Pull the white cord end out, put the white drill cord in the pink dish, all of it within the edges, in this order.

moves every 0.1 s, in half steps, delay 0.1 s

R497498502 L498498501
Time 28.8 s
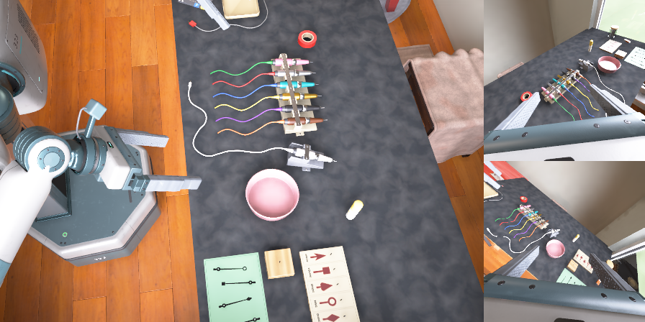C565 R469700341572565526555471422128e377688259 L498736472563565457448494415128e411750544

R505506506501502502500
R520518513504506505500
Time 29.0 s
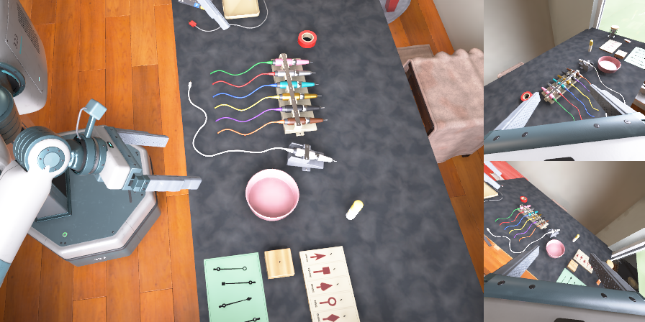C565 R469700341572565526555471421128e377688259 L498736472563565457448494415128e411750544

R541536525508514511500
R561554539512520516488
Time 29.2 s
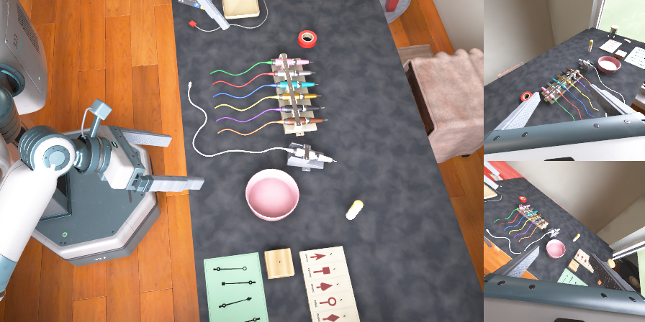C565 R471702342571566525553473420128e379689259 L498735472563565457448494415128e411750544

R576568548513524520500
R582576554512526523481
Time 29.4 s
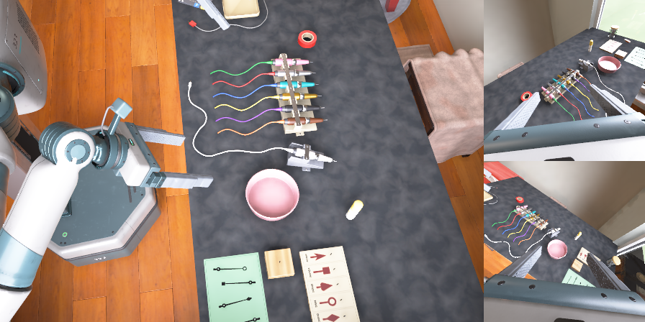C565 R477707345569569523550479416116e389691260 L498735472563565457448494415128e411750544

R583578558513528525500
R581580559513530525482
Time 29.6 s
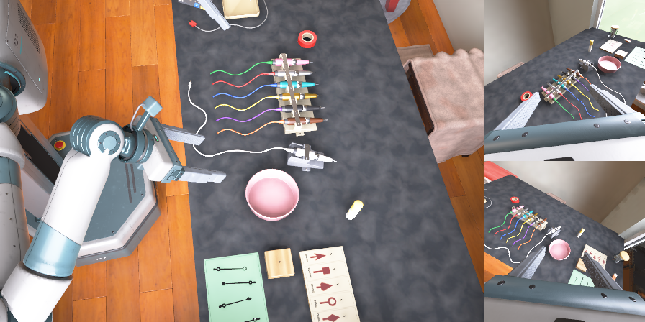C565 R485714349565573521544486411097e403696264 L498736472563565457448494415128e411750544

R578582562512530523500
R575584561509528523482e618554582
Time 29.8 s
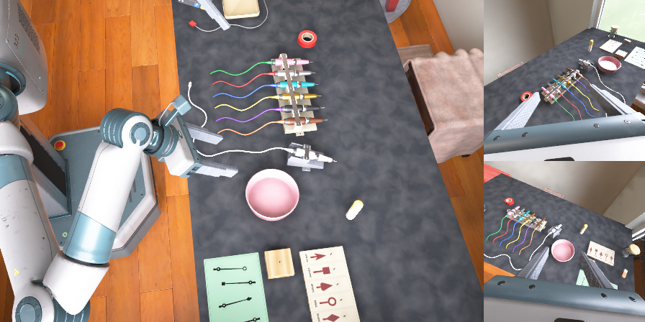C565 R493721354561577519537494407079e416701269 L498736472563565457448494415128e411750544

R574586562507528522500e606550578
R569586563507528522482e595550581
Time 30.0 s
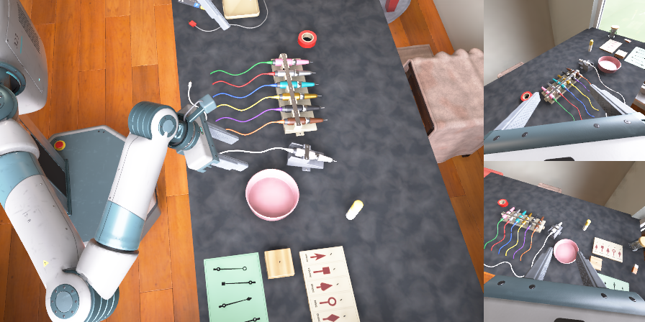C565 R500729360556581516529499404061e427707276 L498736472563565457448494415128e411750544

R568590564507528522500
R565590564506528521484
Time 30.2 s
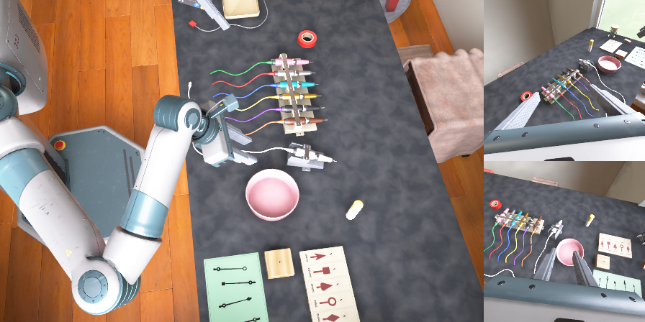C565 R506737365552585514521503402043e436711283 L498736472563565457448494415128e411750544

R559596563504526519500 L496498501
R557598563504526519500
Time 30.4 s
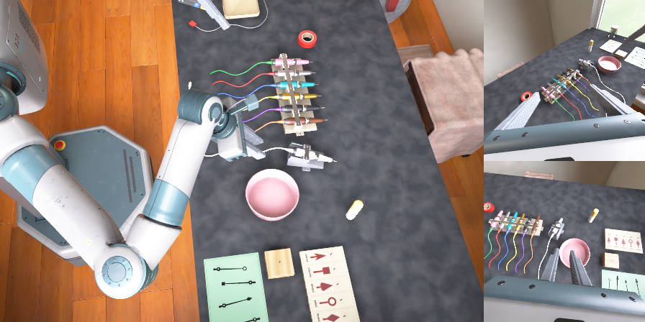C565 R512745371546588511512506401027e443715291 L498736472563565457448494415128e411750544

R553600561504526519500
R550602560503526518500
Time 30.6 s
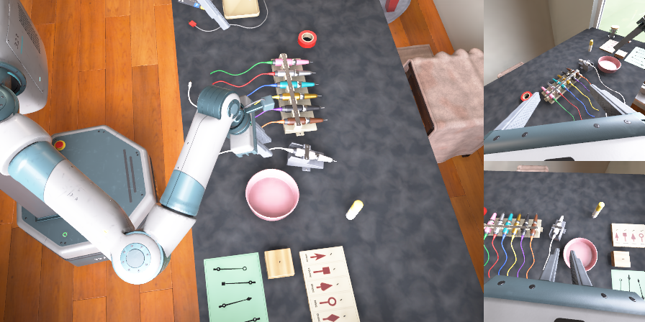C565 R517754376542590509504508400027e449720298 L498736472563565457448494415128e411750544

R546602558504524515500
R542598553502522513500
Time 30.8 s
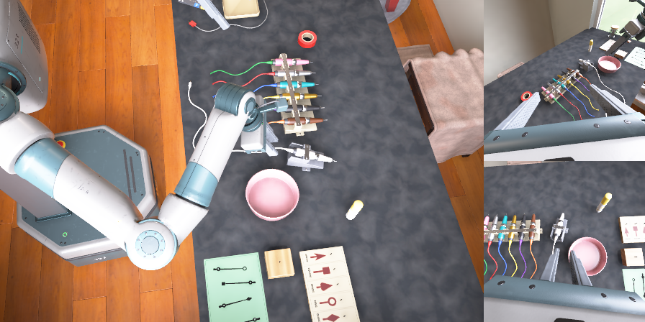C565 R522764382537593507495509401027e453724306 L498736472563565457448494415128e411750544

R535584544502518509500
R524564532500512507500
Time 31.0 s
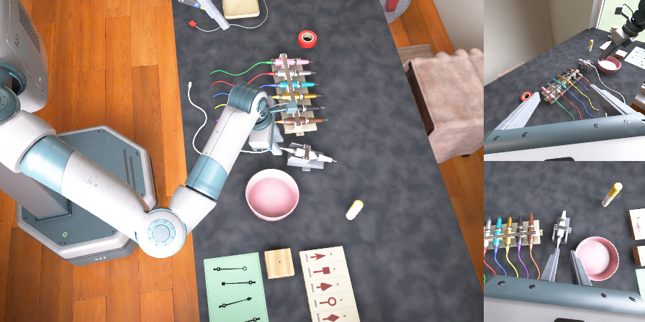C565 R526772386533594506488510401027e456729313 L498736472563565457448494415128e411750544

R514538519500508503500
hold
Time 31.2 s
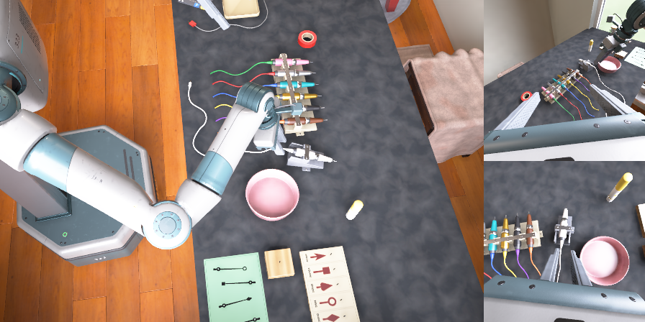C565 R528778389531595504485510402027e458732318 L498736472563565457448494415128e411750544

hold
hold
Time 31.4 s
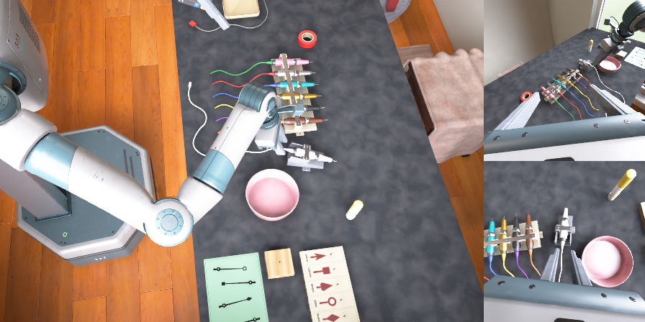C565 R529779390531595504483509402027e459733320 L498736472563565457448494415128e411750544

hold
hold
R497496500
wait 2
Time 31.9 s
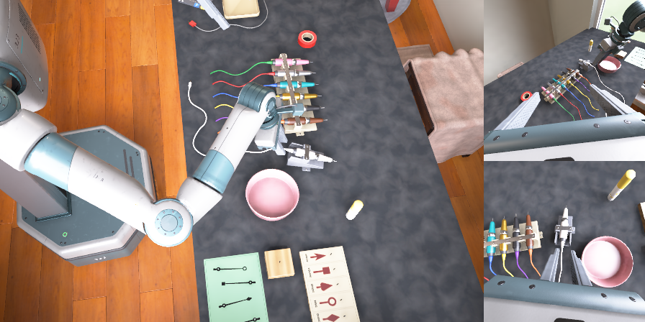C565 R528779390531595504483510402027e458733320 L498736472563565457448494415128e411750544

hold
R504508505500498500487
R510520507500496500500
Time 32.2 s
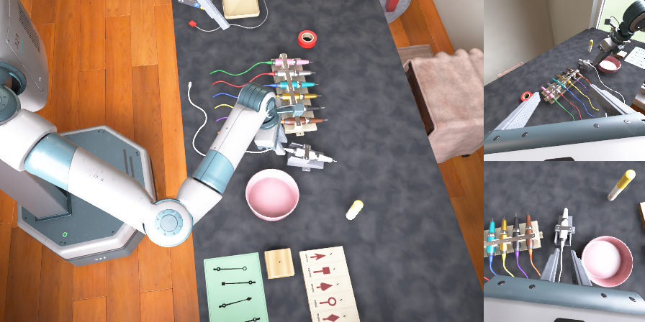C565 R528779390531595504483510402027e458733320 L498736472563565457448494415128e411750544

R516532511500494500500
R517536510500494500500
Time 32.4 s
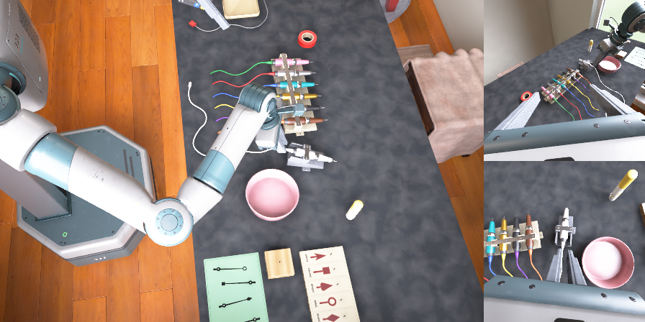C565 R529781390531595504484510402014e459733320 L498736472563565457448494415128e411750544

R513532508
R509524506500496500500
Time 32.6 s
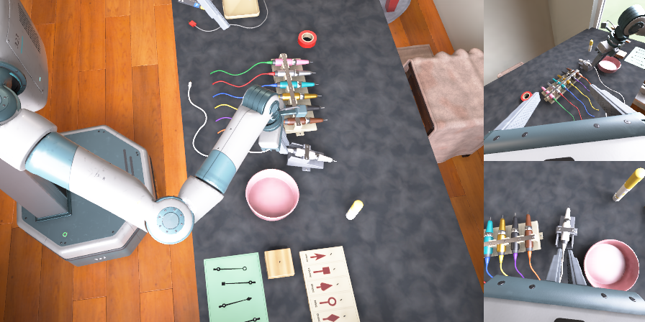C565 R531784391530595505486509401014e459734322 L498736472563565457448494415128e411750544

R505518504
R504516502
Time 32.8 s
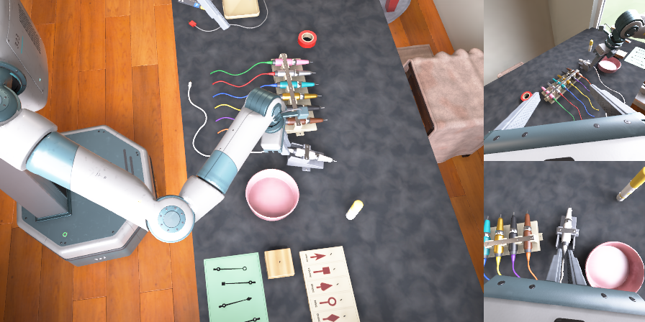C565 R532787392530595505487509401014e459735323 L498736472563565457448494415128e411750544

hold
hold
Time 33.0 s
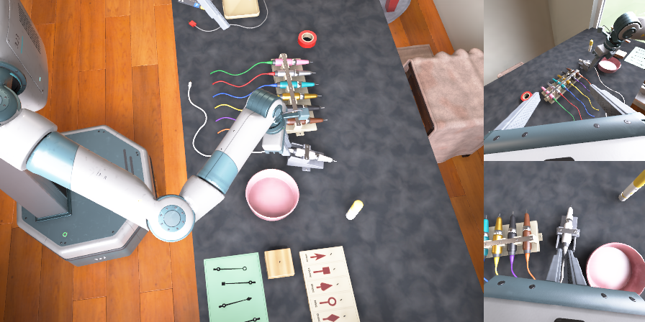C565 R533788392530595505488509401014e459736323 L498736472563565457448494415128e411750544

hold
R499498498500502500486
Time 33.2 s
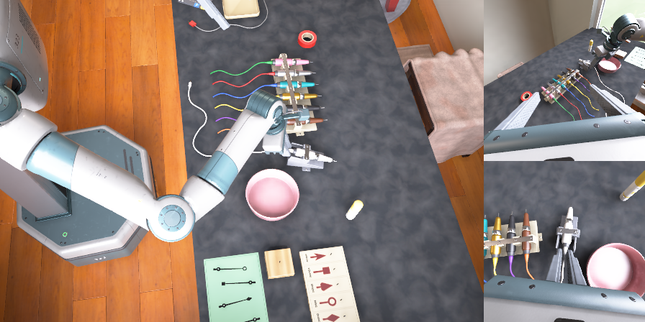C565 R533789392530595505488509401014e459736323 L498736472563565457448494415128e411750544

hold
hold
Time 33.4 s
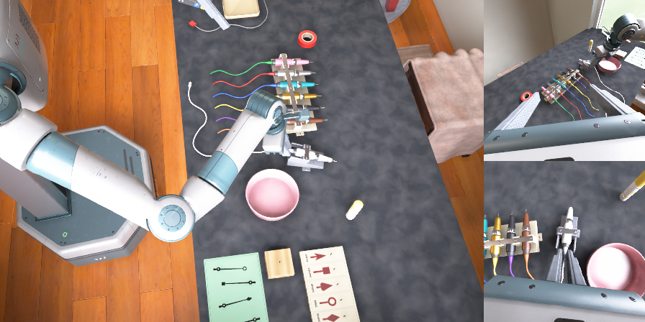C565 R533789392530595505488509401009e459736323 L498736472563565457448494415128e411750544

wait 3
R490496500
R481494502
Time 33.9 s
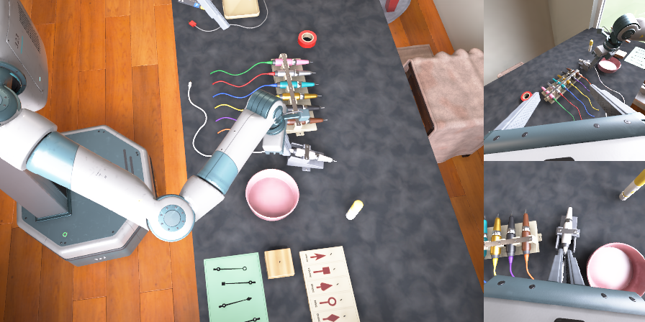C565 R533789392530595505487510401009e459736323 L498736472563565457448494415128e411750544

R470490503
R460484503
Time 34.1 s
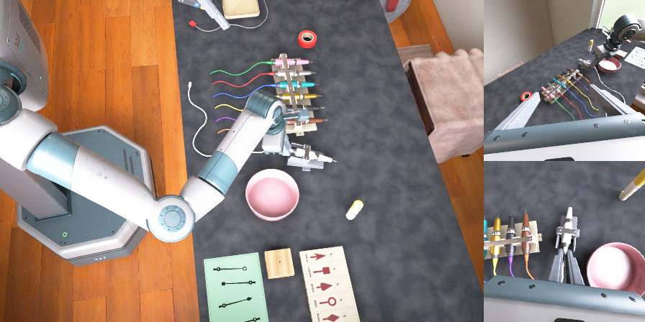C565 R533789392531595505487510401009e458736323 L498736472563565457448494415128e411750544

R452472503
R450456503500498500500
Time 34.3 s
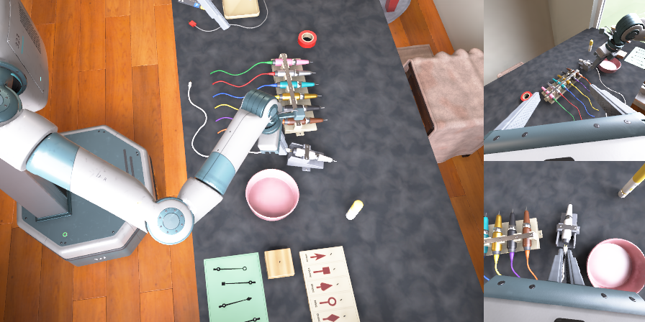C565 R529788392530595505487509401009e458737321 L498736472563565457448494415128e411750544

R454428499497496500500
R464402495496494498500
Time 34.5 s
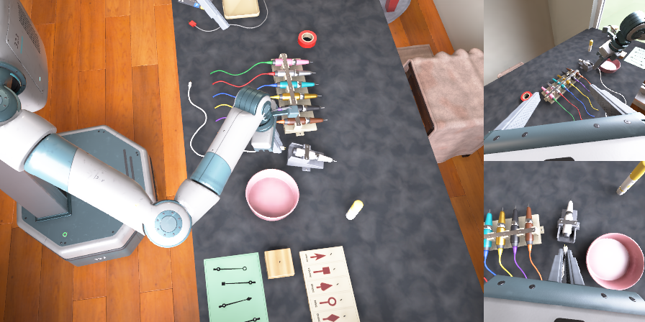C565 R525785392531595505487510401009e457736319 L498735472563565457448494415128e411750544

R470382493494492499500
R473372490493492498500
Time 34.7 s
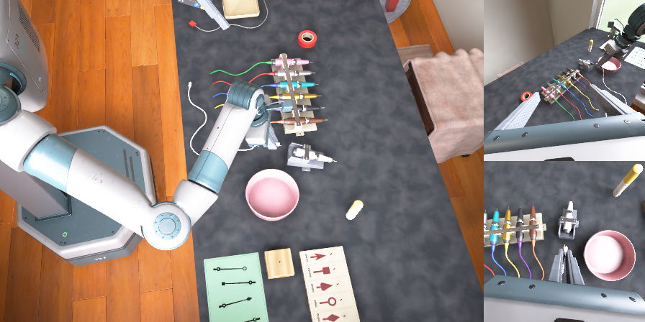C565 R522777392531595505489509401009e457733318 L498736472563565457448494415128e411750544

R473368490493492498500e520418493
R472366489493492498500e519400488
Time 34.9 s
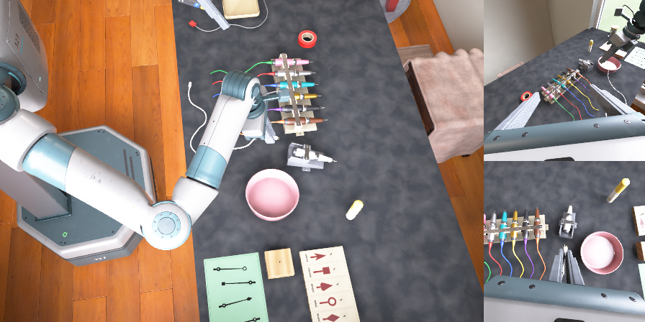C565 R519766391532595504492507401009e459728317 L498736472563565457448494415128e411750544

R470366490495492496500e514380482
R470366490495492496500e507372480
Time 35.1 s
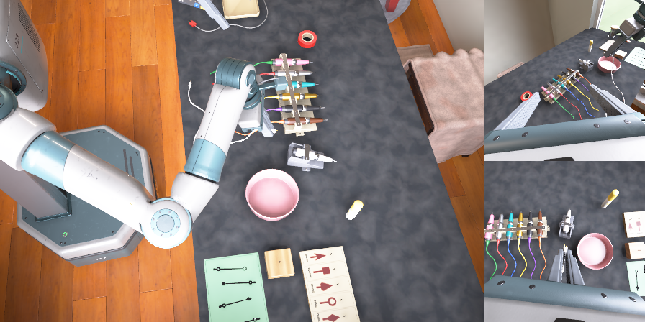C565 R517755390533594503494505400009e460719316 L498736472563565457448494415128e411750544

R472366489496492498500e501364482 Le500500500
R472368489494492499500e496370488
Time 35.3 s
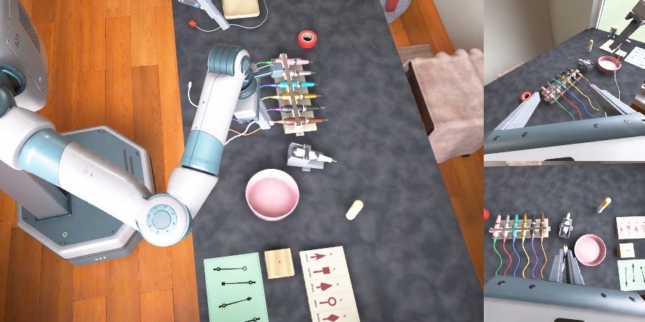C565 R515743389535594502497503400009e461708314 L498736472563565457448494415128e411750544

R472368489494492499500e488366491
R470368490493492498500e484374495
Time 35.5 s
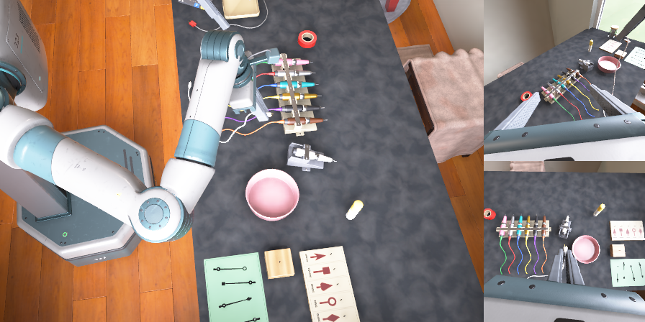C565 R512732388535594501499502400009e461696312 L498736472563565457448494415128e411750544

R473366490495492496500e478378497
R472368489495492496500e473388497
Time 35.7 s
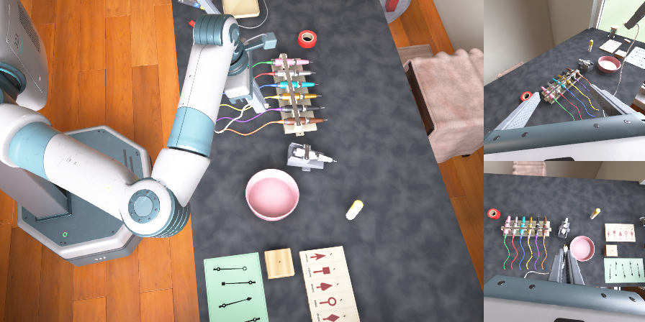C565 R510720387536593500502500400009e459684311 L498736472563565457448494415128e411750544

R478366487495492496500e470390503
R481366484495492496500e465394503
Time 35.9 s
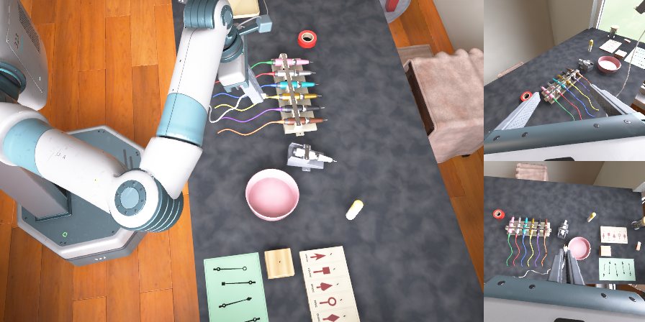C565 R508709386537593500504498400009e457674311 L498736472563565457448494415128e411750544

R488366484495492494500e459394505
R496366481496492491500e459404505
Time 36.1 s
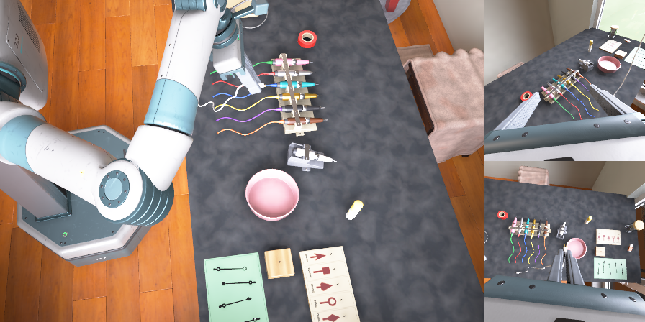C565 R506697385538593499507496400009e454665311 L498736472563565457448494415128e411750544

R503366478496494488500e458412507
R510368473496494488500e460420510
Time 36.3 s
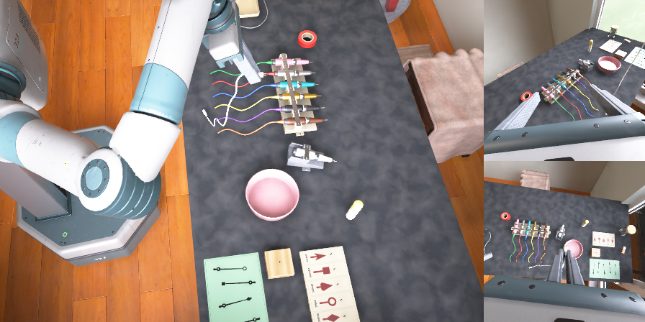C565 R506686383540592499509495401009e450655311 L498736472563565457448494415128e411750544

R518370467496494488500e462430513
R526374461496494488500e462434513
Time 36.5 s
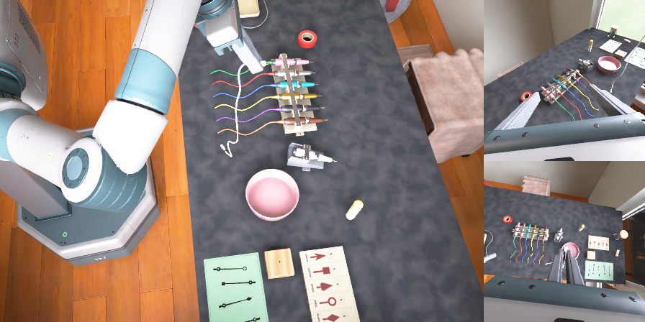C565 R506674381543590499511493401009e446648311 L498736472563565457448494415128e411750544

R536388448e468448511
R545406437497496492500e479466508
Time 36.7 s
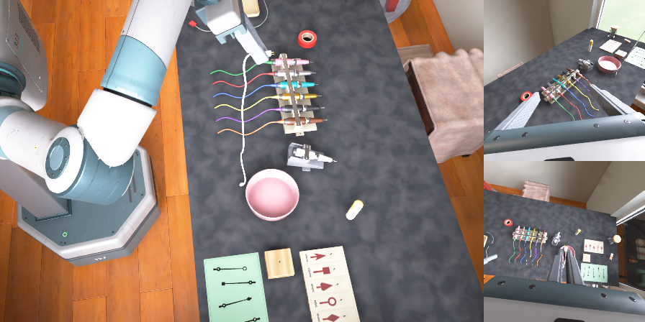C565 R509663378546589499513492401009e442642312 L498736472563565457448494415128e411750544

R553434423e494488505
R558460420e499502498
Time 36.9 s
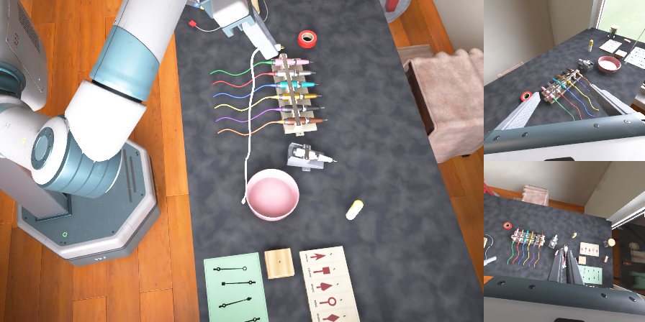C565 R512654373547588499514491401009e440638313 L498735472563565457448494415128e411750544

R549482429
R536494448
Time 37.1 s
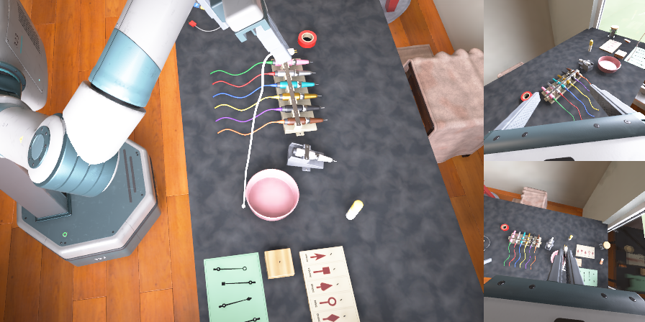C565 R518650365548588499514491401009e439638313 L498736472563565457448494415128e411750544

R519498471
hold
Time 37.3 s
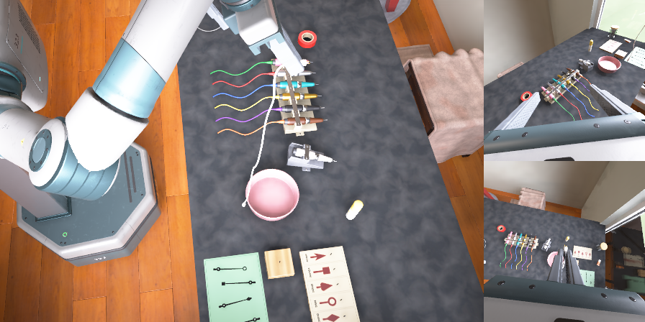C565 R522649360548588499514491401009e439639312 L498736472563565457448494415128e411750544

hold
hold
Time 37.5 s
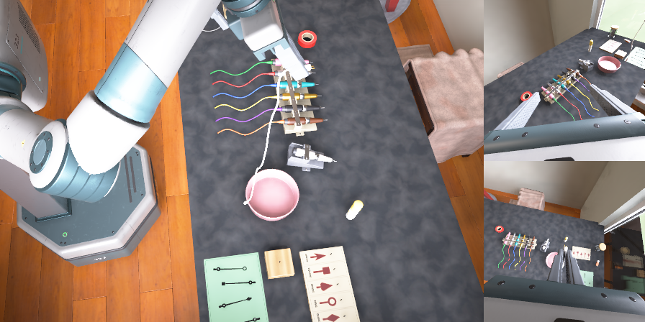C565 R523649358548588498514490401009e439639312 L498736472563565457448494415128e411750544

hold
hold
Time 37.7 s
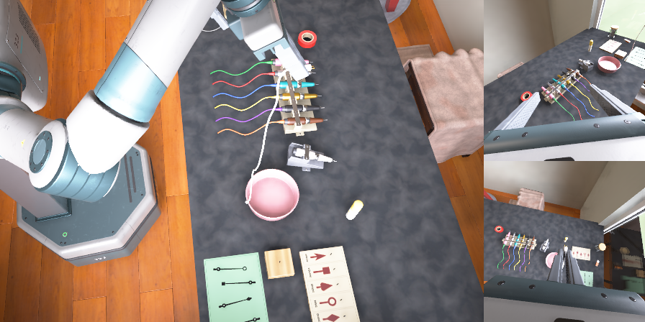C565 R523649358548587498514490401009e439639312 L498736472563565457448494415128e411750544

R494498502
hold
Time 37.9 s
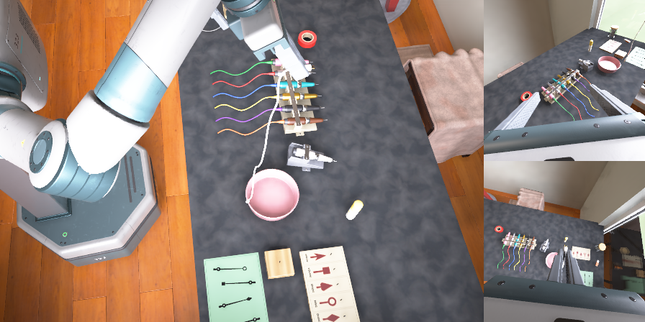C565 R523649358548587498514490401009e439639312 L498736472563565457448494415128e411750544

hold
hold
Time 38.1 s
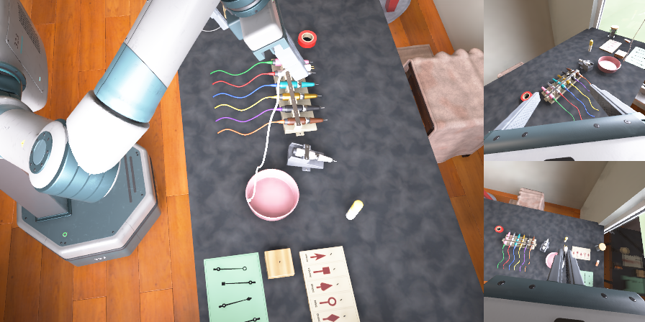C565 R523649358548587498514490401009e439639312 L498736472563565457448494415128e411750544

hold
hold
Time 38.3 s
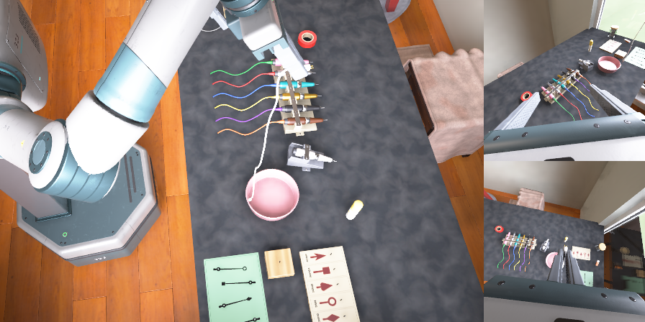C565 R522649358548587498514490401009e439639311 L498736472563565457448494415128e411750544

hold
hold
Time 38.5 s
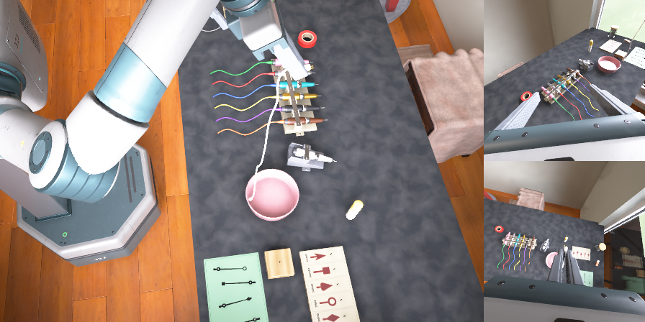C565 R522649358548587498514490401009e439639312 L498736472563565457448494415128e411750544

hold
hold
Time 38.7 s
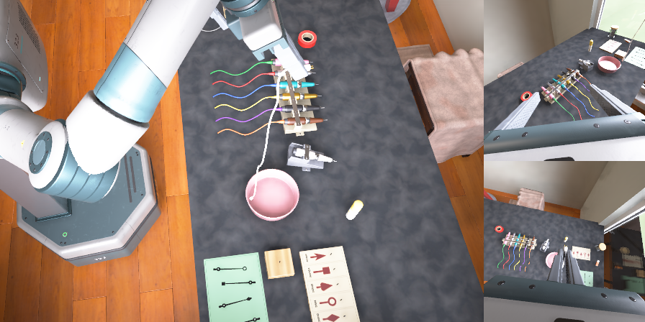C565 R522649358548587498514490401009e439639312 L498736472563565457448494415128e411750544

hold
hold
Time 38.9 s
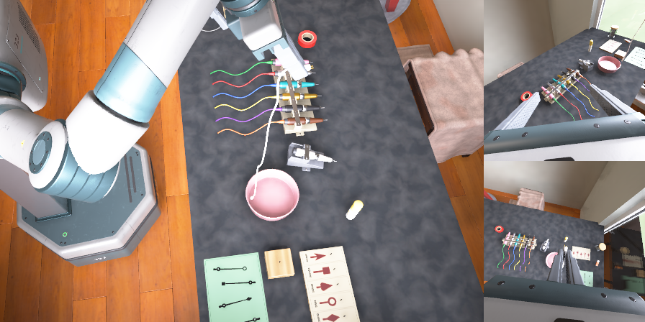C565 R522649358548587498514490401009e439639312 L498736472563565457448494415128e411750544

hold
hold
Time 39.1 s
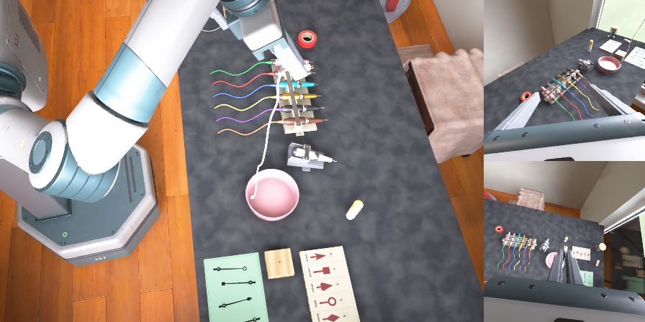C565 R522649358548587498514490401009e439639312 L498736472563565457448494415128e411750544

hold
hold
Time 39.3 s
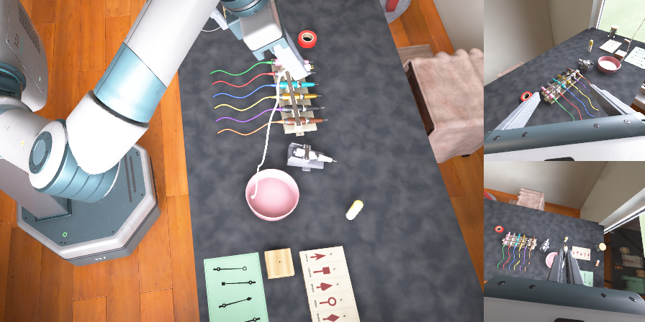C565 R522649358548587498514490401009e439639312 L498736472563565457448494415128e411750544

hold
hold
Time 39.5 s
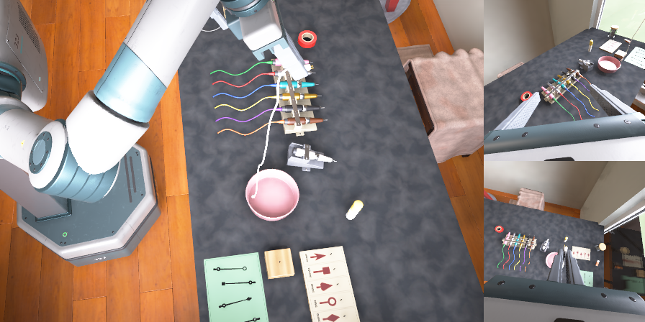C565 R522649358548587498514490401009e439639312 L498736472563565457448494415128e411750544

hold
hold
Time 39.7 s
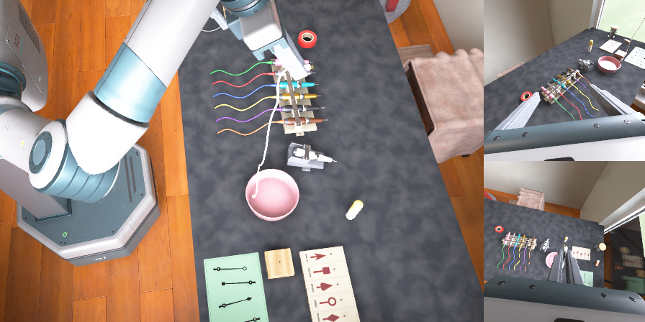C565 R522649358548587498514490401009e439639312 L498736472563565457448494415128e411750544

hold
hold
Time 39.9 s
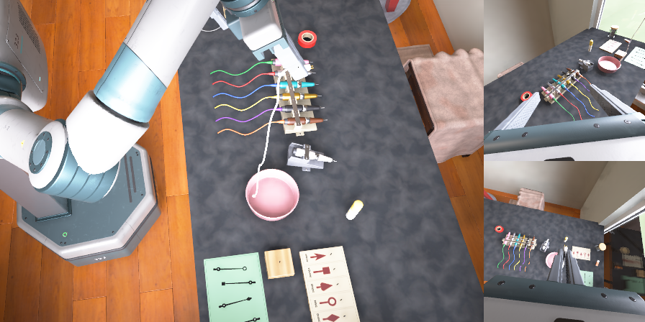C565 R522649358548587498514490401009e439639312 L498736472563565457448494415128e411750544

hold
hold
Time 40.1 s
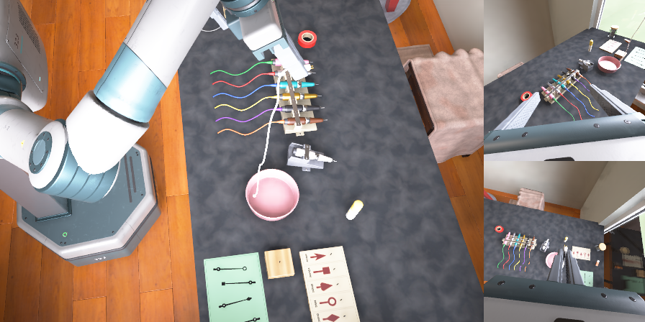C565 R522649358548587498514490401009e439639312 L498736472563565457448494415128e411750544

hold
hold
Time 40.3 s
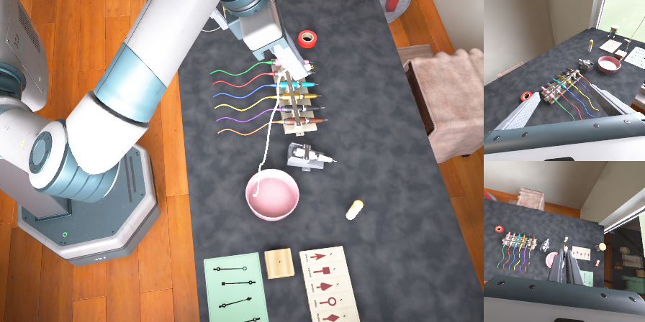C565 R522649358548587498514490401009e439639312 L498736472563565457448494415128e411750544

hold
hold
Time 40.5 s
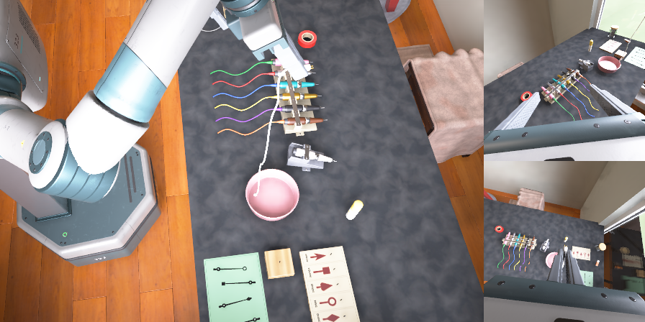C565 R522649358548587498514490401009e439639312 L498736472563565457448494415128e411750544

hold
hold
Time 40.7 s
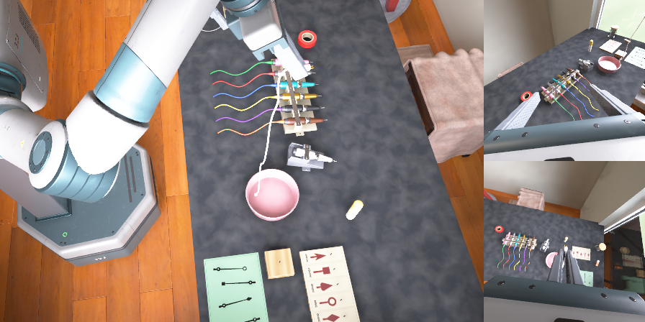C565 R522649358548587498514490401009e439639312 L498736472563565457448494415128e411750544

hold
hold
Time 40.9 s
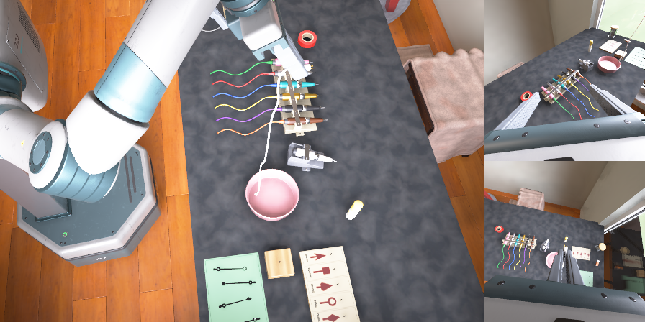C565 R522649358548587498514490401009e439639312 L498736472563565457448494415128e411750544

hold
hold
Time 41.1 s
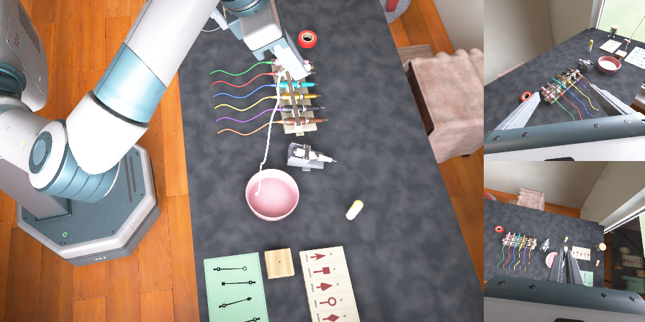C565 R522649358548587498514490401009e439639312 L498736472563565457448494415128e411750544

hold
hold
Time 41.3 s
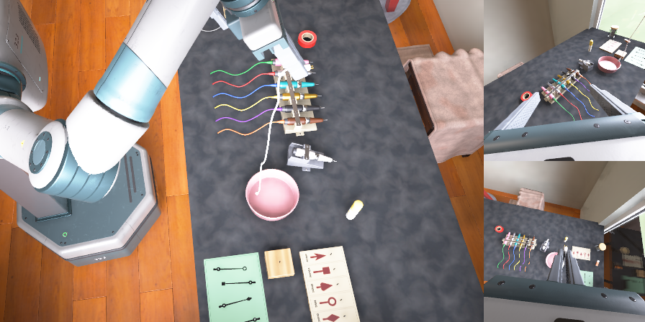C565 R522649358548587498514490401009e439639312 L498736472563565457448494415128e411750544

hold
hold
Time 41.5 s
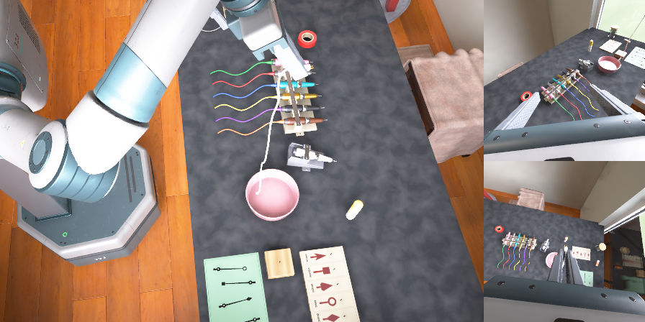C565 R522649358548587498514490401009e439639312 L498736472563565457448494415128e411750544

hold
hold
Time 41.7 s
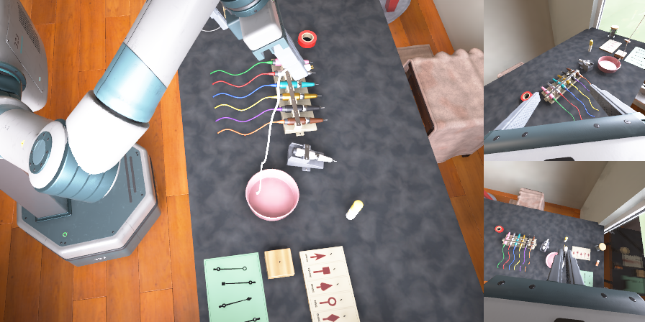C565 R522649358548587498514490401009e439639312 L498736472563565457448494415128e411750544

hold
hold
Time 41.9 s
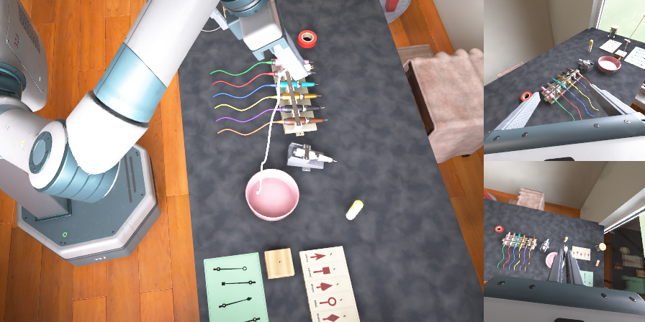C565 R522649358548587498514490401009e439639312 L498736472563565457448494415128e411750544

hold
hold
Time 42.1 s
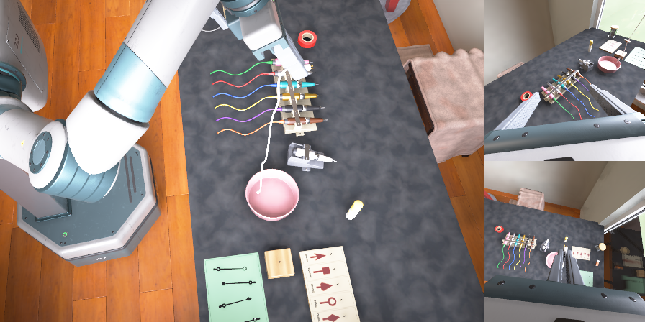C565 R522649358548587498514490401009e439639312 L498736472563565457448494415128e411750544

hold
hold
hold
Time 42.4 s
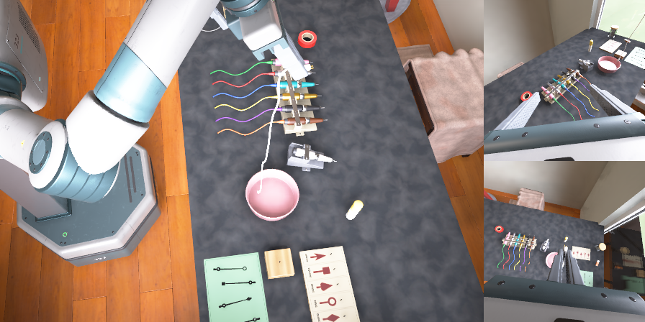C565 R522649358548587498514490401009e439639312 L498736472563565457448494415128e411750544

R498508504501500502500
R498518504
R499536506501500504500
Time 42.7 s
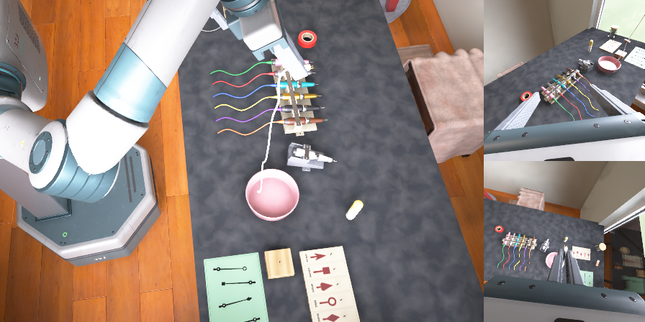C565 R522650359548588498514490401009e439639311 L498736472563565457448494415128e411750544

R499548506
R503558500499498506500
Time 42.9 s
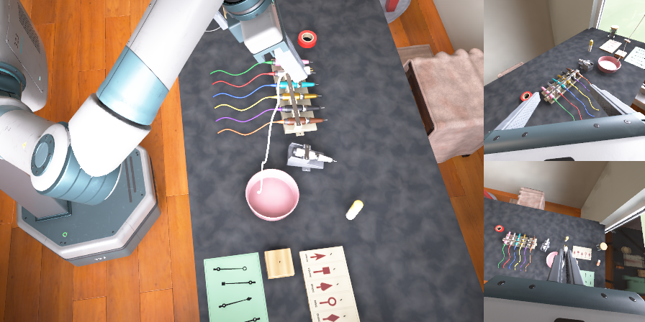C565 R523652359548588499514491401009e440641311 L498736472563565457448494415128e411750544

R508560491499496506500
R521556477496492505500
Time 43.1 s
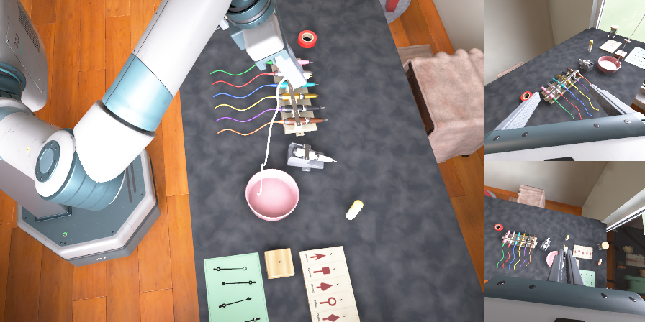C565 R523657359546589499514491401009e441643309 L498736472563565457448494415128e411750544

R532554466494490505500
R542554459494484505500
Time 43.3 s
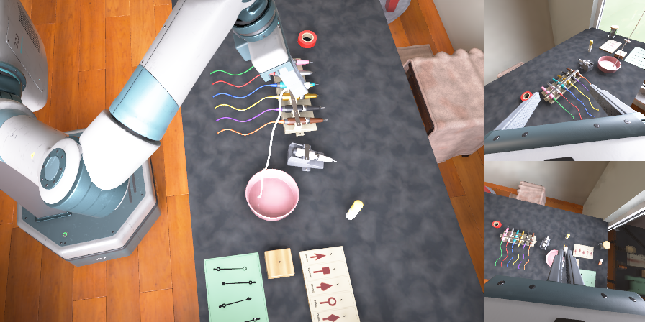C565 R525663358545590499516491402009e442646308 L498736472563565457448494415128e411750544

R543560458492482506500
R532564469491480504500
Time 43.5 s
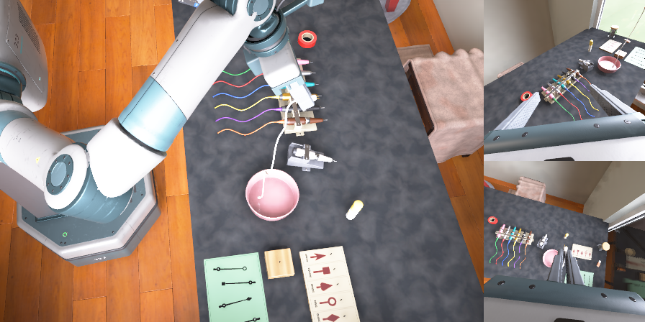C565 R528668354543590499521489403009e443649307 L498736472563565457448494415128e411750544

R516566485491482504500
R503564510492484503500e512524496
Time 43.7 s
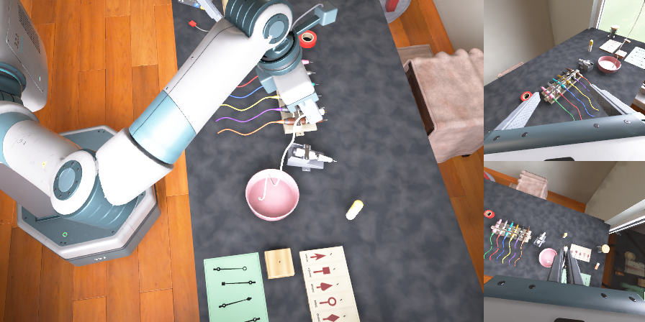C565 R532674350541591499527487405009e444652306 L498736472563565457448494415128e411750544

R498562534494486505500e515518506
R507562557496490505500
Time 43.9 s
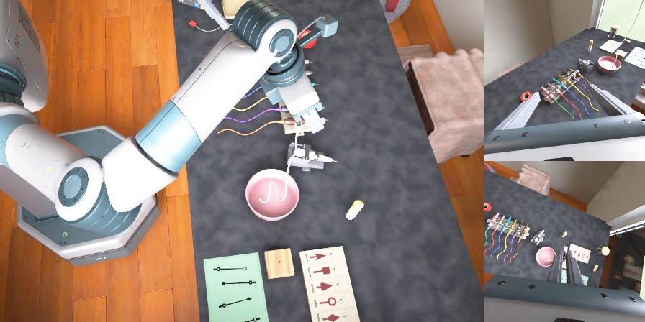C565 R533680350540592499532485406009e445655304 L498736472563565457448494415128e411750544

R519562573498494504500
R524562579501500504500
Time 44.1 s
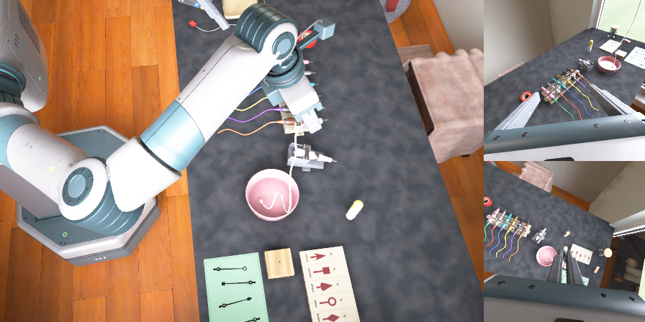C565 R534685354539592499536484408009e446656306 L498735472563565457448494415128e411750544

R520562577502506503500
R495560561505512504500
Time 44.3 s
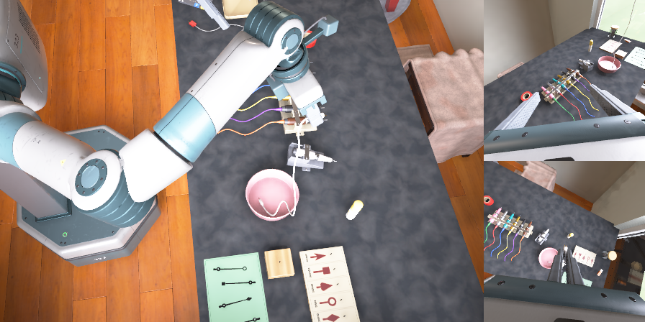C565 R536691361537593499536484408009e450657310 L498736472563565457448494415128e411750544

R467558542508520501500
R440558517511530502500
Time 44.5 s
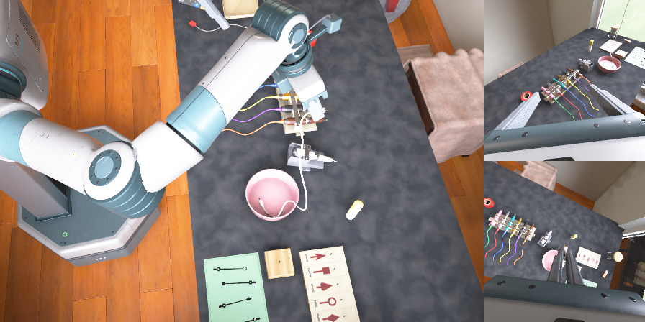C565 R537697367536593498534485407009e453659313 L498736472563565457448494415128e411750544

R426560498517538502500
R429562478520544503500e475528446
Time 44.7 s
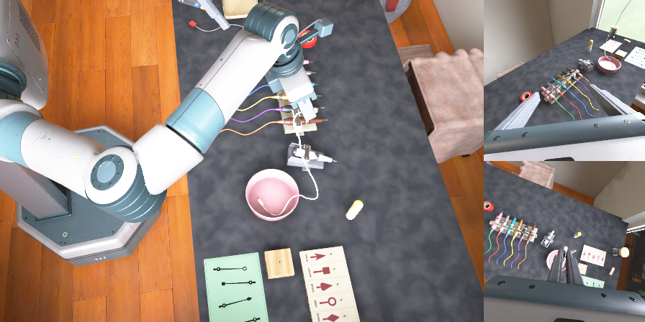C565 R533702370536593498526488404009e452661310 L498736472563565457448494415128e411750544

R439562468521550504500
R456560461522558503500
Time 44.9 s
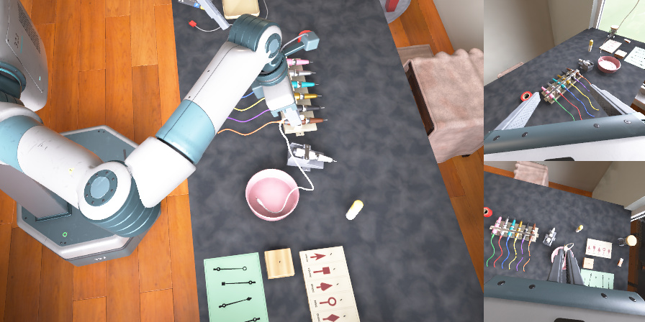C565 R527708369536593499513494401009e449663305 L498735472563565457448494415128e411750544

R472562459522562503500
R484562462524568502500
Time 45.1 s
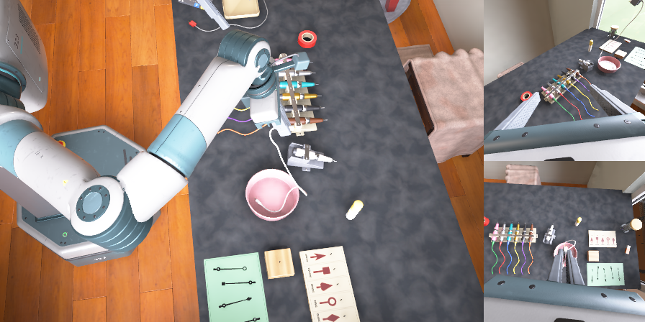C565 R522713365535594499496501400009e447666300 L498736472563565457448494415128e411750544

R492562466524570502500
R498558477524570499500
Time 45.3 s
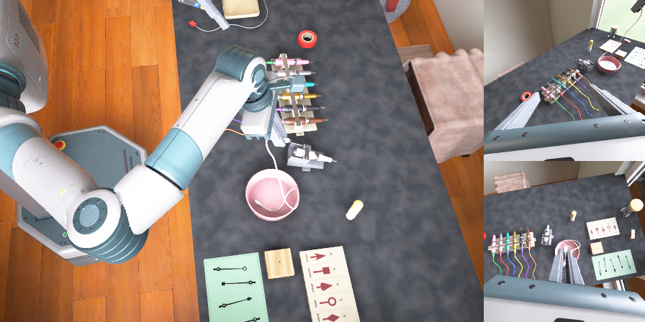C565 R521719362534594499476508403009e445669297 L498736472563565457448494415128e411750544

R501554484524566499500e500526490
R502548493522560499500e502518496
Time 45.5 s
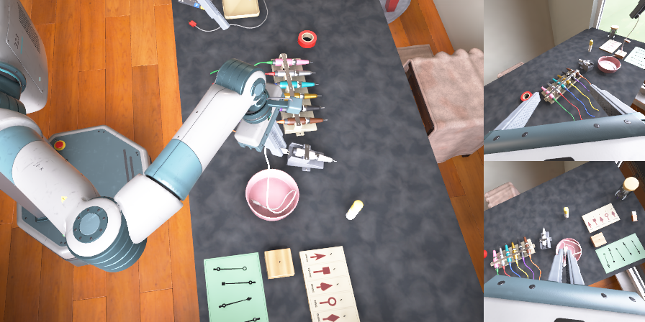C565 R521725359534594499456515411009e444673294 L498736472563565457448494415128e411750544

R503542498519552498500
R503538500516546498500
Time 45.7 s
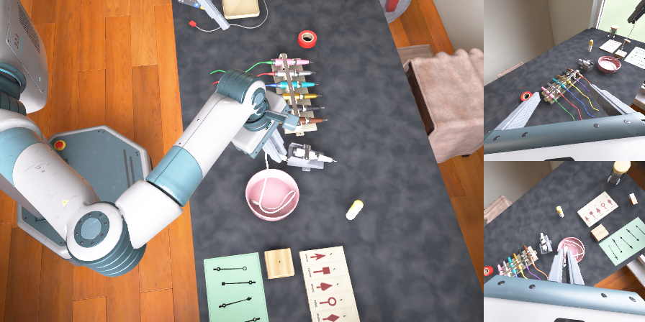C565 R521730358534594499440521423009e444674294 L498735472563565457448494415128e411750544

R503532500514540499500
R501518502510526500500
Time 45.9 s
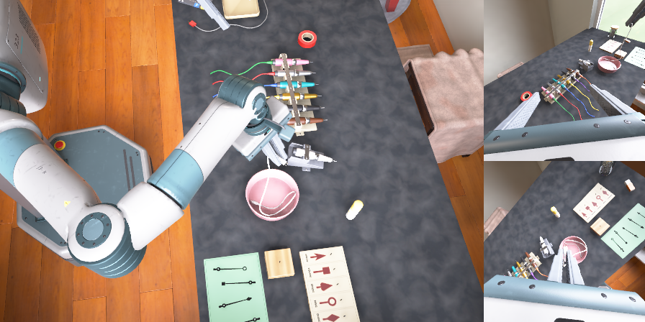C565 R522733358534594499429525434009e444676293 L498736472563565457448494415128e411750544

hold
R497500502
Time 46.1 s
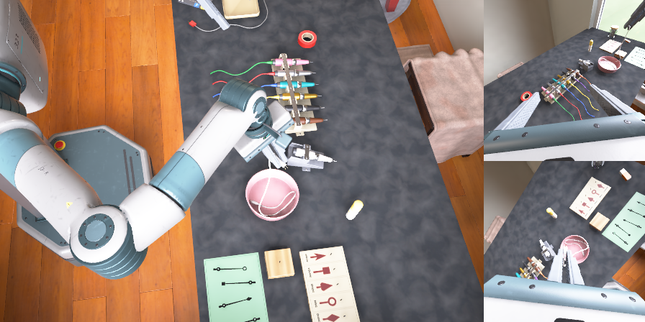C565 R522736358534594499423527442009e444677293 L498736472563565457448494415128e411750544

hold
hold
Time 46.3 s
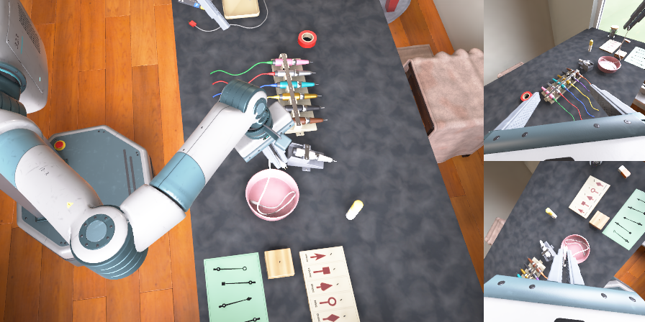C565 R522736358534594499422528443009e444677293 L498736472563565457448494415128e411750544

hold
R494504495500504500500
R489514488503510500500
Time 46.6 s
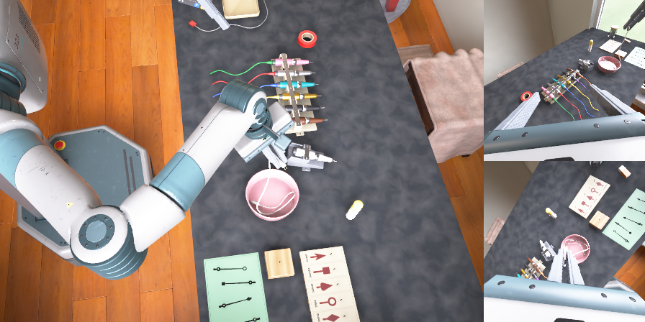C565 R522736358534594499422528443009e444677293 L498736472563565457448494415128e411750544

R481534477506518501500
R472552466510526500500
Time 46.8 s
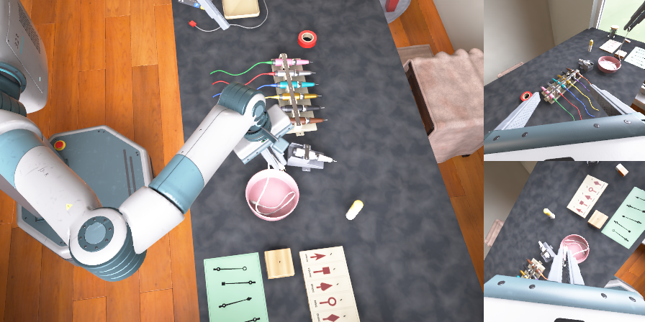C565 R521738357534594499420528446009e444678292 L498736472563565457448494415128e411750544

R469570455512534499500
R473584450514540499500
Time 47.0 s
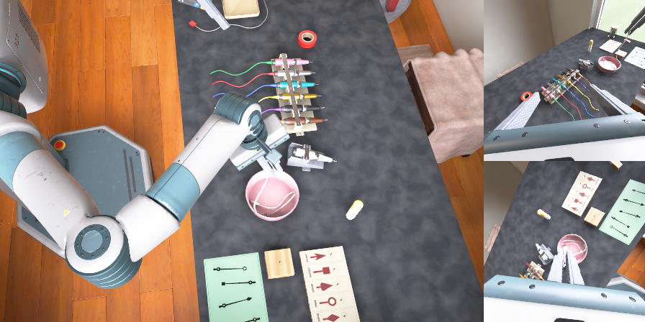C565 R519743353534594499416530454008e442680290 L498736472563565457448494415128e411750544

R494586455514538499500e483538478
R515584464513534500500e497530492
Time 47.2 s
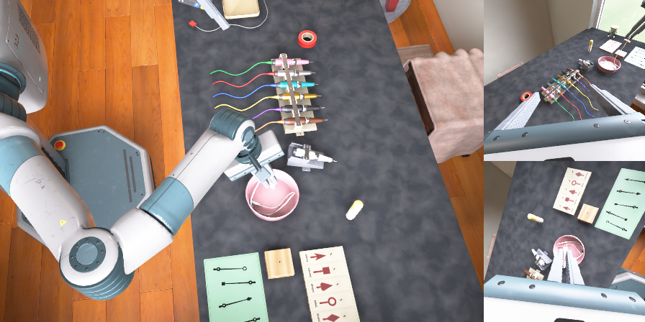C565 R517751349534594499411532467008e439684286 L498735472563565457448494415128e411750544

R532572476507524500500
R537560480504516499500
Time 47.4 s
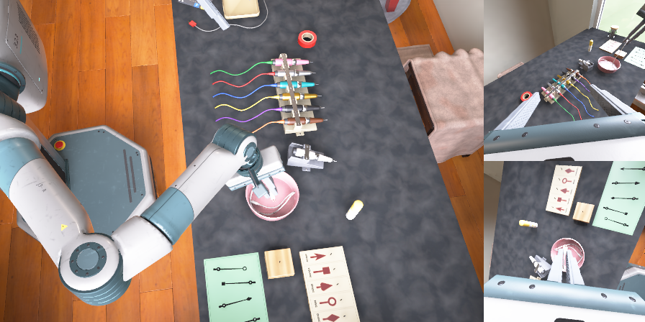C565 R519758346533594499408532477008e437687284 L498735472563565457448494415128e411749544

R526544478502506499500
R509532476499498498500
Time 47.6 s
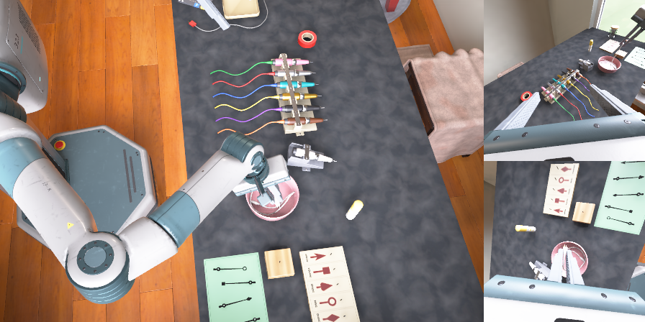C565 R523764344533594499407532481009e439689285 L498736472563565457448494415128e411750544

R495524476499496498500
R488522481
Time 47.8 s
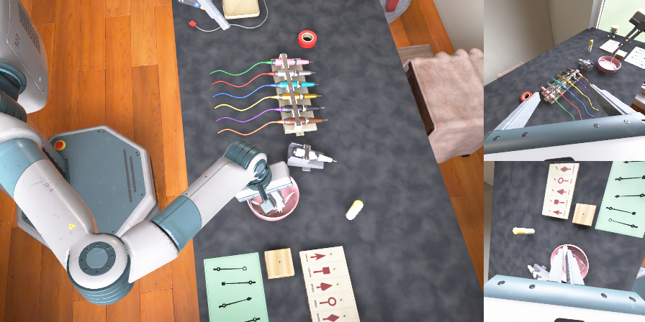C565 R523767342534594499408533480009e439691285 L498736472563565457448494415128e411750544

R496526495504510499500
R511534512507522500500
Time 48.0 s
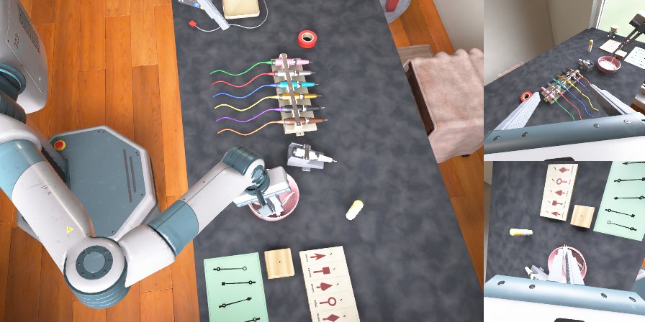C565 R522769340534594499408533480009e437692284 L498735472563565457448494415128e411750544

R526544525513538500500
R535552534517550500500e544516542
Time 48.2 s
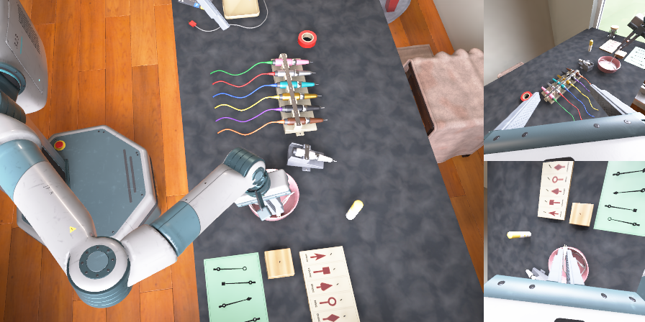C565 R524772341534594499406533488009e438693284 L498735472563565457448494415128e411750544

R532558543519550498500
R520562547516544498500
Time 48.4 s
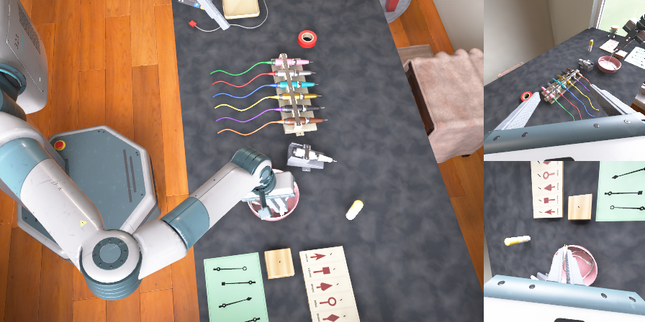C565 R527778344533594499406533505008e442694288 L498736472563565457448494415128e411750544

R501560549509528498500
R488556544
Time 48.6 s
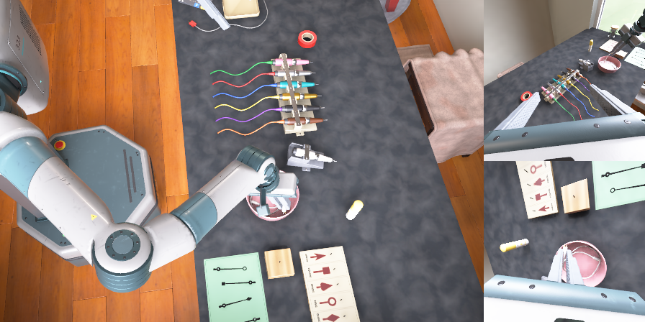C565 R529783348533594499407533519008e446696291 L498736472563565457448494415128e412750544

R485548531
R489542516
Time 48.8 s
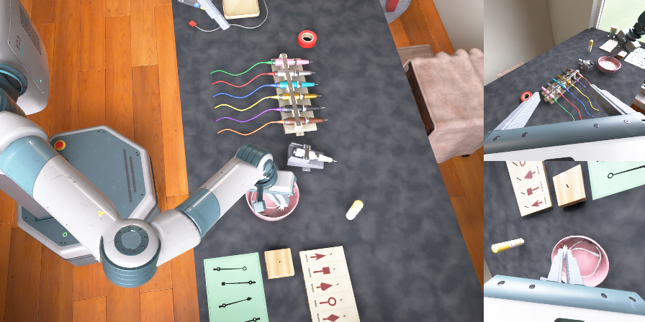C565 R528789352534594499408533522009e448699294 L498736472563565457448494415128e412750544

R495534506
R496526501
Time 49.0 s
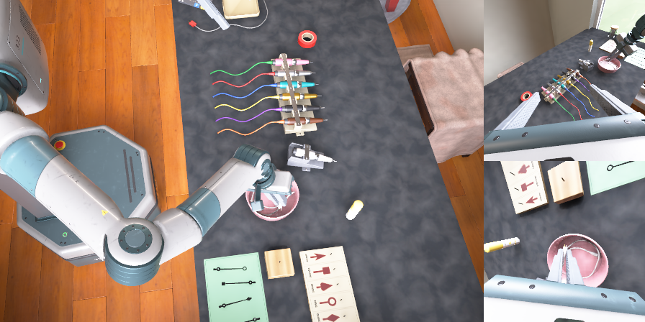C565 R528792353534594499408533522009e449701295 L498736472563565457448494415128e412750544

R496520498
R493518498
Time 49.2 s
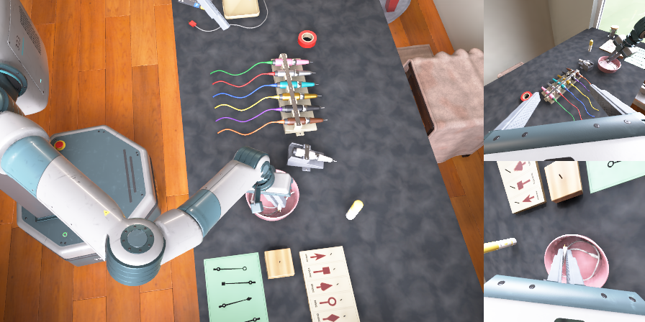C565 R527795353534594499408533522009e449702295 L498736472563565457448494415128e412750544

R493512498
hold
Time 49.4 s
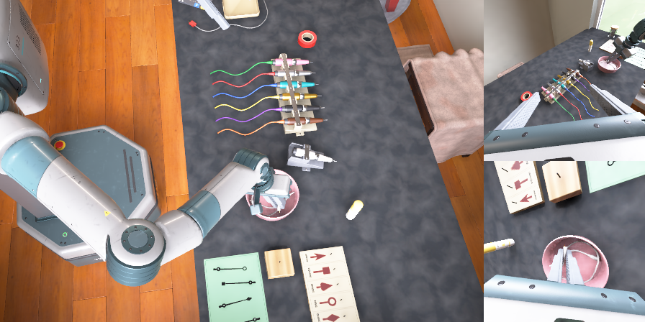C565 R527797353534594499408533522008e449703295 L498736472563565457448494415128e412750544

hold
hold
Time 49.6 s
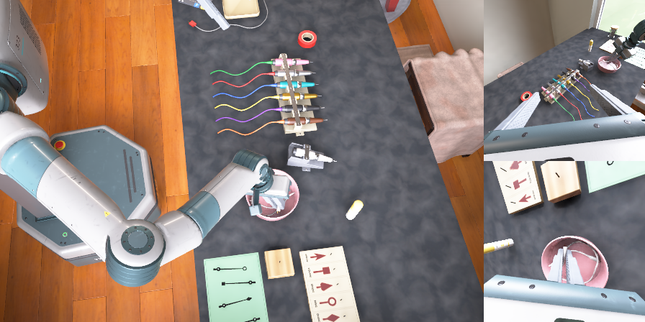C565 R527797353534594499408533522008e449703295 L498736472563565457448494415128e412750544

R497498500500500500513
hold
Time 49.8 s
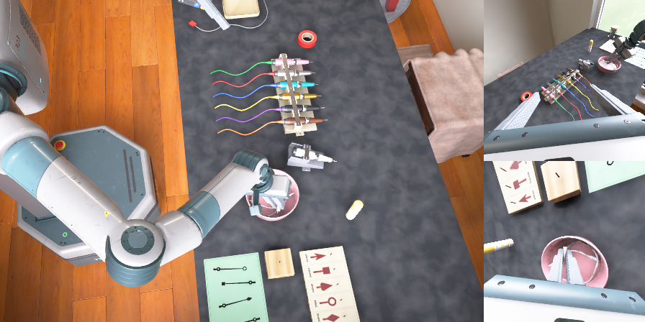C565 R527797353534594499408533522008e449703295 L498736472563565457448494415128e412750544

hold
hold
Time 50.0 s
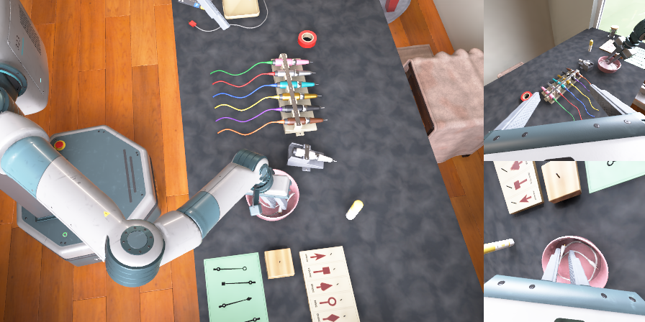C565 R527797353534594499408533522021e449703295 L498736472563565457448494415128e412750544

R496500501
R493490500
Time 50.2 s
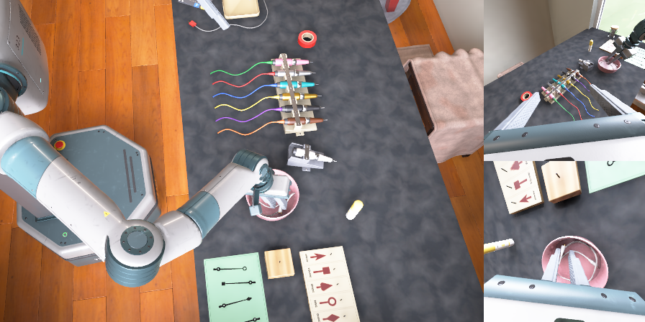C565 R527797353534594499408533522021e449703295 L498736472563565457448494415128e412750544

R488476501
R486462501
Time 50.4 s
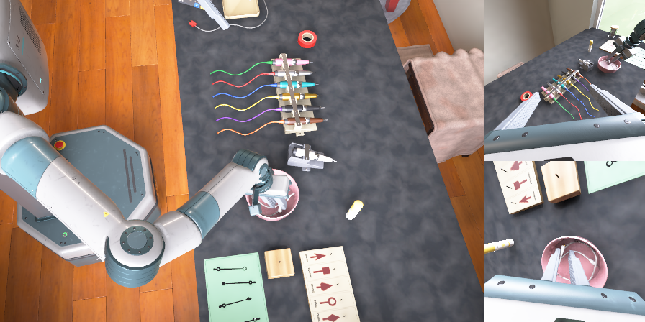C565 R526796352534594499408533522021e449703295 L498736472563565457448494415128e412750544

R482452503500500500507
R476438501
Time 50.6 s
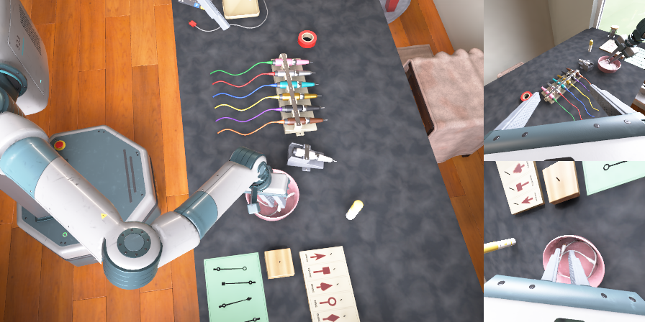C565 R525793352534594499408533522026e448702294 L498736472563565457448494415128e412750544

R472422503500500500520
R467404502e479458478
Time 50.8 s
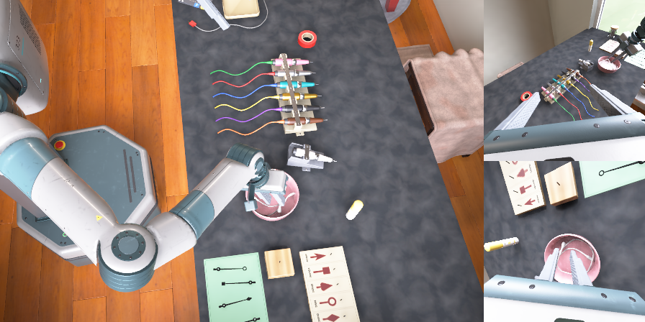C565 R523787353534594499408533522043e446701292 L498736472563565457448494415128e412750544

R464394502500500500511
R462390503
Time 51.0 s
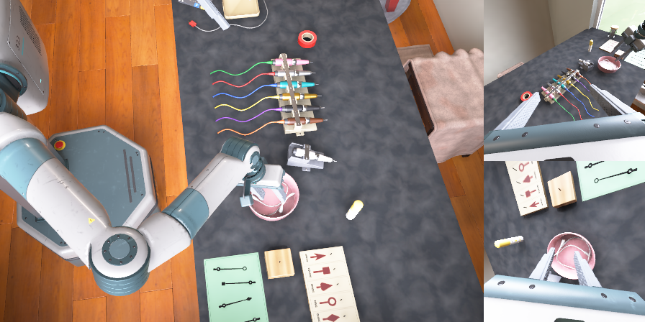C565 R521779353534594499408534522059e444697290 L498736472563565457448494415128e412750544

R466396501
R471414501
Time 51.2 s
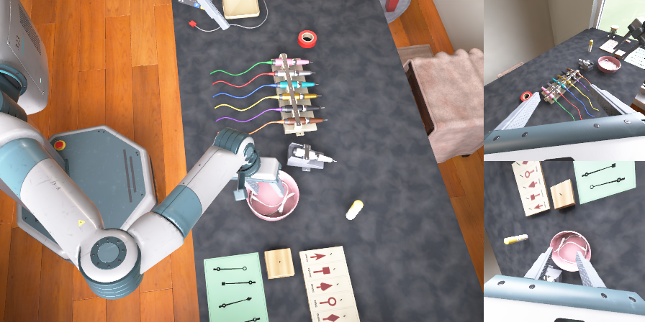C565 R517769353534594499408534522060e442694288 L498736472563565457448494415128e412750544

R478438501
R488466501
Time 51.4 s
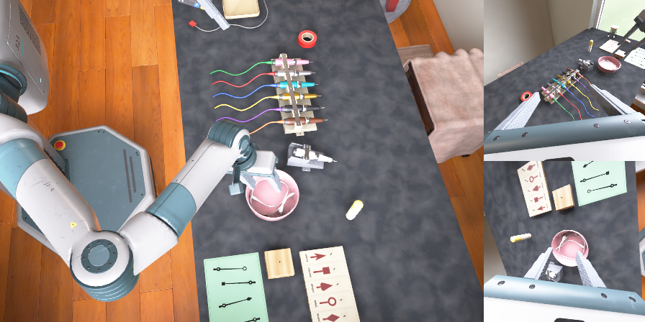C565 R515762353534594499408534522060e440691286 L498736472563565457448494415128e412750544

R493484500
hold
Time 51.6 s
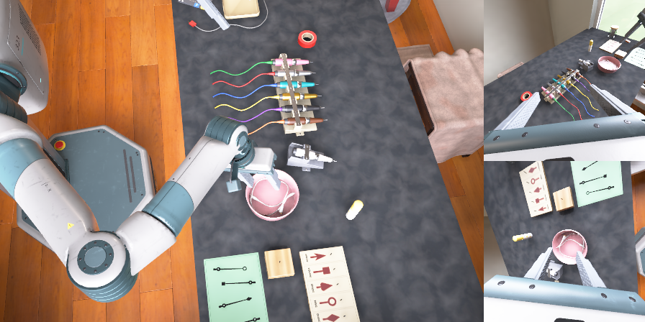C565 R514759353534594499408533522060e439690286 L498736472563565457448494415128e412750544

hold
hold
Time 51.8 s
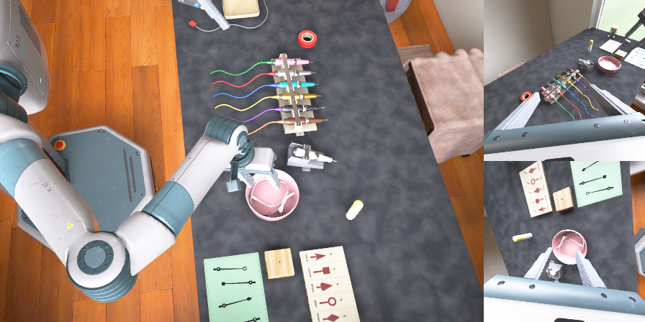C565 R514759353534594499408533522060e439690286 L498736472563565457448494415128e412750544

hold
hold
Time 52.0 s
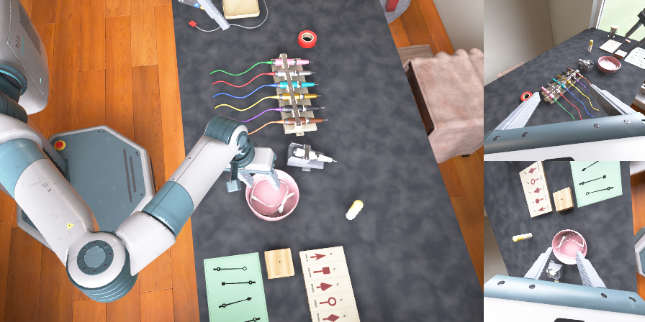C565 R514759353534594499408533522060e439690286 L498736472563565457448494415128e412750544

hold
hold
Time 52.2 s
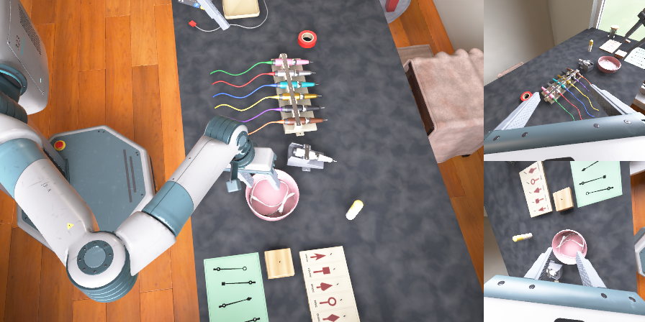C565 R514759353534594499408533522060e439690286 L498736472563565457448494415128e412750544

hold
hold
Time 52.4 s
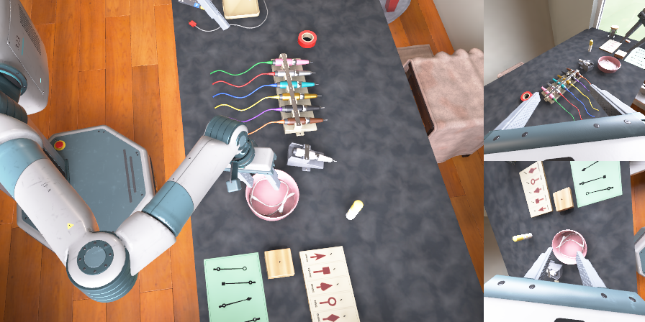C565 R514759353534594499408533522060e439690286 L498736472563565457448494415128e412750544

done
